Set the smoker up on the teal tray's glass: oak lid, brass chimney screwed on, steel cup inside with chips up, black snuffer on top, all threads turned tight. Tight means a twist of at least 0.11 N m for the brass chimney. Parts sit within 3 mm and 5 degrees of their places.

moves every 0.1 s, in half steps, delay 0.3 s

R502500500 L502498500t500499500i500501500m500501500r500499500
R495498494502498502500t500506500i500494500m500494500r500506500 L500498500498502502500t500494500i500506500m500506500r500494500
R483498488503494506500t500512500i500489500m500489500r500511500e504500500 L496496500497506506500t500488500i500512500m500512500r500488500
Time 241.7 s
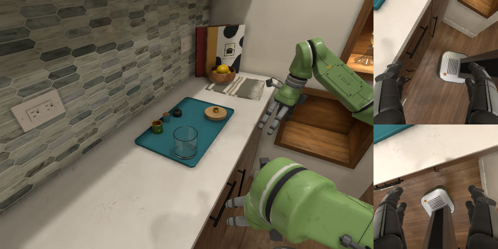C537 R580612403483599500570512570126t518426647i518574647m482574647r482426647e644582358 L542612313518589543598486489126t518574647i518426647m482426647r482574647e604575270

R466498479505488510500t500505501i500494502m500494502r500506502e506504501 L492492501491514511500t500489500i500511500m500511500r500489500
R451500470509482513500t500513503i500479504m500479504r500521504e505510506 L488490501487520513500t500491500i500511500m500511500r500489500
R440498463511478515500t500500499i500498499m500498499r500502499 L484488502483522516500t500494500i500511500m500511500r500489500
R434498458514476517500i500502498m500502498r500498498 L482486502484524518500t500495500i500511500m500511500r500489500
R430498456516476519500t500497498i500506497m500507497r500493497 L482486502482526518500t500495500i500511500m500511500r500489500
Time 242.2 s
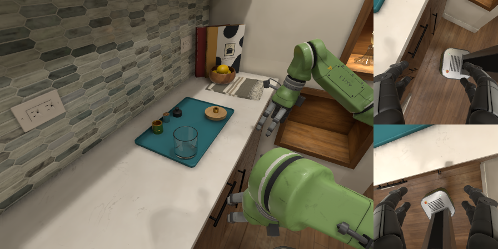C537 R574612400478598502565513575114t518435648i518565648m482565648r482435648e645582358 L540611313516591537598490482107t518562647i518438647m482438647r482562647e603574271

R428498457516476519500t500508501i500488501m500488501r500512501 L482488502481528516500t500493500i500511500m500511500r500489500
R428498457516476519500t500521502i500469501m500469501r500531501 L482486502481528516500t500492500i500511500m500511500r500489500
R428498457516474519500t500499500i500503499m500503499r500497499 L482486504479528516500t500492500i500511500m500511500r500489500
R432498458518476516500m500513498r500487498 L482488504479526514500t500492500i500512500m500512500r500488500
R438498462517480514500 L484488502481524512500t500491500i500505500m500505500r500495500
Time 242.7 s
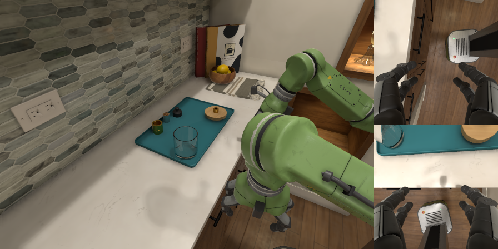C537 R556612389464593509546510588097t518442648i518555648m482555648r482445648e645586361 L535608313509598519592500461081t518552647i518455647m482455647r482545647e599569273

R451498469513484513500 L488490501485520507500t500491500i500505500m500505500r500495500
R466498477509488511500t500499499 L492492501488516505500t500489500i500503500m500503500r500497500
R481498488507492507500 L496496500t500497500i500508499m500508499r500492499
R493498495 L500498498498504502500t500488497i500522494m500522494r500478494
L502498498t500498500i500502500m500502500r500498500
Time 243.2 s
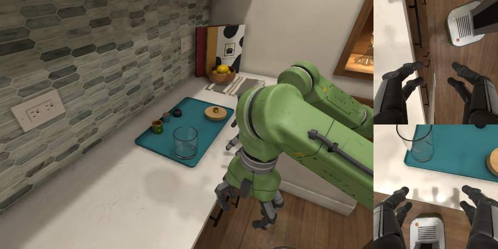C537 R539611380451586513528501596107t518438647i518561647m482561647r482439647e640588364 L530605313501600502581500442056t518538647i518466647m482466647r482534647e595564277

Lt500498500i500494501m500494501r500506501
hold
L502500500
hold
R502498500 L504500500
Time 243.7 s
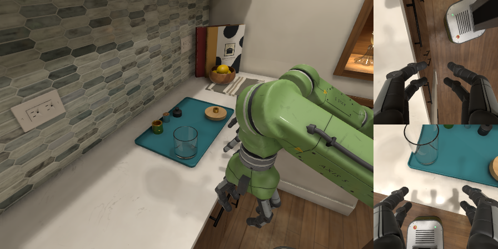C537 R537611379448584514526500597108t518438646i518562647m482561647r482439647e640589364 L530605313500600500579500439042t518531646i518473646m482473646r482527646e595563278

R504498500
hold
hold
hold
B504498496
B513492486
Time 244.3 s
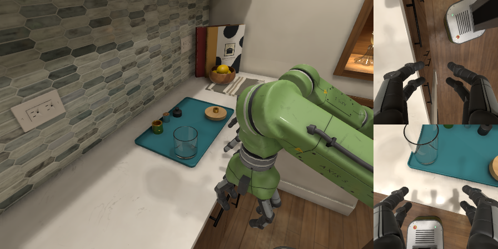C537 R537611379448584514526500597108t518438646i518562647m482561647r482439647e640589364 L530605313500600500580500439045t518531646i518469646m482469646r482531646e595563277

B526483473
B537476461
R491508515498500498500 B544470452
B548468448
B547468449
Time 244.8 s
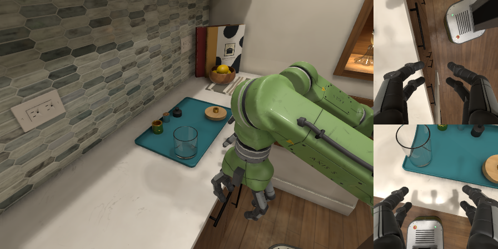C537 R537610385448584517530499595108t518438646i518562647m482561647r482439647e638589368 L527604320499600501577501436045t518531646i518469646m482469646r482531646e590563284

B542472454
B533477463
B522486476
B509494489
Lm500493502
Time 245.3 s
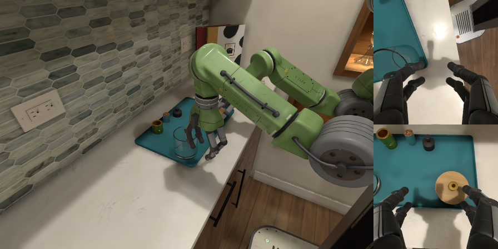C537 R532612428453585524546500589108t518438646i518562647m482561647r482438647e631589390 L511606366501600500565499424045t518531646i518469646m482469646r482531646e568563316

Lm500492502
Lm500493501
Lm500499500
Lm500501499
Lm500502500
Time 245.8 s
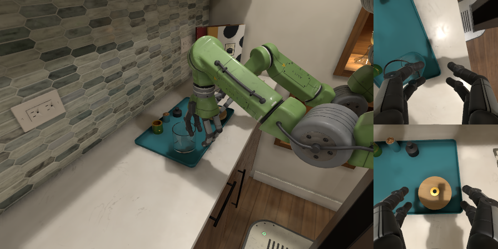C537 R535611436454585527550500587108t518438646i518562647m482562647r482438647e630589396 L511605375500600500561500421046t518531646i518469646m482469647r482531646e564563324

hold
Lm500498501
Lm500497501
Lm500497500
R496498502 L494494505m500497500
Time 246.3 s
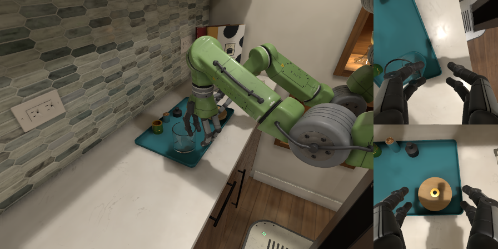C537 R534611437454585527550500587108t518438646i518562647m482562647r482438647e629589396 L510605376500600500561500421046t518531646i518469646m482472646r482531646e564563324

R487496507 L485484513
R481494508 L469472529
R481494508 L452464543
R484494505 L439464554m500501500
L429472561m500501500
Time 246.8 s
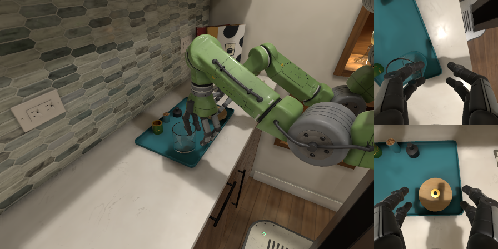C537 R533611437454585527550500587108t518438646i518562647m482562647r482438647e628589396 L509603377500600500561500421046t518531646i518469646m482469646r482531646e562562326

L426482567
L424490569
L424502567
L426516565e437476558
L431532561502498502500
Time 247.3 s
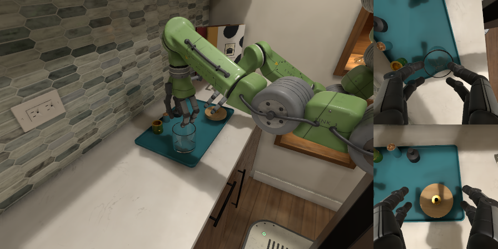C537 R530610439454585527550500587108t518438646i518562647m482562647r482438647e625589398 L492597391501600499561499421046t518531646i518469646m482469647r482531646e546555341

L441548552
L453550539
L470540525
L485524513
L496512504502500504500
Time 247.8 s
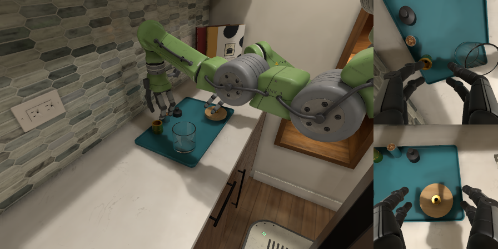C537 R530610439454585527550500587108t518438646i518562647m482562647r482438647e625589398 L474603408502600499562498421046t518531646i518469646m482469647r482531646e529548356

hold
hold
hold
R498512502 L500512498
R494526503500498500500 L500528498
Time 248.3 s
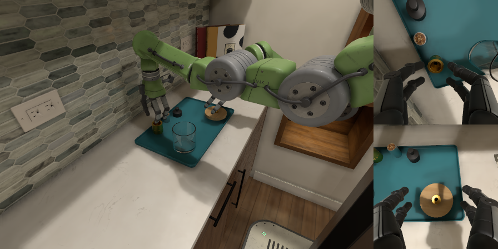C537 R530610439454585527550500587108t518438646i518562647m482562647r482438647e625589398 L469609412500600500562500421046t518531646i518469646m482469647r482531646e526548359

R492536503 L502536498
R494538505 L502538498
R496534502 L502534498
R496526502 L502528498
R498514500 L502514498
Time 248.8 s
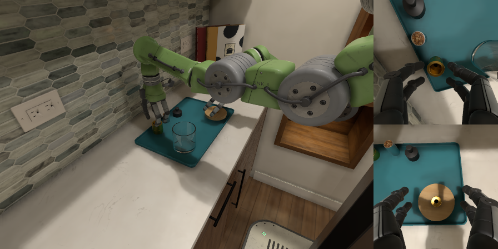C537 R529615439454585526549500587108t518438646i518562647m482562647r482438647e625590398 L469614412500600500562500421046t518531646i518469646m482469647r482531646e526550359

hold
R502500498
hold
hold
hold
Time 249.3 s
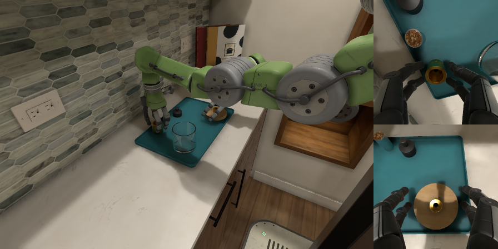C537 R527621440454585526549500587108t518438646i518562647m482562647r482438647e626591397 L469620412500600500562500421046t518531646i518469646m482469647r482531646e526552359

hold
R500496498 L502496496
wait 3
R502502498t500508500i500495500m500495500r500505500 L504502500t500495500i500505500m500505500r500495500
R502504500t500513500i500489500m500490500r500510500 L504504500
Rt500511500i500489500m500489500r500511500 L504502500t500495500i500505500m500505500
Rt500503501i500493501m500494501r500506501 Lt500495500i500505500m500505500r500495500
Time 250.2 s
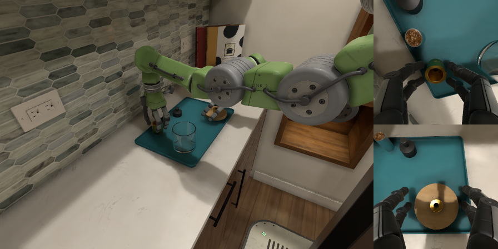C537 R527621440454585526549500587108t518438646i518562647m482562647r482438647e625591397 L469619411500600500562500421046t518531646i518469646m482469647r482531646e526552359

Rt500508501i500485501m500484501r500516501 Lt500495500i500505500m500505500r500495500
Rt500516500i500474499m500471499r500529499 Lt500495500i500505500m500505500
Rt500517499i500474498m500469498r500531498 Lt500495500i500505500m500505500r500495500
Lt500495500i500505500m500505500r500496500
Rt500487500i500520500m500497499r500503499 Lt500501500i500499500m500500499r500499500
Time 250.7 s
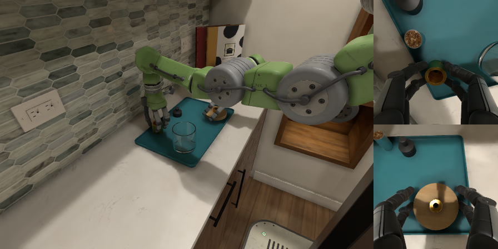C537 R527621440454585526549500587081t518451647i518548647m482553647r482447647e626591397 L469620412500600500562500421030t518523646i518477646m482476646r482524646e526552359

R502496498m500496499r500504499 Lt500493497i500511496m500511496r500490496
R504482496 Lt500485494i500522491m500522491r500479491
R505464491m500494499r500506499 L502496498t500482492i500525489m500526489r500475489
R494448474500494502500m500493500r500507500 L502480498t500487495i500519493m500519493r500481493
R480442456500488502500m500492500r500508500 L501464494502498500500
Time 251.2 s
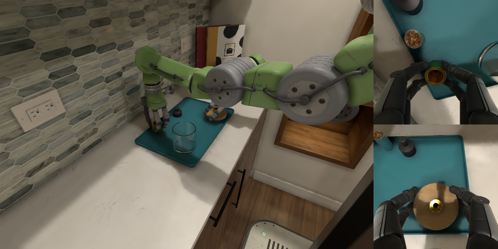C537 R527621440454585526549500587070t518455647i518541647m482553647r482447647e626591397 L469620412500600500562500421024t518519646i518480646m482479646r482520646e526552359

R464438439500484502500 L496456484500490500500
R453438430500482502500m500491500r500509500 L489458471500478500500t499487495i500520492m500520492r500480492
R446442423500480504500m500490501 L482460462500468500500t499485493i500522490m500523490r500477490
R446450421500480504500r500510501 L482466454500464500500t499483493i500525489m500525489r500475489
R446460419500480504500m500489501r500511501 L479466452500462500500t499482492i500526488m500527488r500473488
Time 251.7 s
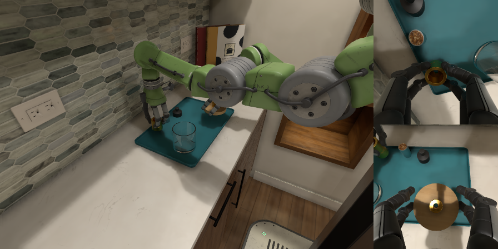C537 R524609432451584523543500590083t518451647i518549647m482553646r482447646e622589398 L469615411500600500564500423019t519517646i518482646m482482646r482519646e526551358

R444468415501480506500m500488501 L481468452500460500500
R442478413501480506500r500512501 L481468452500460500500
R442488413501480506500m500487500r500513500 L481468452498460500500
R444498417501480506500m500487500 L480468454498460498500e486482481
R451504424501482506500m500486500r500514500 L480468454500460498500e486482481
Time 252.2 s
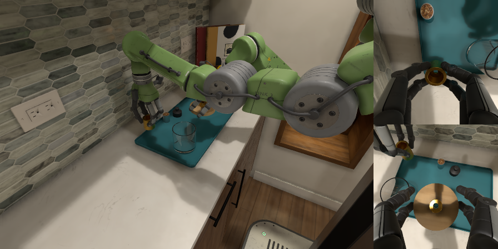C537 R509597411445582515527500596083t518451647i518549647m482553646r482447646e610586398 L463606400500600501585501448019t519517645i518482646m482482646r482518645e525552352

R462506443501486506500m500485500r500515500 L480468454500460500500
R476506460500490504500 L481468452500460500500
R490502481m500484500r500516500 L484468455500462500500
R499500494r500517500 L486470461498466500500
Rm500483500 L489478471498474500500
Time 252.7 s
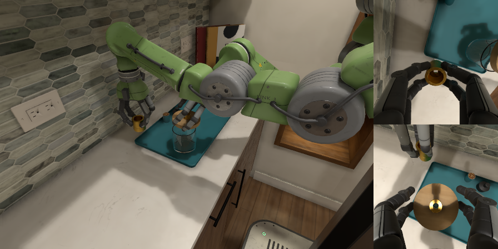C537 R495597391440580507511500599083t518451647i518549647m482553646r482447646e600584394 L458598387500600501598500482019t519517645i518482646m482482646r482518645e522549346

Rr500518500 L494482480500482500500
Rm500482500 L499490490
Rm500481500r500519500
L502498500498500500500
Rm500480500r500520500
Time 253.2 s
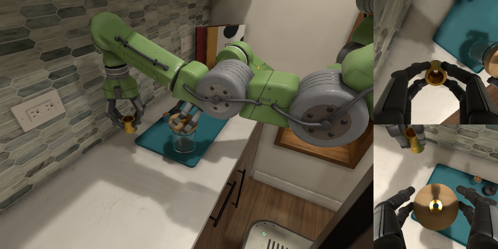C537 R493597388439579506509500600083t518451647i518549647m482553646r482447646e599583393 L454592378500600500600500509019t519517645i518482646m482482646r482518645e520548342

Rr500521500
Rm500479499
Rr500522500
R504498502m500478499 L506498499
Rr500523499 L506498501
Rm500477499
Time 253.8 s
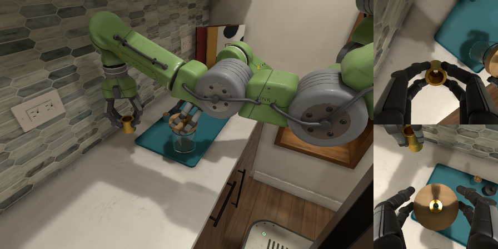C537 R493597388439579506509500600083t518451647i518549647m482552646r482448646e599583393 L453592378500600500599500510019t519517645i518482646m482482646r482518645e520547343

Rr500524499
Rm500476499
Rm500475499r500525499 Li501526488m501526488r501474488
R504500500 Li501526488m501526488r501474488
R504504502500500502500m500474498r500526498 Li501526488m501526488r501474488
R504508502 Li501526488m501526488r501474488
R504508502m500473498r500527498 Li501526488m501526488r501474488
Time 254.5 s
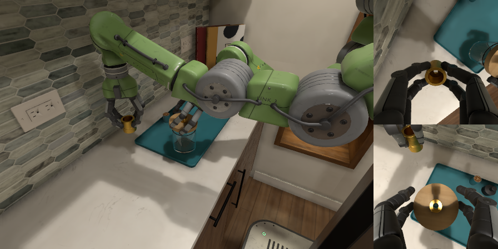C537 R493597388439579506509500600083t518451647i518549647m482552646r482448647e599583393 L453592378500600500599500510019t519517645i518482645m482482646r482518645e520547343

R506504501 Li501526488m501526488r501474488
R508500499 Li502526488m502526488r502474488
R508500499500500498500m500472498r500528498 Li502526488m502526488r502474488
R504504500499500494500r500528497 Li502526488m502526488r502474488
R500508500499500488500m500471498r500529497 Li502526488m502526488r502474488
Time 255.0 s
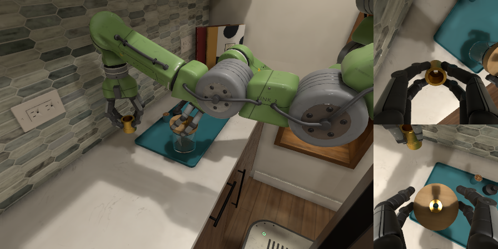C537 R494599389438579506509500600083t518451647i518549647m482552646r482448646e601584394 L453592378500600500599500510019t519517645i518483645m482482646r482518645e520547343

R496510500498500484500 Li502526488m502526488r502474488
R496508500499500486500m500470498r500530497 Li502526488m502526488r502474488
R498504500m500469497 Lt498482492i502526488m502526488r502474488
R502502502 Li502526488m502526488r502474488
Rr500531497 Li502526488m502526488r502474488
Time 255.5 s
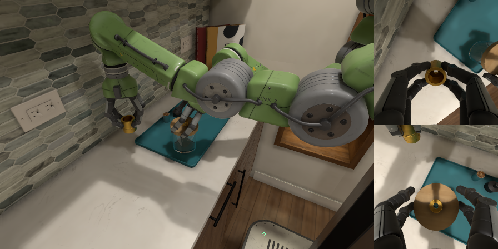C537 R493602389446584505509500600083t518451647i518549647m482552646r482448646e598583393 L453592378500600500599500510019t519517645i518483645m482482646r482518645e520547343

Rm500468497 Li502526488m502527488r502474488
Rr500532496 Li502526488m502527488r502474488
Rm500467497 Li502526488m502527488r502474488
R502498500t500493500i500507500m500473499r500526499 Li502526488m502527488r502474488
R502496500498502500500t500488500i500513500m500480502r500519502 Li502526488m502527488r502474488
Rt500487500i500513500m500484503r500515503 Li502526488m502527488r502474488
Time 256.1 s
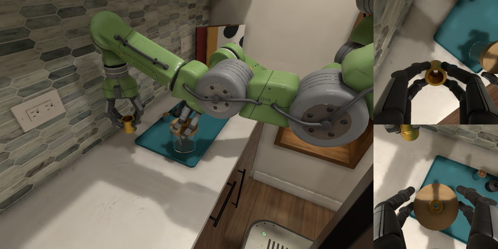C537 R493602389447585505509500600083t518450647i518549647m482552646r482448646e596582393 L454592378500600500599500510019t519517646i518482646m482482646r482518645e520547343

Rm500486504r500513503 L504496500i502526488m502527488r502474488
Rm500488503r500511503 Li502526488m502527488r502474488
Rm500490502r500509502 Li502526488m502527488r502474488
Rm500493501r500507501 Li502526488m502527488r502474488
Rm500495500r500505500 Li502526488m502527488r502474488
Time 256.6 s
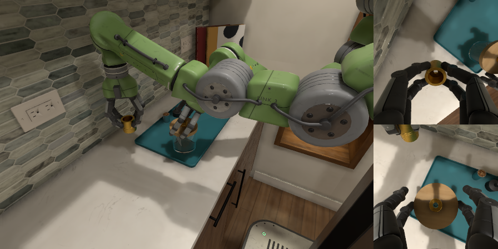C537 R493602389447585505510501600110t518437647i518563647m482553649r482447649e596582393 L454592378500600500599500510019t519517646i518482646m482482646r482518645e520547343

R504504500500502504500m500497500r500503500 Li502526488m502527488r502474488
R506504499505504508500m500499500r500501500 Li502526488m502527488r502474488
R508506497507506513500m500501500r500499500 Li502526488m502527488r502474488
R510508497508510521500m500503499r500497499 Li502526488m502527488r502474488
R512512497509514529500m500504499r500496499 Li502526488m502527488r502474488
R514512497511516531500m500506498r500493498 Li502526488m502527488r502474488
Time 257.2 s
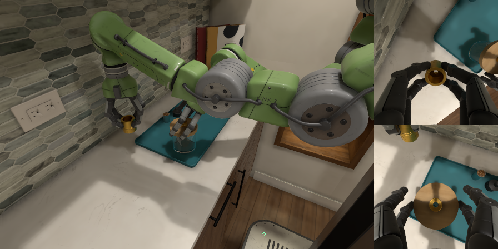C537 R493602389445583506511500599111t518436647i518563647m482553649r482446649e597583393 L453592378500600500599500510019t519517646i518482646m482482646r482518645e520547343

R512512495511516533500m500507498r500493498 Li502526488m502527488r502474488
R512512495511514533500 Li502526488m502527488r502474488
R512512497509514533500m500504499 Li502526488m502527488r502474488
R512512497509514533500r500498500 Li502526488m502527488r502474488
R510512497509514535500 Li502526488m502527488r502474488
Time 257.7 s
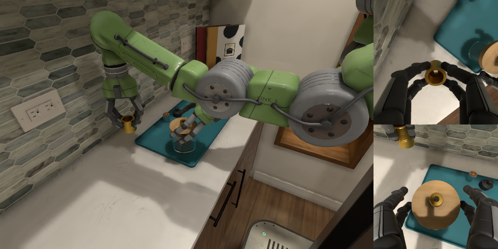C537 R495605388429567521524495597111t518436647i518563647m482560648r482439647e610589393 L454592378500600500599500510019t519517646i518482646m482482646r482518645e520547343

R512514497509514535500 Li502526488m502527488r502474488
R512514495509512533500 Li502526488m502527488r502474488
R510512495509510531500 Li502526488m502527488r502474488
R508510497507510527500 Li502526488m502527488r502474488
R506506499504508520500 Li502526488m502527488r502474488
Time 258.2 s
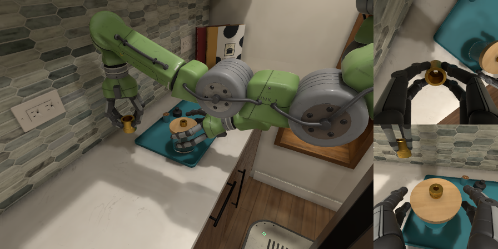C537 R497608388416541535537496593111t518436647i518563647m482564647r482436647e621592394 L454592378500600500599500510019t519517646i518482646m482482646r482518645e520547343

R504502498501504512500 Li502526488m502527488r502474488
R504502500 Li502526488m502527488r502474488
R504500500500500502500 Li502526488m502527488r502474488
Li502526488m502527488r502474488
Li502526488m502527488r502474488
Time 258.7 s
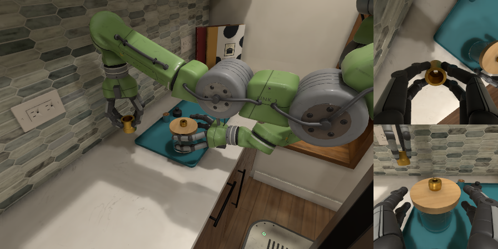C537 R498610387412521543544500590111t518436647i518563647m482564647r482436647e622594395 L453592378500600500599500510019t519517646i518482646m482482646r482518645e520547343

Rt500506500i500495500m500494500r500505500 L510496501t499480491i502528486m502529486r502472487
R500498500t500512500i500489500m500489500r500511500 L524492504500498500500i502529486m502529486r502471486
Rt500512500i500488500m500488500r500511500 L543488510500496500500i502529486m502529486r502471486
Ri500488500m500488500r500511500 L564482514500492500500i502529486m502529486r502471486
Rt500499500i500501500m500489500r500511500 L582482518500490500500i502529486m502529486r502471486
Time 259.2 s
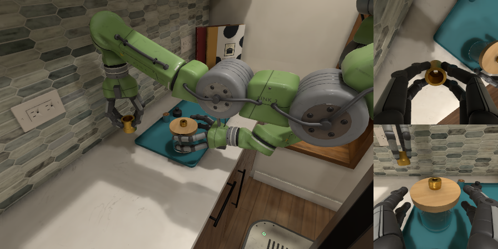C537 R498610387412521543544500590109t518437647i518562647m482562647r482437647e622594395 L454592378500600500599500510019t519517645i518483645m482482646r482518645e520547343

Rt500497500i500493500m500495500r500505500 L592484519500490500500i502529486m502529486r502471486
R502498500t500508501i500479500m500484500r500516500 L597488523500490500500i502529486m502529486r502471486
Rt500519500i500465497m500471496r500528497 L597494523500490498500i502528486m502529486r502471486
Rt500523500i500465496m500468495r500532496 L592502521500490498500i502528486m502529486r502471486
Rm500470495r500531495 L584508520500490498500i502529486m502529486r502471486
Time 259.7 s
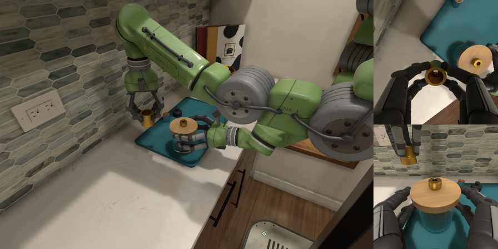C537 R498610387412521543544501590093t518445647i518554647m482547647r482453647e622594395 L470588382499600500599501517018t519517645i518483645m482482646r482518645e532551342

L570510515500492498500i502529486m502529486r502471486
L551506511500494498500i502529486m502529486r502471486
L531504507i502528486m502529486r502471486
Li502528486m502529486r502471486
Li502529486m502529486r502471486
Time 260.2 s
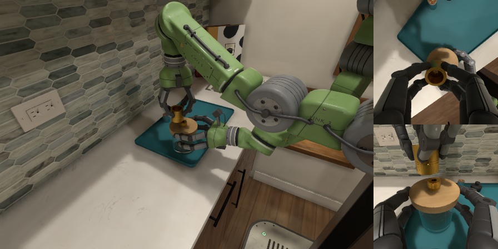C537 R498610387412521543544501590088t518446647i518550647m482544647r482454647e622594395 L493589388499600501597500525018t519517645i518483645m482482646r482518645e546555339

Li502529486m502529486r502471486
Li502529486m502529486r502471486
Li503528486m503529486r503471486
Li503528486m503529486r503471486
L502498498i503529486m503529486r503471486
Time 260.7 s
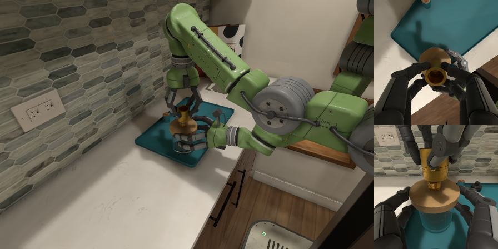C537 R498610387412521543544501590088t518446647i518550647m482544647r482454647e622594395 L496590389500600501596500526018t519517645i518483645m482482646r482518645e548555339

Li503529486m503529486r503471486
Li503529486m503529486r503471486
Li503528486m503529486r503471486
Li503528486m503529486r503471486
Li503529486m503529486r503471486
L500502496i503529486m503529486r503471486
L500504496i503529486m503529486r503471486
L500506496i503529486m503529486r503471486
L502506498i503529486m503529486r503471486
L502506498i503529486m503529486r503471486
L502506500i503529486m503529486r503471486
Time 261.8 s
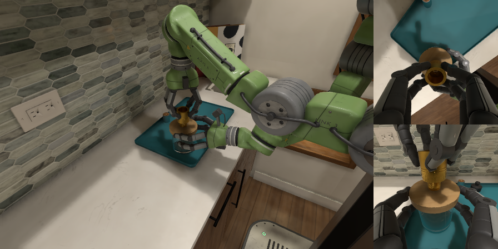C537 R498610387412521543544501590088t518446647i518550647m482544647r482454647e622594395 L496590388500600501597500526018t519517645i518483645m482482646r482518645e548556339

L502512500i503529486m503529486r503471486
L502516500500504500500i503529486m503529486r503471486
L502512498500530500500i503529486m503529486r503471486
L502504498500562500500i503529486m503529486r503471486
Re500500500 L504502498498590500500i503528486m503529486r503471486e506482495
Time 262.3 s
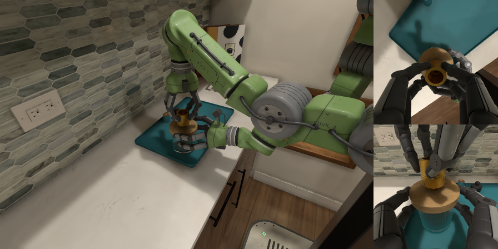C537 R498610387412521543544501590088t518446647i518550647m482544647r482454647e622594395 L496593388500600501597500526018t519517645i518483645m482482646r482518645e548558339

L502502498500604502500i503528486m503529486r503471486
L502502498500610500500i503528486m503529486r503471486
L504502498500612500500t498480491i503528486m503529486r503471486
Re500502500 L504502498500612500500i503528486m503529486r503471486e506474495
L504502498500612500500i503528486m503529486r503471486
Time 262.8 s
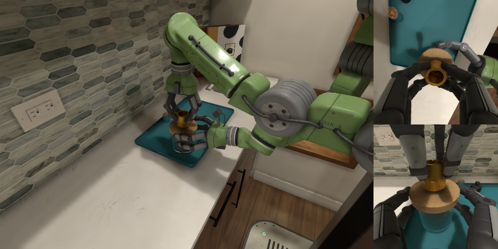C537 R498610387412521543544501590088t518446647i518550647m482544647r482454647e622594395 L496594388500600501591500459018t519517645i518483645m482482645r482518645e549556338

L502502498500612500500i503528486m503529486r503471486e502488498
L502502498500612500500i503529486m503529486r503471486e500500500
L502502498500610502500i503528486m503529486r503471486e500502500
L502502498500610502500i503528486m503529486r503471486e500502500
L504502498498612500500i503528486m503529486r503471486e500502502
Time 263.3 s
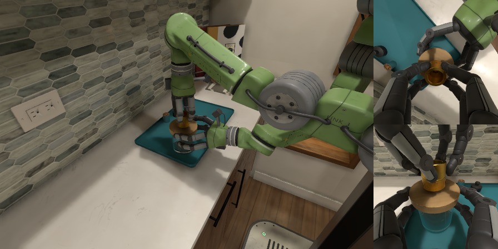C537 R498610387412521543544501590088t518446647i518550647m482544647r482454647e622594395 L496594388500600501513501401018t518517645i518483645m482482645r482518645e550551337

L502502498498612500500i503528486m503529486r503471486e498502502
L502502500500612500500i503528486m503529486r503471486e498502500
L502502498500610500500i503528486m503529486r503471486e500502500
L502502498500612500500i503528486m503529486r503471486e500502500
L502502498500612500500i503528486m503529486r503471486
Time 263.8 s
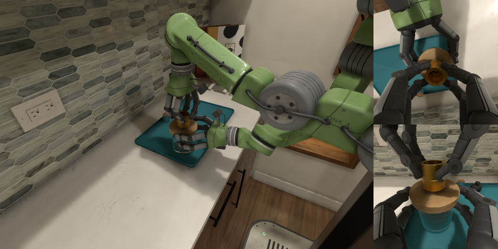C537 R498610387412521543544501590088t518446647i518550647m482544647r482454647e622594395 L496594388500600500424500435018t518517645i518483645m482482645r482518645e550551337

L502502500500612502500i503528486m503529486r503471486e502498498
Re500502500 L502500498500610502500i503528486m503529486r503471486e500506500
L502500498500612500500i503528486m503529486r503471486e498506502
L502502500500612500500i503528486m503529486r503471486e498502502
L502502500500612502500i503528486m503529486r503471486e500500500
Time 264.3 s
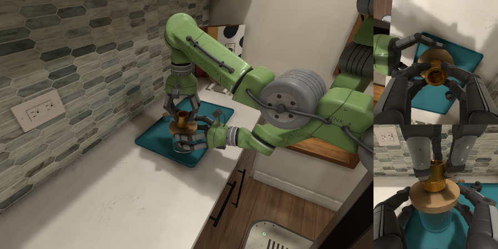C537 R498610387412521543544501590088t518446647i518550647m482544647r482454647e622594395 L496595388500600501405500530018t518517646i518483645m482482645r482518645e550550336

L504500498500610502500i503528486m503529486r503471486e500502500
L502500500500610500500i503528486m503529486r503471486e498504502
L502502500500612500500i503528486m503529486r503471486
Re500498500 L502500500500612500500i503528486m503529486r503471486e500500500
L504500500500612500500i503528486m503529486r503471486e500504500
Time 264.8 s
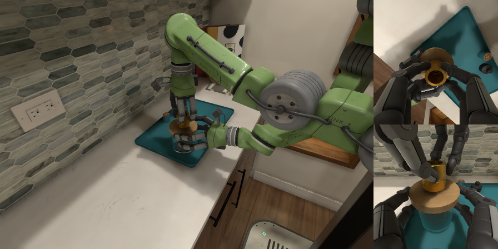C537 R498610387412521543544501590088t518446647i518550647m482544647r482454647e622594395 L496595388500600500474500597018t518517646i518483645m482482645r482518645e550551337

L502500500500612502500i503528486m503529486r503471486
L502500500500610502500i503528486m503529486r503471486e502494498
L504500498500598500500i503528486m503529486r503471486
L502500500500580500500i503528486m503529486r503471486
L502500500500548500500i503528486m503529486r503471486
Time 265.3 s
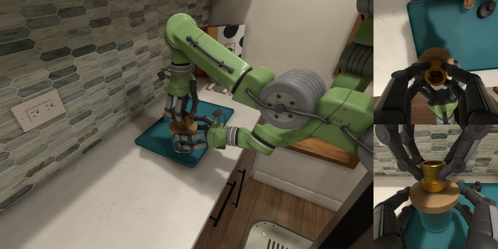C537 R498610387412521543544501590088t518446647i518550647m482544647r482454647e622594395 L496595388500600500568500573018t518517646i518483645m482482645r482518645e550550337

Li503528486m503529486r503471486
Li503528486m503529486r503471486
L502500498500500500500i503528486m503529486r503471486
Li503528486m503529486r503471486
Li503528486m503529486r503471486
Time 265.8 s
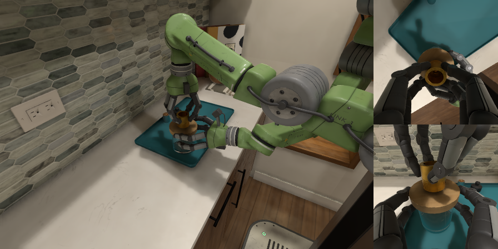C537 R498610387412521543544501590088t518446647i518550647m482544647r482454647e622594395 L496595388500600500594500533018t518517646i518483645m482482645r482518645e551548336

Lt499485493i502522490m502523490r502478490
Lt500495498i501508497m501508497r501492497
Lt500501500i500499500m500499500r500501500
L502502500t500501500i500499500m500499500
Lt500501500i500499500m500499500r500501500
Lt500502500i500498500m500498500r500501500
Lt499505500i500495500m500495500r500504500
Lt499506500i500493500m500494500r500506500
Lt500505501i500494501m500495501r500506501
Li500497501m500498501r500503501
L504498500500494500500r500500501
L504498500500468500500
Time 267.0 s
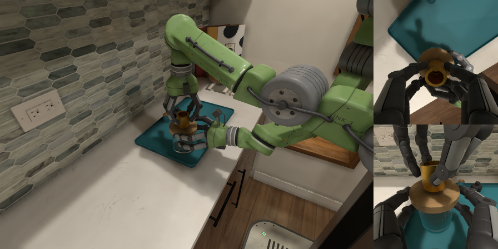C537 R498610387412521543544501590088t518446647i518550647m482544647r482454647e622594395 L496595388500600500594500533032t518524646i518476646m482476646r482524646e551548336

L502498500500438500500
Re500498500 L502498500500410500500e494526505
L502498498500394500500
L502498498500388500500
L502498500500388500500e498510504
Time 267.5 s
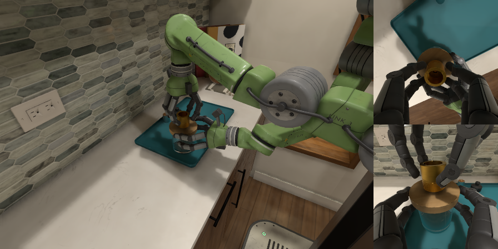C537 R498610387412521543544501590088t518446647i518550647m482544647r482454647e622594395 L496595388500600500585500553038t519527647i518473647m482474647r482526647e551550337

L502498500500388500500
L502498500500386500500e498506502
L502500500500386500500e498500500
L502498500500388500500e498496500
L504498500500388500500e498498500
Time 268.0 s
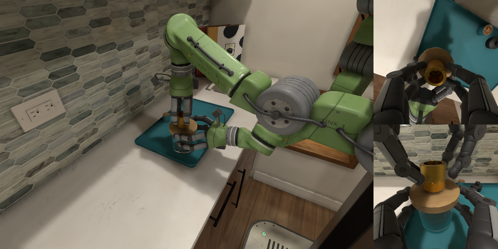C537 R498610387412521543544501590088t518446647i518550647m482544647r482454647e622594395 L496595388500600500502500600038t519527647i518473647m482474647r482526647e550555337

L502498498500386500500e498500500
L502500500500386500500e496500500
L502500500500386500500e498502502
L502498500500388500500e496500500
L502498498500388500500e498498500
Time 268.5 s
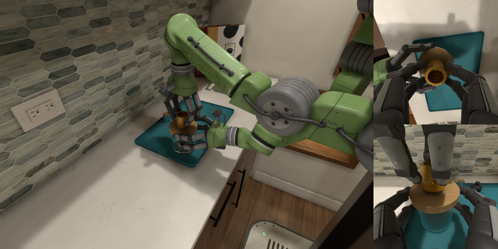C537 R498610387412521543544501590088t518446647i518550647m482544647r482454647e622593395 L496595388500600500416500554038t519527647i518473647m482474647r482526647e550555337

L502498500500386500500e498496500
L504498500500386500500e496500500
L504498500500388500500e496502500
L502498500502388500500e496500500
L502498500502386500500e498496500
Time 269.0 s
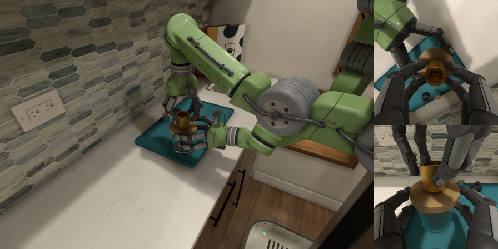C537 R498610387412521543544501590088t518446647i518550647m482544647r482454647e622593395 L495595388500600500410500456038t519527647i518473647m482474647r482526647e550555337

L502500498500386500500e498498500
L502500498500388500500e496500500
L502498500500388500500e496502500
L502498500502386500500e496500500
L504498500502386500500e498500500
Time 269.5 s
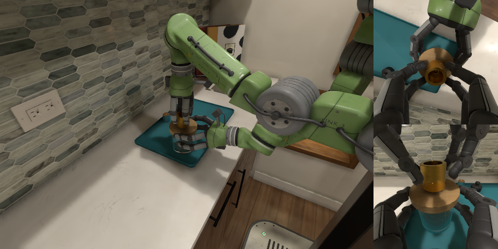C537 R498610387412521543544501590088t518446647i518550647m482544647r482454647e622593395 L496595388500600500491500400038t519527647i518473647m482474647r482526647e550554337

L504498500500386500500e498498500
L502498500500386500500e498500502
L502498500500388500500
L502498498500390500500
L502498498500400500500
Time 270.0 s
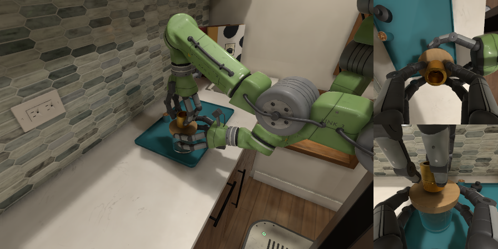C537 R498610387412521543544501590088t518446647i518550647m482544647r482454647e622594395 L496595388500600500581500441038t519527647i518473647m482474647r482526647e550555337

L502498500502418500500
L502498500500452500500
L502498500500482500500
hold
hold
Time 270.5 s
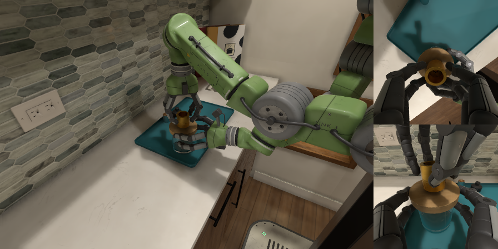C537 R498610387412521543544501590088t518446647i518550647m482544647r482454647e622594395 L496595388500600500596500528038t519527647i518473647m482474647r482526647e549558338

Lt500497500i500503500m500503500r500497500
Lt500495500i500505500m500505500r500494500
Lt500495500i500505500m500505500
Lt500495500i500505500m500505500r500494500
Lt500495500i500505500m500505500r500494500
Lt500495500i500505500m500502500r500499500
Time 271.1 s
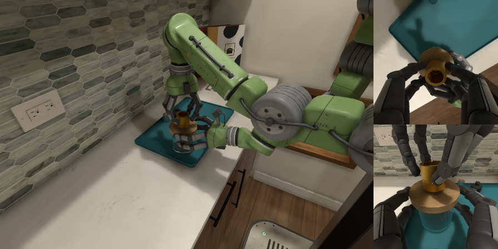C537 R498610387412521543544501590088t518446647i518550647m482544647r482454647e622594395 L496595388500600500593500536033t519524647i518475647m482476647r482524647e548559339

Lt500496498i500506498m500507498r500493497
Lt500489495i500517493m500518493r500481492
Lt500485493i500522490m500523490r500477490
Li500520491m500521491r500478491
L502498500500506500500t499487495i500519492m500520492
L504498500500532502500
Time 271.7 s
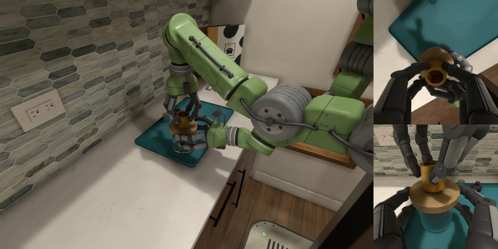C537 R498610387412521543544501590088t518446647i518550647m482544647r482454647e622594395 L496595388500600500593500536021t519518646i518481646m482481646r482519646e548559338

L504496500500562502500
L502498500500590500500
L502498498500606500500t499486495i500520492m500521491r500478491
L502496498500612500500t499484493i500523490m500524489r500475489
Re500502500 L502498500500614500500t499482492i500526488m500527487r500473487e506472495
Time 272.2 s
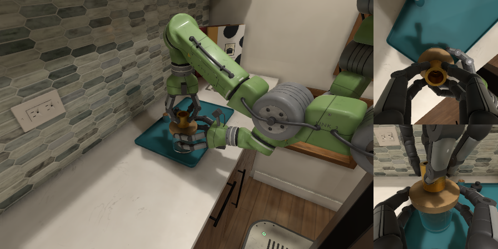C537 R498610387412521543544501590088t518446647i518550647m482544647r482454647e622594395 L496595388500600500600500506020t519518646i518482646m482482646r482518646e549558338

L502498500500612500500t499481492i500527488m500528487r500472487
L502496500500612502500
L502496500500614502500
L502498500500614500500e500496500
L502498500500614500500e498502502
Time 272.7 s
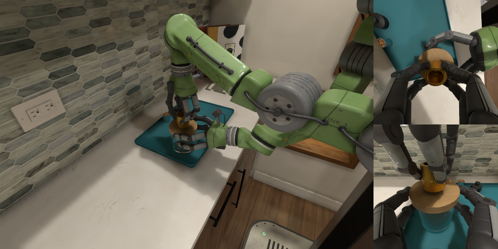C537 R498610387412521543544501590088t518446647i518550647m482544647r482454647e622594395 L496595388500600500558500418019t519517646i518482646m482482646r482518646e550552337

L502496500500614500500e498502502
L504496500500612500500e500498500
L504498500500612502500e500500500
Re500498500 L502498500500614502500e498504500
L502496500500614500500
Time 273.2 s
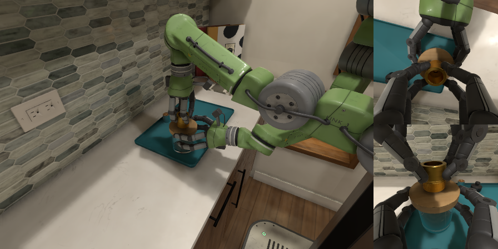C537 R498610387412521543544501590088t518446647i518550647m482544647r482454647e622595395 L496595388500600500460500408019t519517646i518482646m482482646r482518646e550551337

Re500496500 L502496500500614500500e498500502
L502498500500614500500e498504502
L502498500500614500500e498504502
L504496498500614500500
Re500498500 L504496498500614502500e500500500
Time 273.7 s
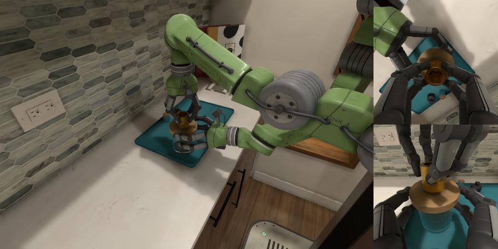C537 R498610387412521543544501590088t518446647i518550647m482544647r482454647e622594395 L496595388500600500401500487019t519517646i518482646m482482646r482518646e550551337

L502498498500614502500e500506500
L502498500500614500500e498504502
L502496500500614500500e498498502
L502496500500614500500e498498500
L502496498500614500500e498500500
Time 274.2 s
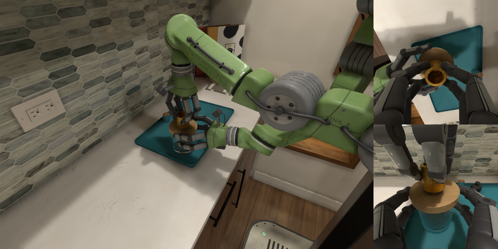C537 R498610387412521543544501590088t518446647i518550647m482544647r482454647e622594395 L496595388500600500438500578019t519517646i518482646m482482646r482518646e550551337

L504498498500612500500e498502500
L502498500500614500500
L502496500500614500500e500490500
L502496498500612500500
L502496498500600502500e502490498
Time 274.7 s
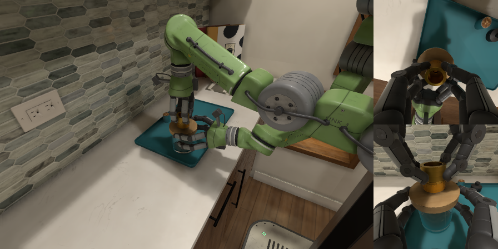C537 R498610387412521543544501590088t518446647i518550647m482544647r482454647e622594395 L496595388500600500534500594019t519517646i518482646m482482646r482518646e550552337

L502498500500582502500
L502496500500548500500
L504496500500518500500
Lt499484494i501524490m501524490r501476490
Lt499488495i501519492m501519492r501481492
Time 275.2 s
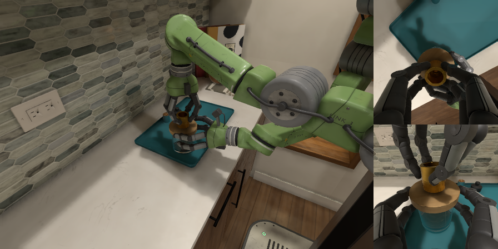C537 R498610387412521543544501590088t519446647i518550647m482544647r482454647e622594395 L496595388500600500594500534019t519517646i518482646m482482646r482518646e551549336

Li501519492m501520492r501481492
Li501519492m501520492r501480492
Li501519492m501520492r501480492
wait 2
Lt499493498i500510497m500510497r500490497
Lt501500500i500501500m500501500r500499500
L502496500t500501500i500499500m500499500r500501500
Lt500502500i500499500m500499500r500501500
Li500499499m500499499r500501499
Lt500502499i500498499m500498499r500502499
Lt499506500i500494500m500494500r500506500
Li500494500m500493500r500507500
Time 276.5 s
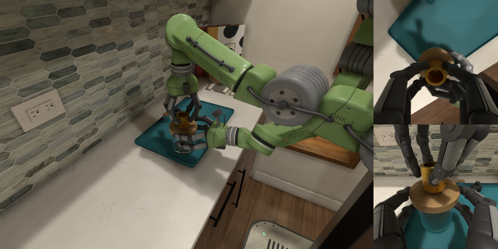C537 R498610387412521543544501590088t519446647i518550647m482544647r482454647e622594395 L496595388500600500595500532025t520520647i518479647m482479647r482521647e551548336

Li500496500m500496500r500505500
Li500499500m500499500r500502500
L502498498500484500500t500501500
L502498498500452500500r500499500
L502498500500422500500
L504500500500402500500
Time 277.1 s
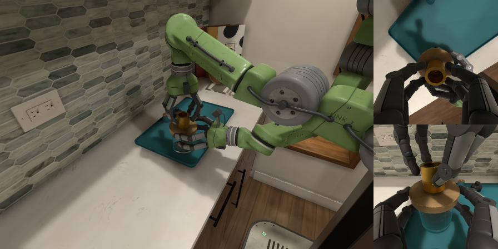C537 R498610387412521543544501590088t518446647i518550647m482544647r482454647e622594395 L496595388500600500595500532037t519526646i518473646m482473646r482527646e551548336

L504498500500392500500
L502498500500386500500
L502498500502386500500
L502500498502386500500e496512502
L502500498500386500500e496502500
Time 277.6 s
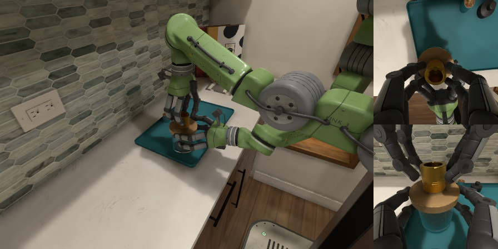C537 R498610387412521543544501590088t518446647i518550647m482544647r482454647e622594395 L496595388500600500552500585037t519526646i518474646m482474646r482527646e550552337

L502498500500386500500e498496502
L502498500500386500500e498498502
L502498500500388500500e496498500
L502500498500388500500e496500500
L502500498500386500500e496500500
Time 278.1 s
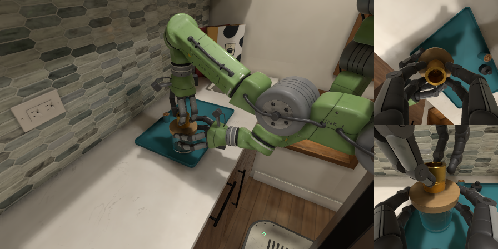C537 R498610387412521543544501590088t518446647i518550647m482544647r482454647e622594395 L496595388500600500453500588037t519526646i518474646m482474646r482526646e550555337

L502498498500386500500e496500500
L502498500500386500500e498498500
L504498500502386500500e498498500
L504498500502388500500e498500500
L502500500500388500500e498500502
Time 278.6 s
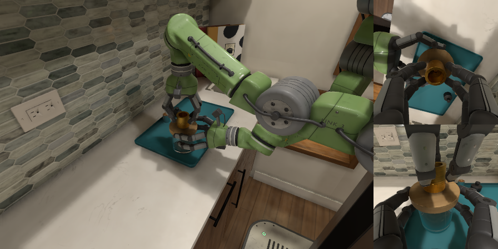C537 R498610387412521543544501590088t518446647i518550647m482544647r482454647e622594395 L496595388500600500400500506037t519526646i518474646m482474646r482526646e550555337

L502500500500386500500e496500502
L502498500500386500500e498500500
L502498498500386500500e496498500
L502498498502386500500e496498500
L502498500502386500500e498500500
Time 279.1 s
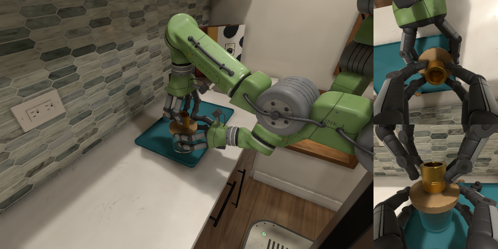C537 R498610387412521543544501590088t518446647i518550647m482544647r482454647e622594395 L496595388500600500443500418037t519526646i518474646m482474646r482526646e550555337

L502498500500386500500e498500500
L502500500500386500500e498500500
L502500500502388500500e500500500
L504498498502386500500
L502498498500386500500
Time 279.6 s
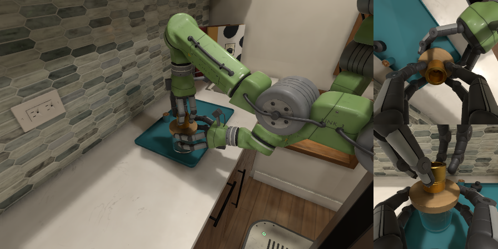C537 R498610387412521543544501590088t518446647i518550647m482544647r482454647e622594395 L496595388500600500541500409037t519526646i518474646m482474646r482526646e550554338

L502500500500386500500e494516505
L502498500500394500500
L504498498500408500500
L502498500500434500500
L502500500500468500500
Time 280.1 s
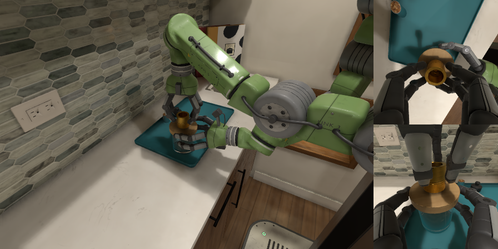C537 R498610387412521543544501590088t518446647i518550647m482544647r482454647e622594395 L496595388500600500599500488037t519526646i518474646m482474646r482526646e549557338

hold
hold
hold
hold
hold
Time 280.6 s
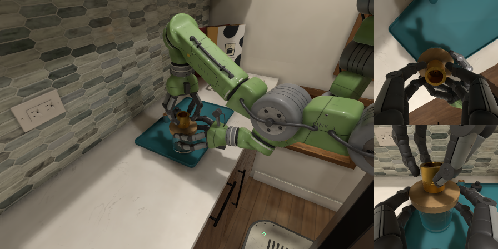C537 R498610387412521543544501590088t518446647i518550647m482544647r482454647e622594395 L496595388500600500593500536037t519526646i518474646m482474646r482526646e548559339

hold
L502500498
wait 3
L502498500t500495500i500504500m500504500r500496500
Rt500520500i500467496m500472495r500529496
Lt500495500i500504500m500504500r500496500
Ri500468496m500473496r500528496 Lt500495500i500504500m500504500r500496500
Lt500495500i500504500m500504500r500496500
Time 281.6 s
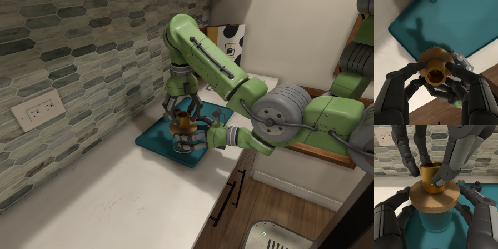C537 R498610387412521543544501590088t518446647i518550647m482544647r482454647e622594395 L496595388500600500593500536035t519525646i518474646m482474646r482526646e548559339

Lt500501500i500504500m500504500r500496500
Lt500499500i500501500m500501500r500499500
Rt500519500i500469497 Lt500491496i500511496m500511496r500489496
Lt500484494i500519492m500519492r500480492
Lt500484494i500520492m500520492r500480492
L502498500500518500500t500486495
L502498498500548500500
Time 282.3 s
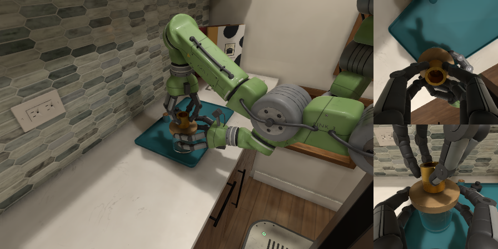C537 R498610387412521543544501590088t518446647i518550647m482544647r482454647e622594395 L496595388500600500593500536023t519519646i518480646m482481646r482519646e548559339

L502498498500578500500t499487495
R502498500500498500500 L502498500500598500500t499486494i500520492m500519492r500481492
L502498500500610500500t499484494i500523491m500522491r500479491
R502500500500496500500e500502500 L502498500500612500500t499482492i500526489m500525489r500476489e505474493
L502498500500612500500t499481491i500527488m500526488r500475488
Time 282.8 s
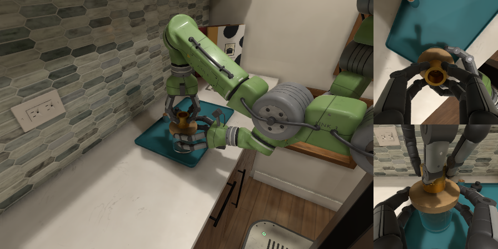C537 R498610387412521543544501590088t518446647i518550647m482544647r482454647e622594395 L496595388500600500600500496020t519517646i518481645m482482645r482518645e549558338

R504498502502496500500 L502496500500614500500
R504498502502496500500 L504496500500614500500
R502500502500494500500 L504498500502614502500e502492498
R502500500500494500500 L502498500500614502500e500498500
R502498500500494500500 L502498500500614500500e498500502
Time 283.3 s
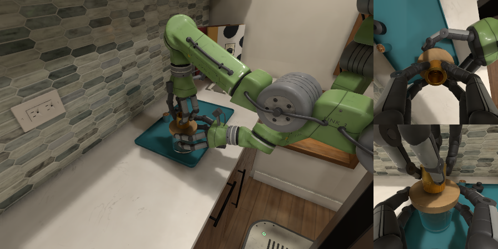C537 R498610387411521541541500591088t518446647i518550647m482544647r482454647e623594395 L495595388500600500549500413019t520517646i518482645m482482645r482517645e550552337

R502498500500494500500 L502498498500614500500
R502498500500494500500 L502496498500614500500e500496500
R502500500500494500500 L504496498500614502500e498502502
R502500500500494500500 L504498500500614502500e498504502
R504500500500494500500 L504498500500614500500e498500502
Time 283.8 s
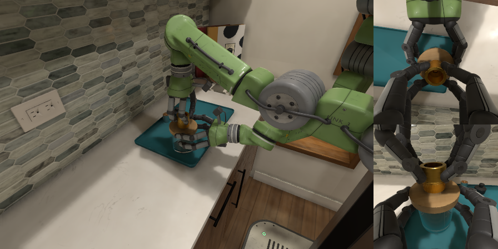C537 R498610388409521536537500593088t518446647i518550647m482544647r482454647e625594396 L495595388500600501450501413019t520517645i518481645m482482645r482517645e550551337

R502500500500494500500 L502498498498614500500e498498502
R502500500500494500500 L502496498500614500500e498498502
R502500500500494500500 L502496500500614502500e498500502
R502500500500494500500 L502498498500614502500e500502500
R502498500500494500500 L504496498500614500500e500500500
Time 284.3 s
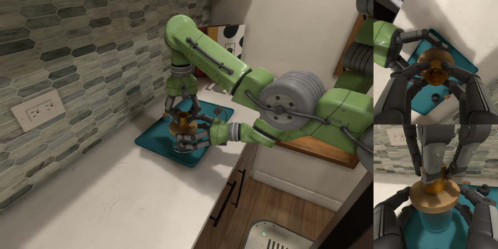C537 R498610388407521531532500595088t519446647i518550647m482544647r482454647e627594397 L496596388500600500400500498019t520517646i518482645m482482645r482517645e550551337

L502496498500614500500e498500502
R502500502500496500500 L502498500500614500500e498502502
R502500502500494500500 L502496500500614500500e498500500
L502496498500614500500t498482492i501526488m501525488r501475489
R502500500500496500500 L502496498500614502500i501526488m501525488r501475489e500496498
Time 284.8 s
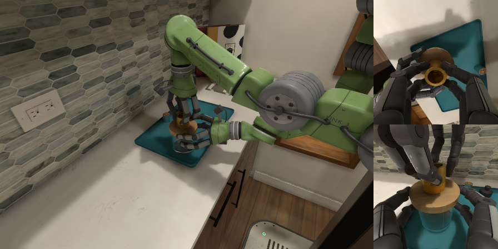C537 R498610388406521527528500596088t518446647i518550647m482544647r482454647e629594398 L496596388500600500446500584019t520517646i518482645m482482645r482517645e550551337

L502496498500614502500i501526488m501525488r501475489e500502500
R502500500500496500500 L502496498500614500500i501526488m501525488r501475489
L502496498500614500500i501526488m501526488r501475489e498492500
L502496498500606500500i501526488m501525488r501475488e498498500
L502498498500592500500i501526488m501525488r501475488
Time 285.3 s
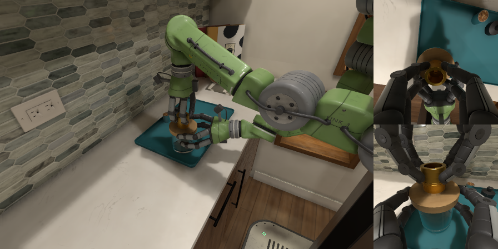C537 R498610388405521523524500597088t519446647i518550647m482544647r482454647e630594398 L496596388500600500545500589019t519517646i518482645m482482645r482517645e551551337

R502500498500498500500 L502496498500566500500i501526488m501525488r501475488
L502496498500534500500i502526488m502525488r502475488
Li502526488m502524489r502475488
Li502527488m502524489r502475488
Li502527488m502523489r502475488
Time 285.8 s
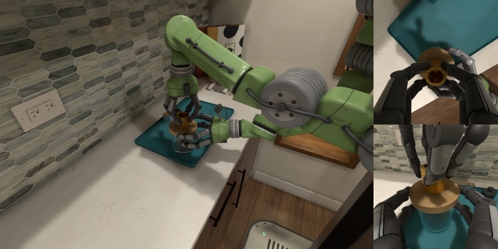C537 R498610388405521522523501597088t519446647i518550647m482544647r482454647e631594398 L496596388500600500595500533019t520516646i518482645m482483645r482517645e551550336

Li502526488m502523489r502475488
Li502526488m502523489r502475488
Li502526488m502523489r502475488
L502494498i502526488m502523489r502475488
Li502526488m502523489r502475488
Li502526488m502523489r502475488
Li502526488m502523489r502475488
Rt500514501i500477499m500480498r500521498 Lt498487495i502520492m502518493r502480492
Rt500505501i500492501m500493500r500507500 Lt499495499i501507498m501506498r501493498e500490500
Rt500499500i500501500m500501500r500499500 L502496500500506500500t500501500i500499500m500499500r500501500
Rt500499500i500501500m500501500r500499500 L504496500t500501500m500499500r500501500
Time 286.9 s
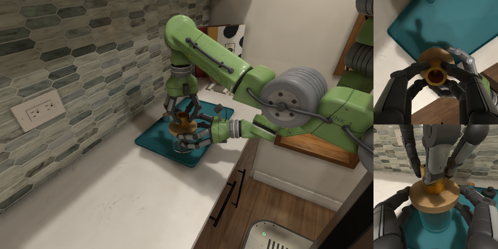C537 R498610388405521523524501597088t519446647i518550647m482544647r482454647e631594398 L495596388500600500595500532019t520516646i518482645m482484645r482517645e551549336

Rt500499500i500501500m500502500r500499500 Lt500502500i500499500m500498500r500501500
R502498500t500498500i500501500m500502500r500498500 Lt499502499i500499499m500498499r500501499
Rt500495499i500505500m500507500r500493500 Lt499506500i500495500m500495500r500505500
Rt500492499i500512500m500514500r500487500 Lt498510500i500491500m500491500r500510500
Rt500494500m500514500r500487500 Lm500491501r500508501
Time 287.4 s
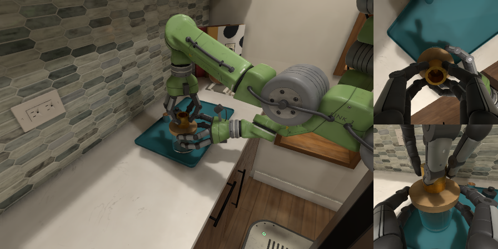C537 R498610388405521522523500597094t519443647i518553647m482547647r482452647e631594398 L496595388500600500596500530025t521519646i518479646m482481646r482520646e551548336

Rt499498500i500505500 Li500496501m500494501
R506498497 L502498498500498500500t500501501m500498501
R520492494 L502490498500492500500
R537486490 L502480500500484500500
R555480489 L502468500500476500500e494494505
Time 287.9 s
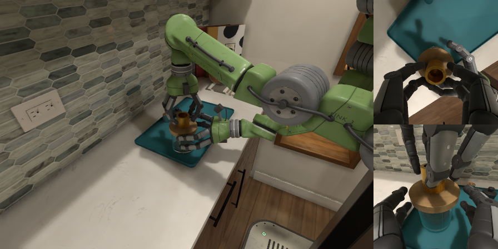C537 R498610388405521522522501597111t519436647i518563647m482562647r482438647e631594398 L496595388500600500596500529043t519529646i518470646m482471646r482529646e551548336

R566476492 L500460504500470502500e493496507
R565474510497504492500e530492515 L494466521505470506500e489500513
R557476531492506483500e542488516 L484482542511474509500t500500499e490510519
R543482548490508475500 L474510561518478516500e490532521
R530484561487510471500 L467530573522480522500e494550521
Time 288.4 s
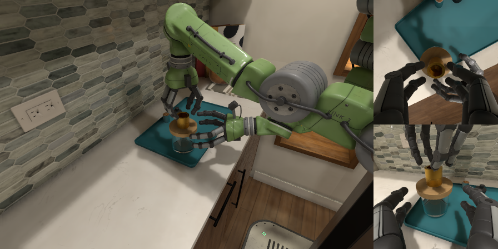C537 R510606386405522522522500597110t518437647i518563647m482562647r482437647e639592402 L495588389499600501588500547043t519529647i518471647m482471647r482529647e550547337

R524488564487512467500 L467542579524482524500e502560520
R522490564487512465500 L467542579526484524500e504558518
R522494564489514465500 L467542577528486523500e505554516
R524498564489514467500 L467542577528486523500
R524500564489514467500 L469542575528486521500
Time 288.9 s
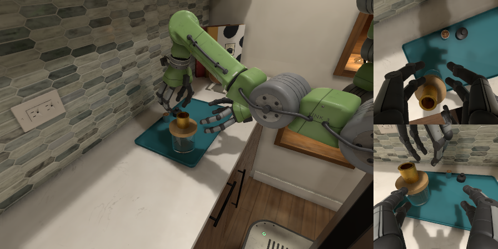C537 R520602401416547526531504595110t518437647i518563647m482562647r482437647e646589402 L487594407482597515577504564043t519529646i518471647m482471647r482529647e548555343

R524504564489514465500 L472538569528488519500
R522506560489514467500 L479528552522490516500
R519506556489514471500 L485518536515494513500
R516506543492510477500 L494510517511498507500
R511504529496508482500 L498502504
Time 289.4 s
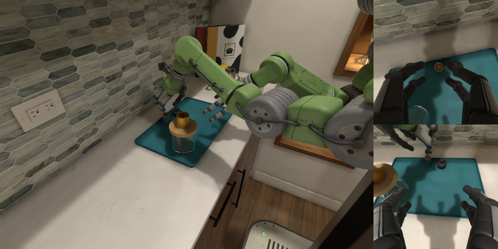C537 R526603418437573528543503590110t518437647i518563647m482562647r482437647e638589397 L478604426463587532568502573043t519529646i518471647m482471647r482529647e548565347

R507502513
L502498498500500500500
hold
hold
hold
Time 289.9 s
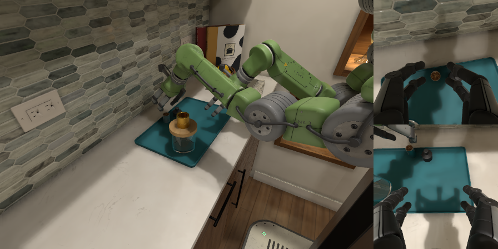C537 R529605427451583528549500587110t518437647i518563647m482562647r482437647e628587397 L476606430459584536566500575043t519529646i518471647m482471647r482529647e549568348

hold
R500498496
L500500498
R500500496
R500500498
L502498498
hold
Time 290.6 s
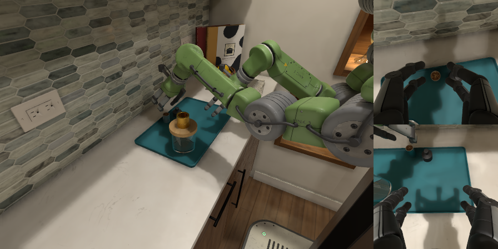C537 R529605426451583528549500587110t518437647i518563647m482562647r482437647e628587397 L476606430459584536566500575043t519529646i518471647m482471647r482529647e549568348

Rt500507500i500495500m500496500r500504500 L502506498
Rt500513500i500490500m500490500r500509500 L500520500
Rt500512500i500489500m500489500r500510500 L498532502
Ri500489500m500489500r500510500 L498536504
Rt500504500i500489500m500489500r500510500 L496534504
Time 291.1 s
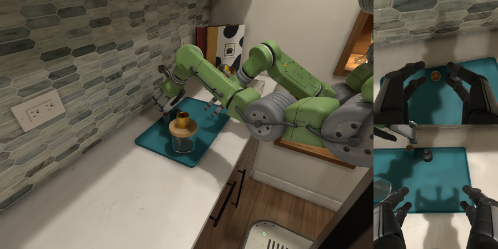C537 R529605426451583528549500587104t518441647i518560647m482560647r482439647e628587397 L476607430459584536566500575043t519529646i518471647m482471647r482529647e549568348

Rt500503500i500489500m500489500r500510500 L496532504
Rt500505500i500489500m500489500r500510500 L498522502
Rt500507500i500489500m500489500r500511500
Rt500508500i500495500m500495500r500510500
Rt500508500i500496500m500496500r500505500
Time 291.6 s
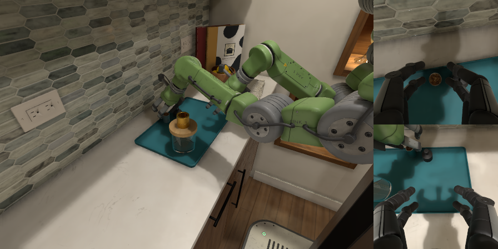C537 R529605426451583528549500587075t518452647i518543647m482543647r482455647e628587397 L475616431459584536566500575043t519529646i518471647m482471647r482529647e548570348

Rt500504500r500503500
Rt500505500
Rt500503500i500495499m500495499r500505499 Lt500499500i500502500m500502500r500498500
Rt500501500i500499500m500499500r500501500 L498500498t500494500i500507500m500508500r500493500
Rt500502500 L498502500t500489500i500511500m500505500r500490500
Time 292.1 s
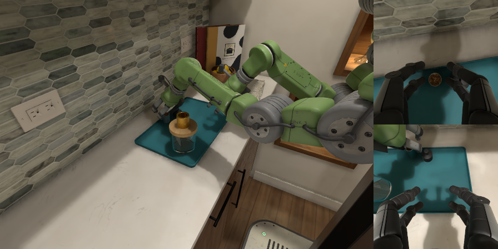C537 R529605426451583528549500587057t518462647i518535647m482535647r482465647e628587397 L475617431459584536566500575043t519529646i518471647m482471647r482529647e548570348

Rr500499500 L498500500t500496500i500505500m500505500r500495500
Ri500501500m500501500 Lt500496500i500505500m500505500r500495500
Lt500497499i500505498m500506498r500495498
L502498498t500490497i500515495m500515495r500485495
Lt500484494i500523490m500524490r500475490
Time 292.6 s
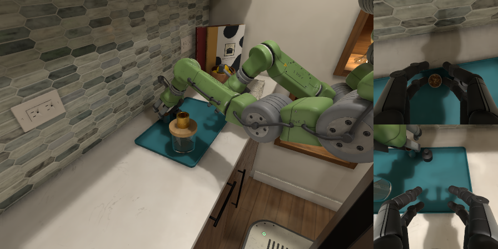C537 R529605426451583528549500587052t518466647i518534647m482533647r482467647e628587397 L474617432459584536566500575027t519521646i518479647m482477647r482521647e548570349

Lt500486494i500521491m500525489r500474489
Lt500507504i500489505m500502501r500499501
Lt500510505r500500501
L504484496i500486505
L507466491m500504500
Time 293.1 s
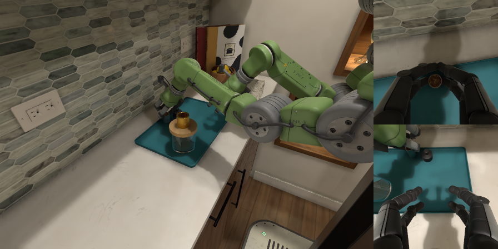C537 R529605426451583528549500587052t518466647i518534647m482534647r482467647e628587397 L474617432459584536566500575000t519509642i518497640m482480646r482519646e548570349

R490500503 L516448476m500505499r500497499
R477502508 L522436458
R455504514 L527426443m500505498r500496499
R436506520 L530420433500500500500m500506498r500495499
R420508528500500500500 L531420427m500506498
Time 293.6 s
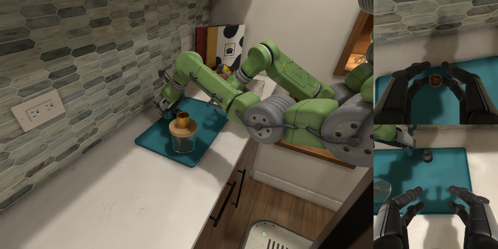C537 R527605427451583528549500587052t518466647i518534647m482534647r482467647e627587397 L476609429459584536566500575021t519518647i518482646m482479648r482521647e549570347

R414510530 L531420425r500494498
R411510533500500500500 L531420427m500506498
R411510533 L533422425r500493498
R416508530 L537442420500500500500m500506497
R426508527 L538468416m500507497r500492497
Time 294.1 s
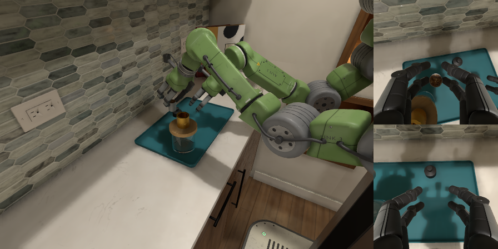C537 R508608434452583528550500587052t518466647i518534647m482534647r482467647e610586400 L484589411459583537567500575021t519518647i518482646m482480647r482521647e556569336

R444504519 L533492427
R461502514 L525504447
R479500508 L513506471m500508498r500492498
L505504489
Lr500491498
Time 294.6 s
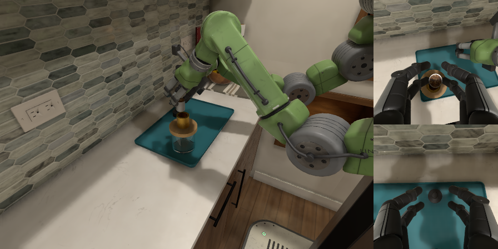C537 R489610441452583528550500587052t518466647i518534647m482534647r482467647e592581405 L492579392458583538567500575021t519518647i518482646m482480647r482520647e564569324

Lm500509497
hold
Lm500510497r500490497
L504498500
R504498498 L504498500
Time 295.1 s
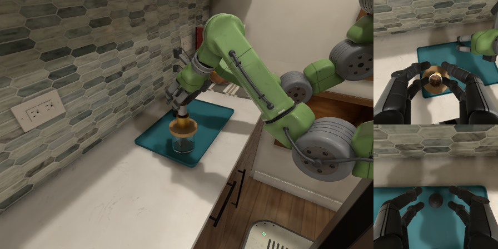C537 R487611442452583528550500587052t518466647i518534647m482534647r482467647e589580406 L493580390459583537567500575021t519518647i518482646m482480647r482520647e566569322

Lm500510497
Lm500511497r500489496
hold
Lr500488496
Lm500512497
R500502500
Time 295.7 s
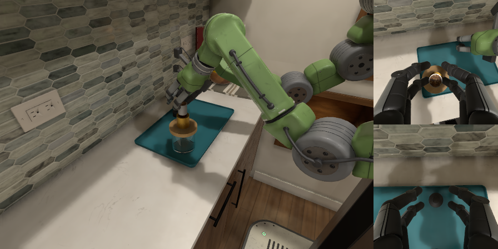C537 R487611441452583528549500587052t518466647i518534647m482534647r482467647e590580406 L493580390459583537567500575021t519518647i518482646m482480647r482520647e566569322

R498514502 L504502500
R496526502 L504504502498500498500m500513496r500488496
R494534503 L502506502
R492536505 L502506500
R494532505 L502508498m500514496r500487496
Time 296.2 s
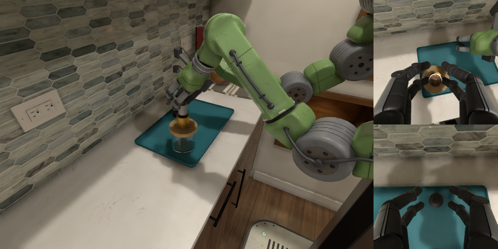C537 R487612441452583528550500587052t518466647i518534647m482534647r482467647e590580406 L493580390459583537567500575021t519518647i518482646m482480647r482520647e567570322

R496524502 L502508498
R500512500 L502510500
R502504500 L504514500m500514495
L504514500r500486496
R502498500498500500500 L502516498m500515495
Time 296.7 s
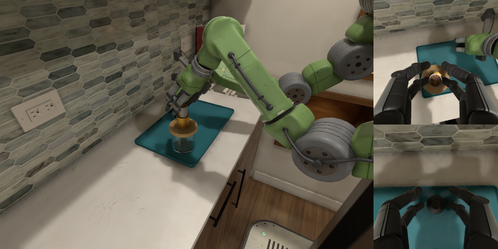C537 R485620443452583528550500587052t518466647i518534647m482534647r482467647e589581406 L493582390459584536567500575021t519518647i518482646m482480647r482520647e567570322

L502516500
L502514500r500485495
hold
Lm500515494
hold
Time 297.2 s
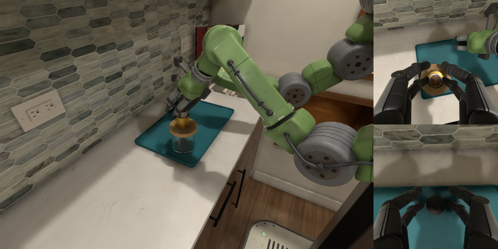C537 R485621443452583527550501587052t518466647i518534647m482534647r482467647e589581407 L493587390459584536567500575021t519518647i518482646m482480647r482520647e568572321

Lm500516494r500484494
L502502498
hold
hold
R500498500 Lr500483494
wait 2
Rt500501500i500499500m500499500r500501500
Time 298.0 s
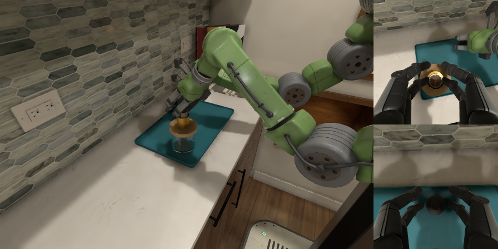C537 R485621443452583527550501587052t518466647i518534647m482534647r482467647e589581407 L493587390459584536567500575021t519518647i518482646m482480647r482520647e568572321

R502500500t500505500i500495500m500494500r500505500 Lt500506499i500494500m500511494r500489494
R502502500t500505500 L502500498t500511499i500489500m500504495r500495495
Rt500505500i500495500m500494500r500506500 Lt500516500i500484500m500496497r500503497
Rt500506500i500494500m500494500r500506500 Lt500516500i500483500m500488499r500511499
Rt500503499i500496499m500496499r500503499 Lm500485500r500514500
Rt500508498i500488497m500488497r500512497 Lm500485502r500515502
Rt500513495i500480493m500478492r500521492 Lm500490502r500511502
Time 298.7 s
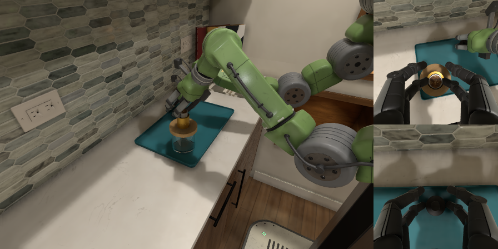C537 R485622443452583527550501587043t518471647i518530647m482529647r482471647e589581407 L493588390459584536567500575041t519529646i518472647m482479644r482521644e568572321

Rt500513496i500481493m500477492r500523492 L504496500m500494502
Rt500495502i500507502m500498500r500502500 L508484495
R502494498i500514505r500502501 L511468489
R506480495i500514505 L494456480500500502500
R511464491r500504500 L469454475498498504500
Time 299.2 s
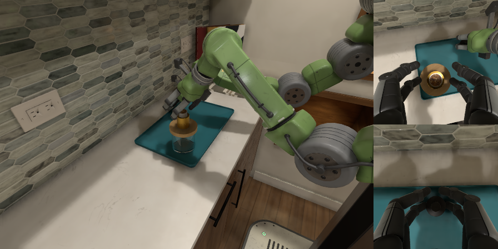C537 R485622443452583527550501587009t518486643i518510641m482526646r482474646e589581407 L494587390459584536567500575063t519540646i518460646m482461646r482539646e568572320

R514450475500494502500m500496499r500505499 L433466474496496504500
R514440454500484504500m500495499 L407482477494496505500
R514434436501476506500r500506499 L393490478495494507500
R513432426501472506500m500494499 L393490478495494509500
R515430420501470508500r500507499 L400490479495494509500
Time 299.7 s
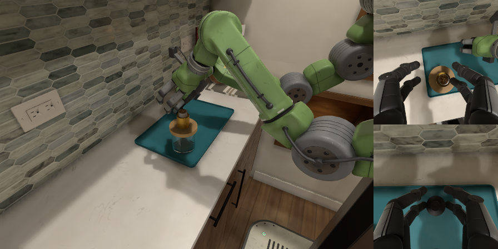C537 R486615440451583526548501588032t518476646i518524646m482527647r482473647e590581406 L487578385457583535566502575064t519540646i518460646m482460647r482539646e564568322

R516428418501470510500m500493499 L408490479495494507500
R516428418501470510500r500507498 L428492483497496506500
R516428418501470510500m500492498r500507498 L453494490
R516432416501470512500r500508498 L478498496
R518440412503470512500m500491498r500508498
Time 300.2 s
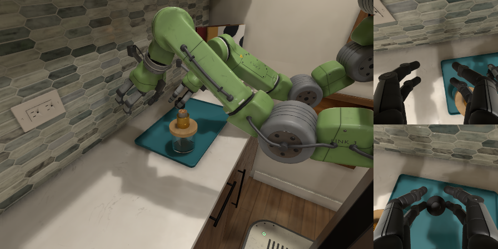C537 R489597421440579514526502597032t518476646i518524646m482527647r482473647e596581402 L460576379452583528562509578064t519540646i518460646m482460647r482539646e548563328

R518458410503472512500 L504498500500498502500
R516474414503476512500r500509497 L504498500
R514490432501482510500m500490497
R510494453501486506500
R506498477
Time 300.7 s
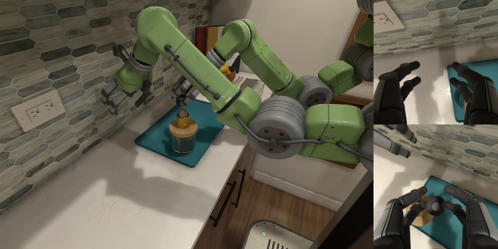C537 R493581399431572499500501600032t518476646i518524646m482527647r482474647e600581398 L453575378450582528561511579064t519540646i518460646m482460647r482539646e544562329

R503500492m500489497r500510497
hold
Rr500511497
Rm500489497 L504498500
Rm500488497r500512497
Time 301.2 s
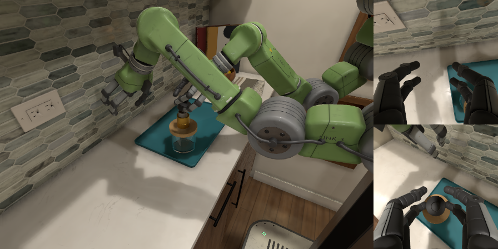C537 R495580388428569493490500599032t518476646i518524646m482526647r482473647e603582396 L453575378450582527561511579064t519540646i518460646m482460647r482539646e544562329

hold
L504498502
Rr500513497
Rm500487496
hold
Rr500514497
Rm500486496
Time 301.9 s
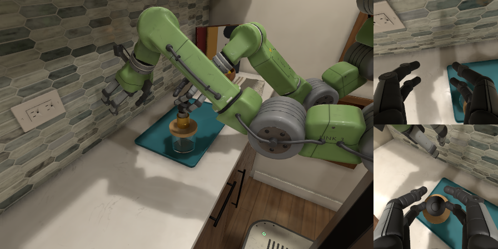C537 R495580388428569493490500599032t518476646i518524646m482526647r482474646e603582396 L454575378450582527561511579064t519540646i518460646m482460647r482539646e544562329

R504502500
R504506502r500515497
R504508502
R500504500r500516496
R496500498m500485496
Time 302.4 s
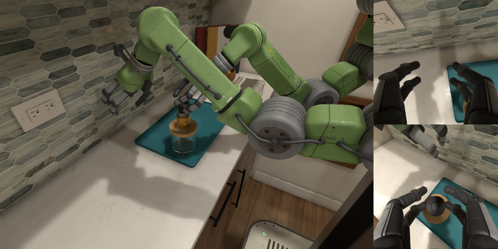C537 R495581388428569493490500599032t518476646i518524646m482526647r482474647e603582396 L454575378450582527561511579064t519540646i518460646m482460647r482539646e544562329

R494500499500500496500
R494504499501500486500
R492506501502500476500r500517495
R492510499503500468500m500484496
R494512499503500472500
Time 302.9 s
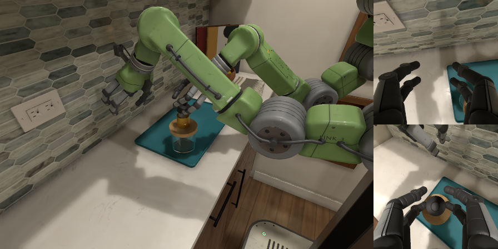C537 R494582388429570493490500599032t518476646i518524646m482526647r482474647e602582396 L454575378450582527561511579064t519540646i518460646m482460647r482539646e544562329

R500514498r500517495
R504512500
Rm500483495r500518494
hold
Rm500482495
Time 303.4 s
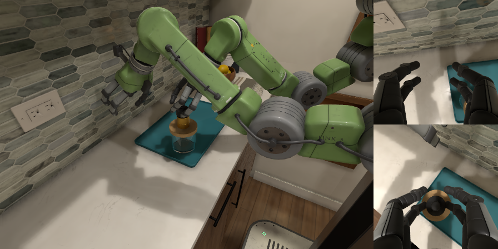C537 R492586388445583494490500599032t518476646i518524646m482526647r482474647e592576395 L453576378450582527561511579064t519540646i518460646m482460647r482539646e544562329

hold
Rt500497500i500503500m500485495r500515494
Rt500491500i500509500m500491496r500509496
R502496500t500486500i500514500m500498497r500501497
R504496500498502500500t500488500i500513500m500502498r500497498
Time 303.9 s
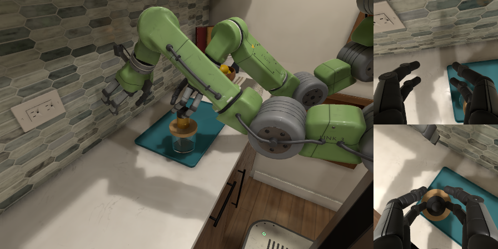C537 R493586388445583494490500599032t518476646i518524646m482526647r482474647e592576395 L454575378450582527561511579064t519540646i518460646m482460647r482539646e544562329

Rm500504499r500495499
R502500500500500500500m500506500r500494500
Rm500508501r500491501
R502498500m500509502r500491502
R504496502
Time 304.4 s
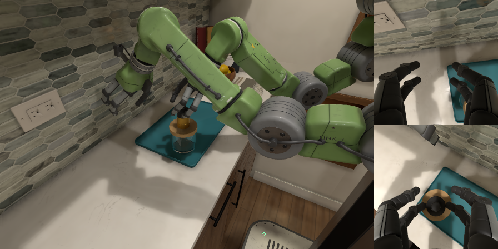C537 R493586388444583494491501600062t518461647i518539646m482530645r482470644e592576395 L454575378450582527561511579064t519540646i518460646m482460647r482539646e544562329

R510484501r500496501
R520470502502498500500m500502500
R533454505
R543444508502500502500
R558444515502502502500
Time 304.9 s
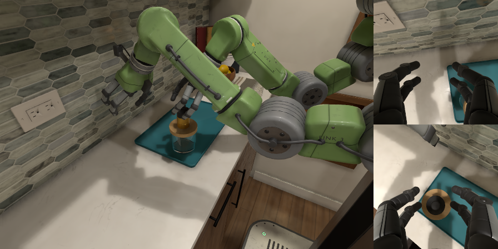C537 R493584388445583494490501600063t518460647i518540646m482539647r482461646e592576395 L453575378450582527561511579064t519540646i518460646m482460647r482539646e544562329

R566448520502504504500
R556460519
R539474512504502502500
R521488506
R506496501
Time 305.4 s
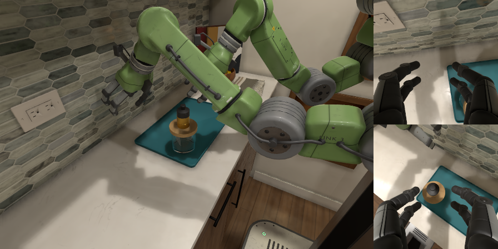C537 R506571391442582496491498600063t518460647i518540646m482540647r482460646e597573396 L454575378450582527561511579064t519540646i518460646m482460647r482539646e544562329

hold
hold
hold
hold
hold
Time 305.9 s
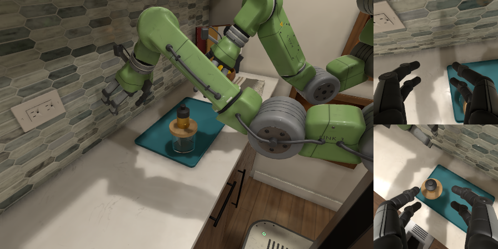C537 R509569393442582498491497600063t518460647i518540646m482540647r482460646e600572396 L453575378450582527561511579064t519540646i518460646m482460647r482539646e544562329

hold
hold
hold
hold
hold
hold
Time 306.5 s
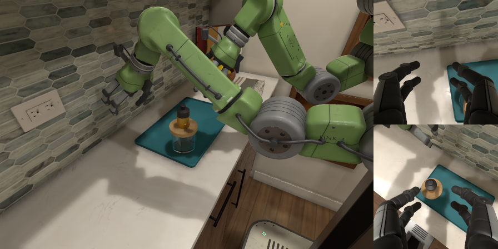C537 R509569393442582498492497600063t518460647i518540646m482540647r482460646e600572396 L454575378450582527561511579064t519540646i518460646m482460647r482539646e544562329

hold
hold
hold
hold
hold
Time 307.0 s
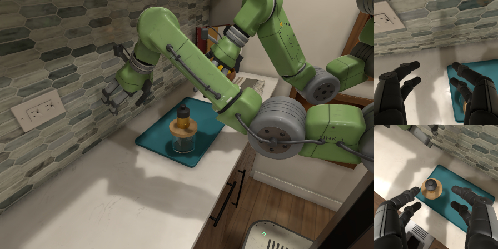C537 R509569393442582498492497600063t518460647i518540646m482540647r482460646e600572396 L454575378450582527561511579064t519540646i518460646m482460647r482539646e544562329

done
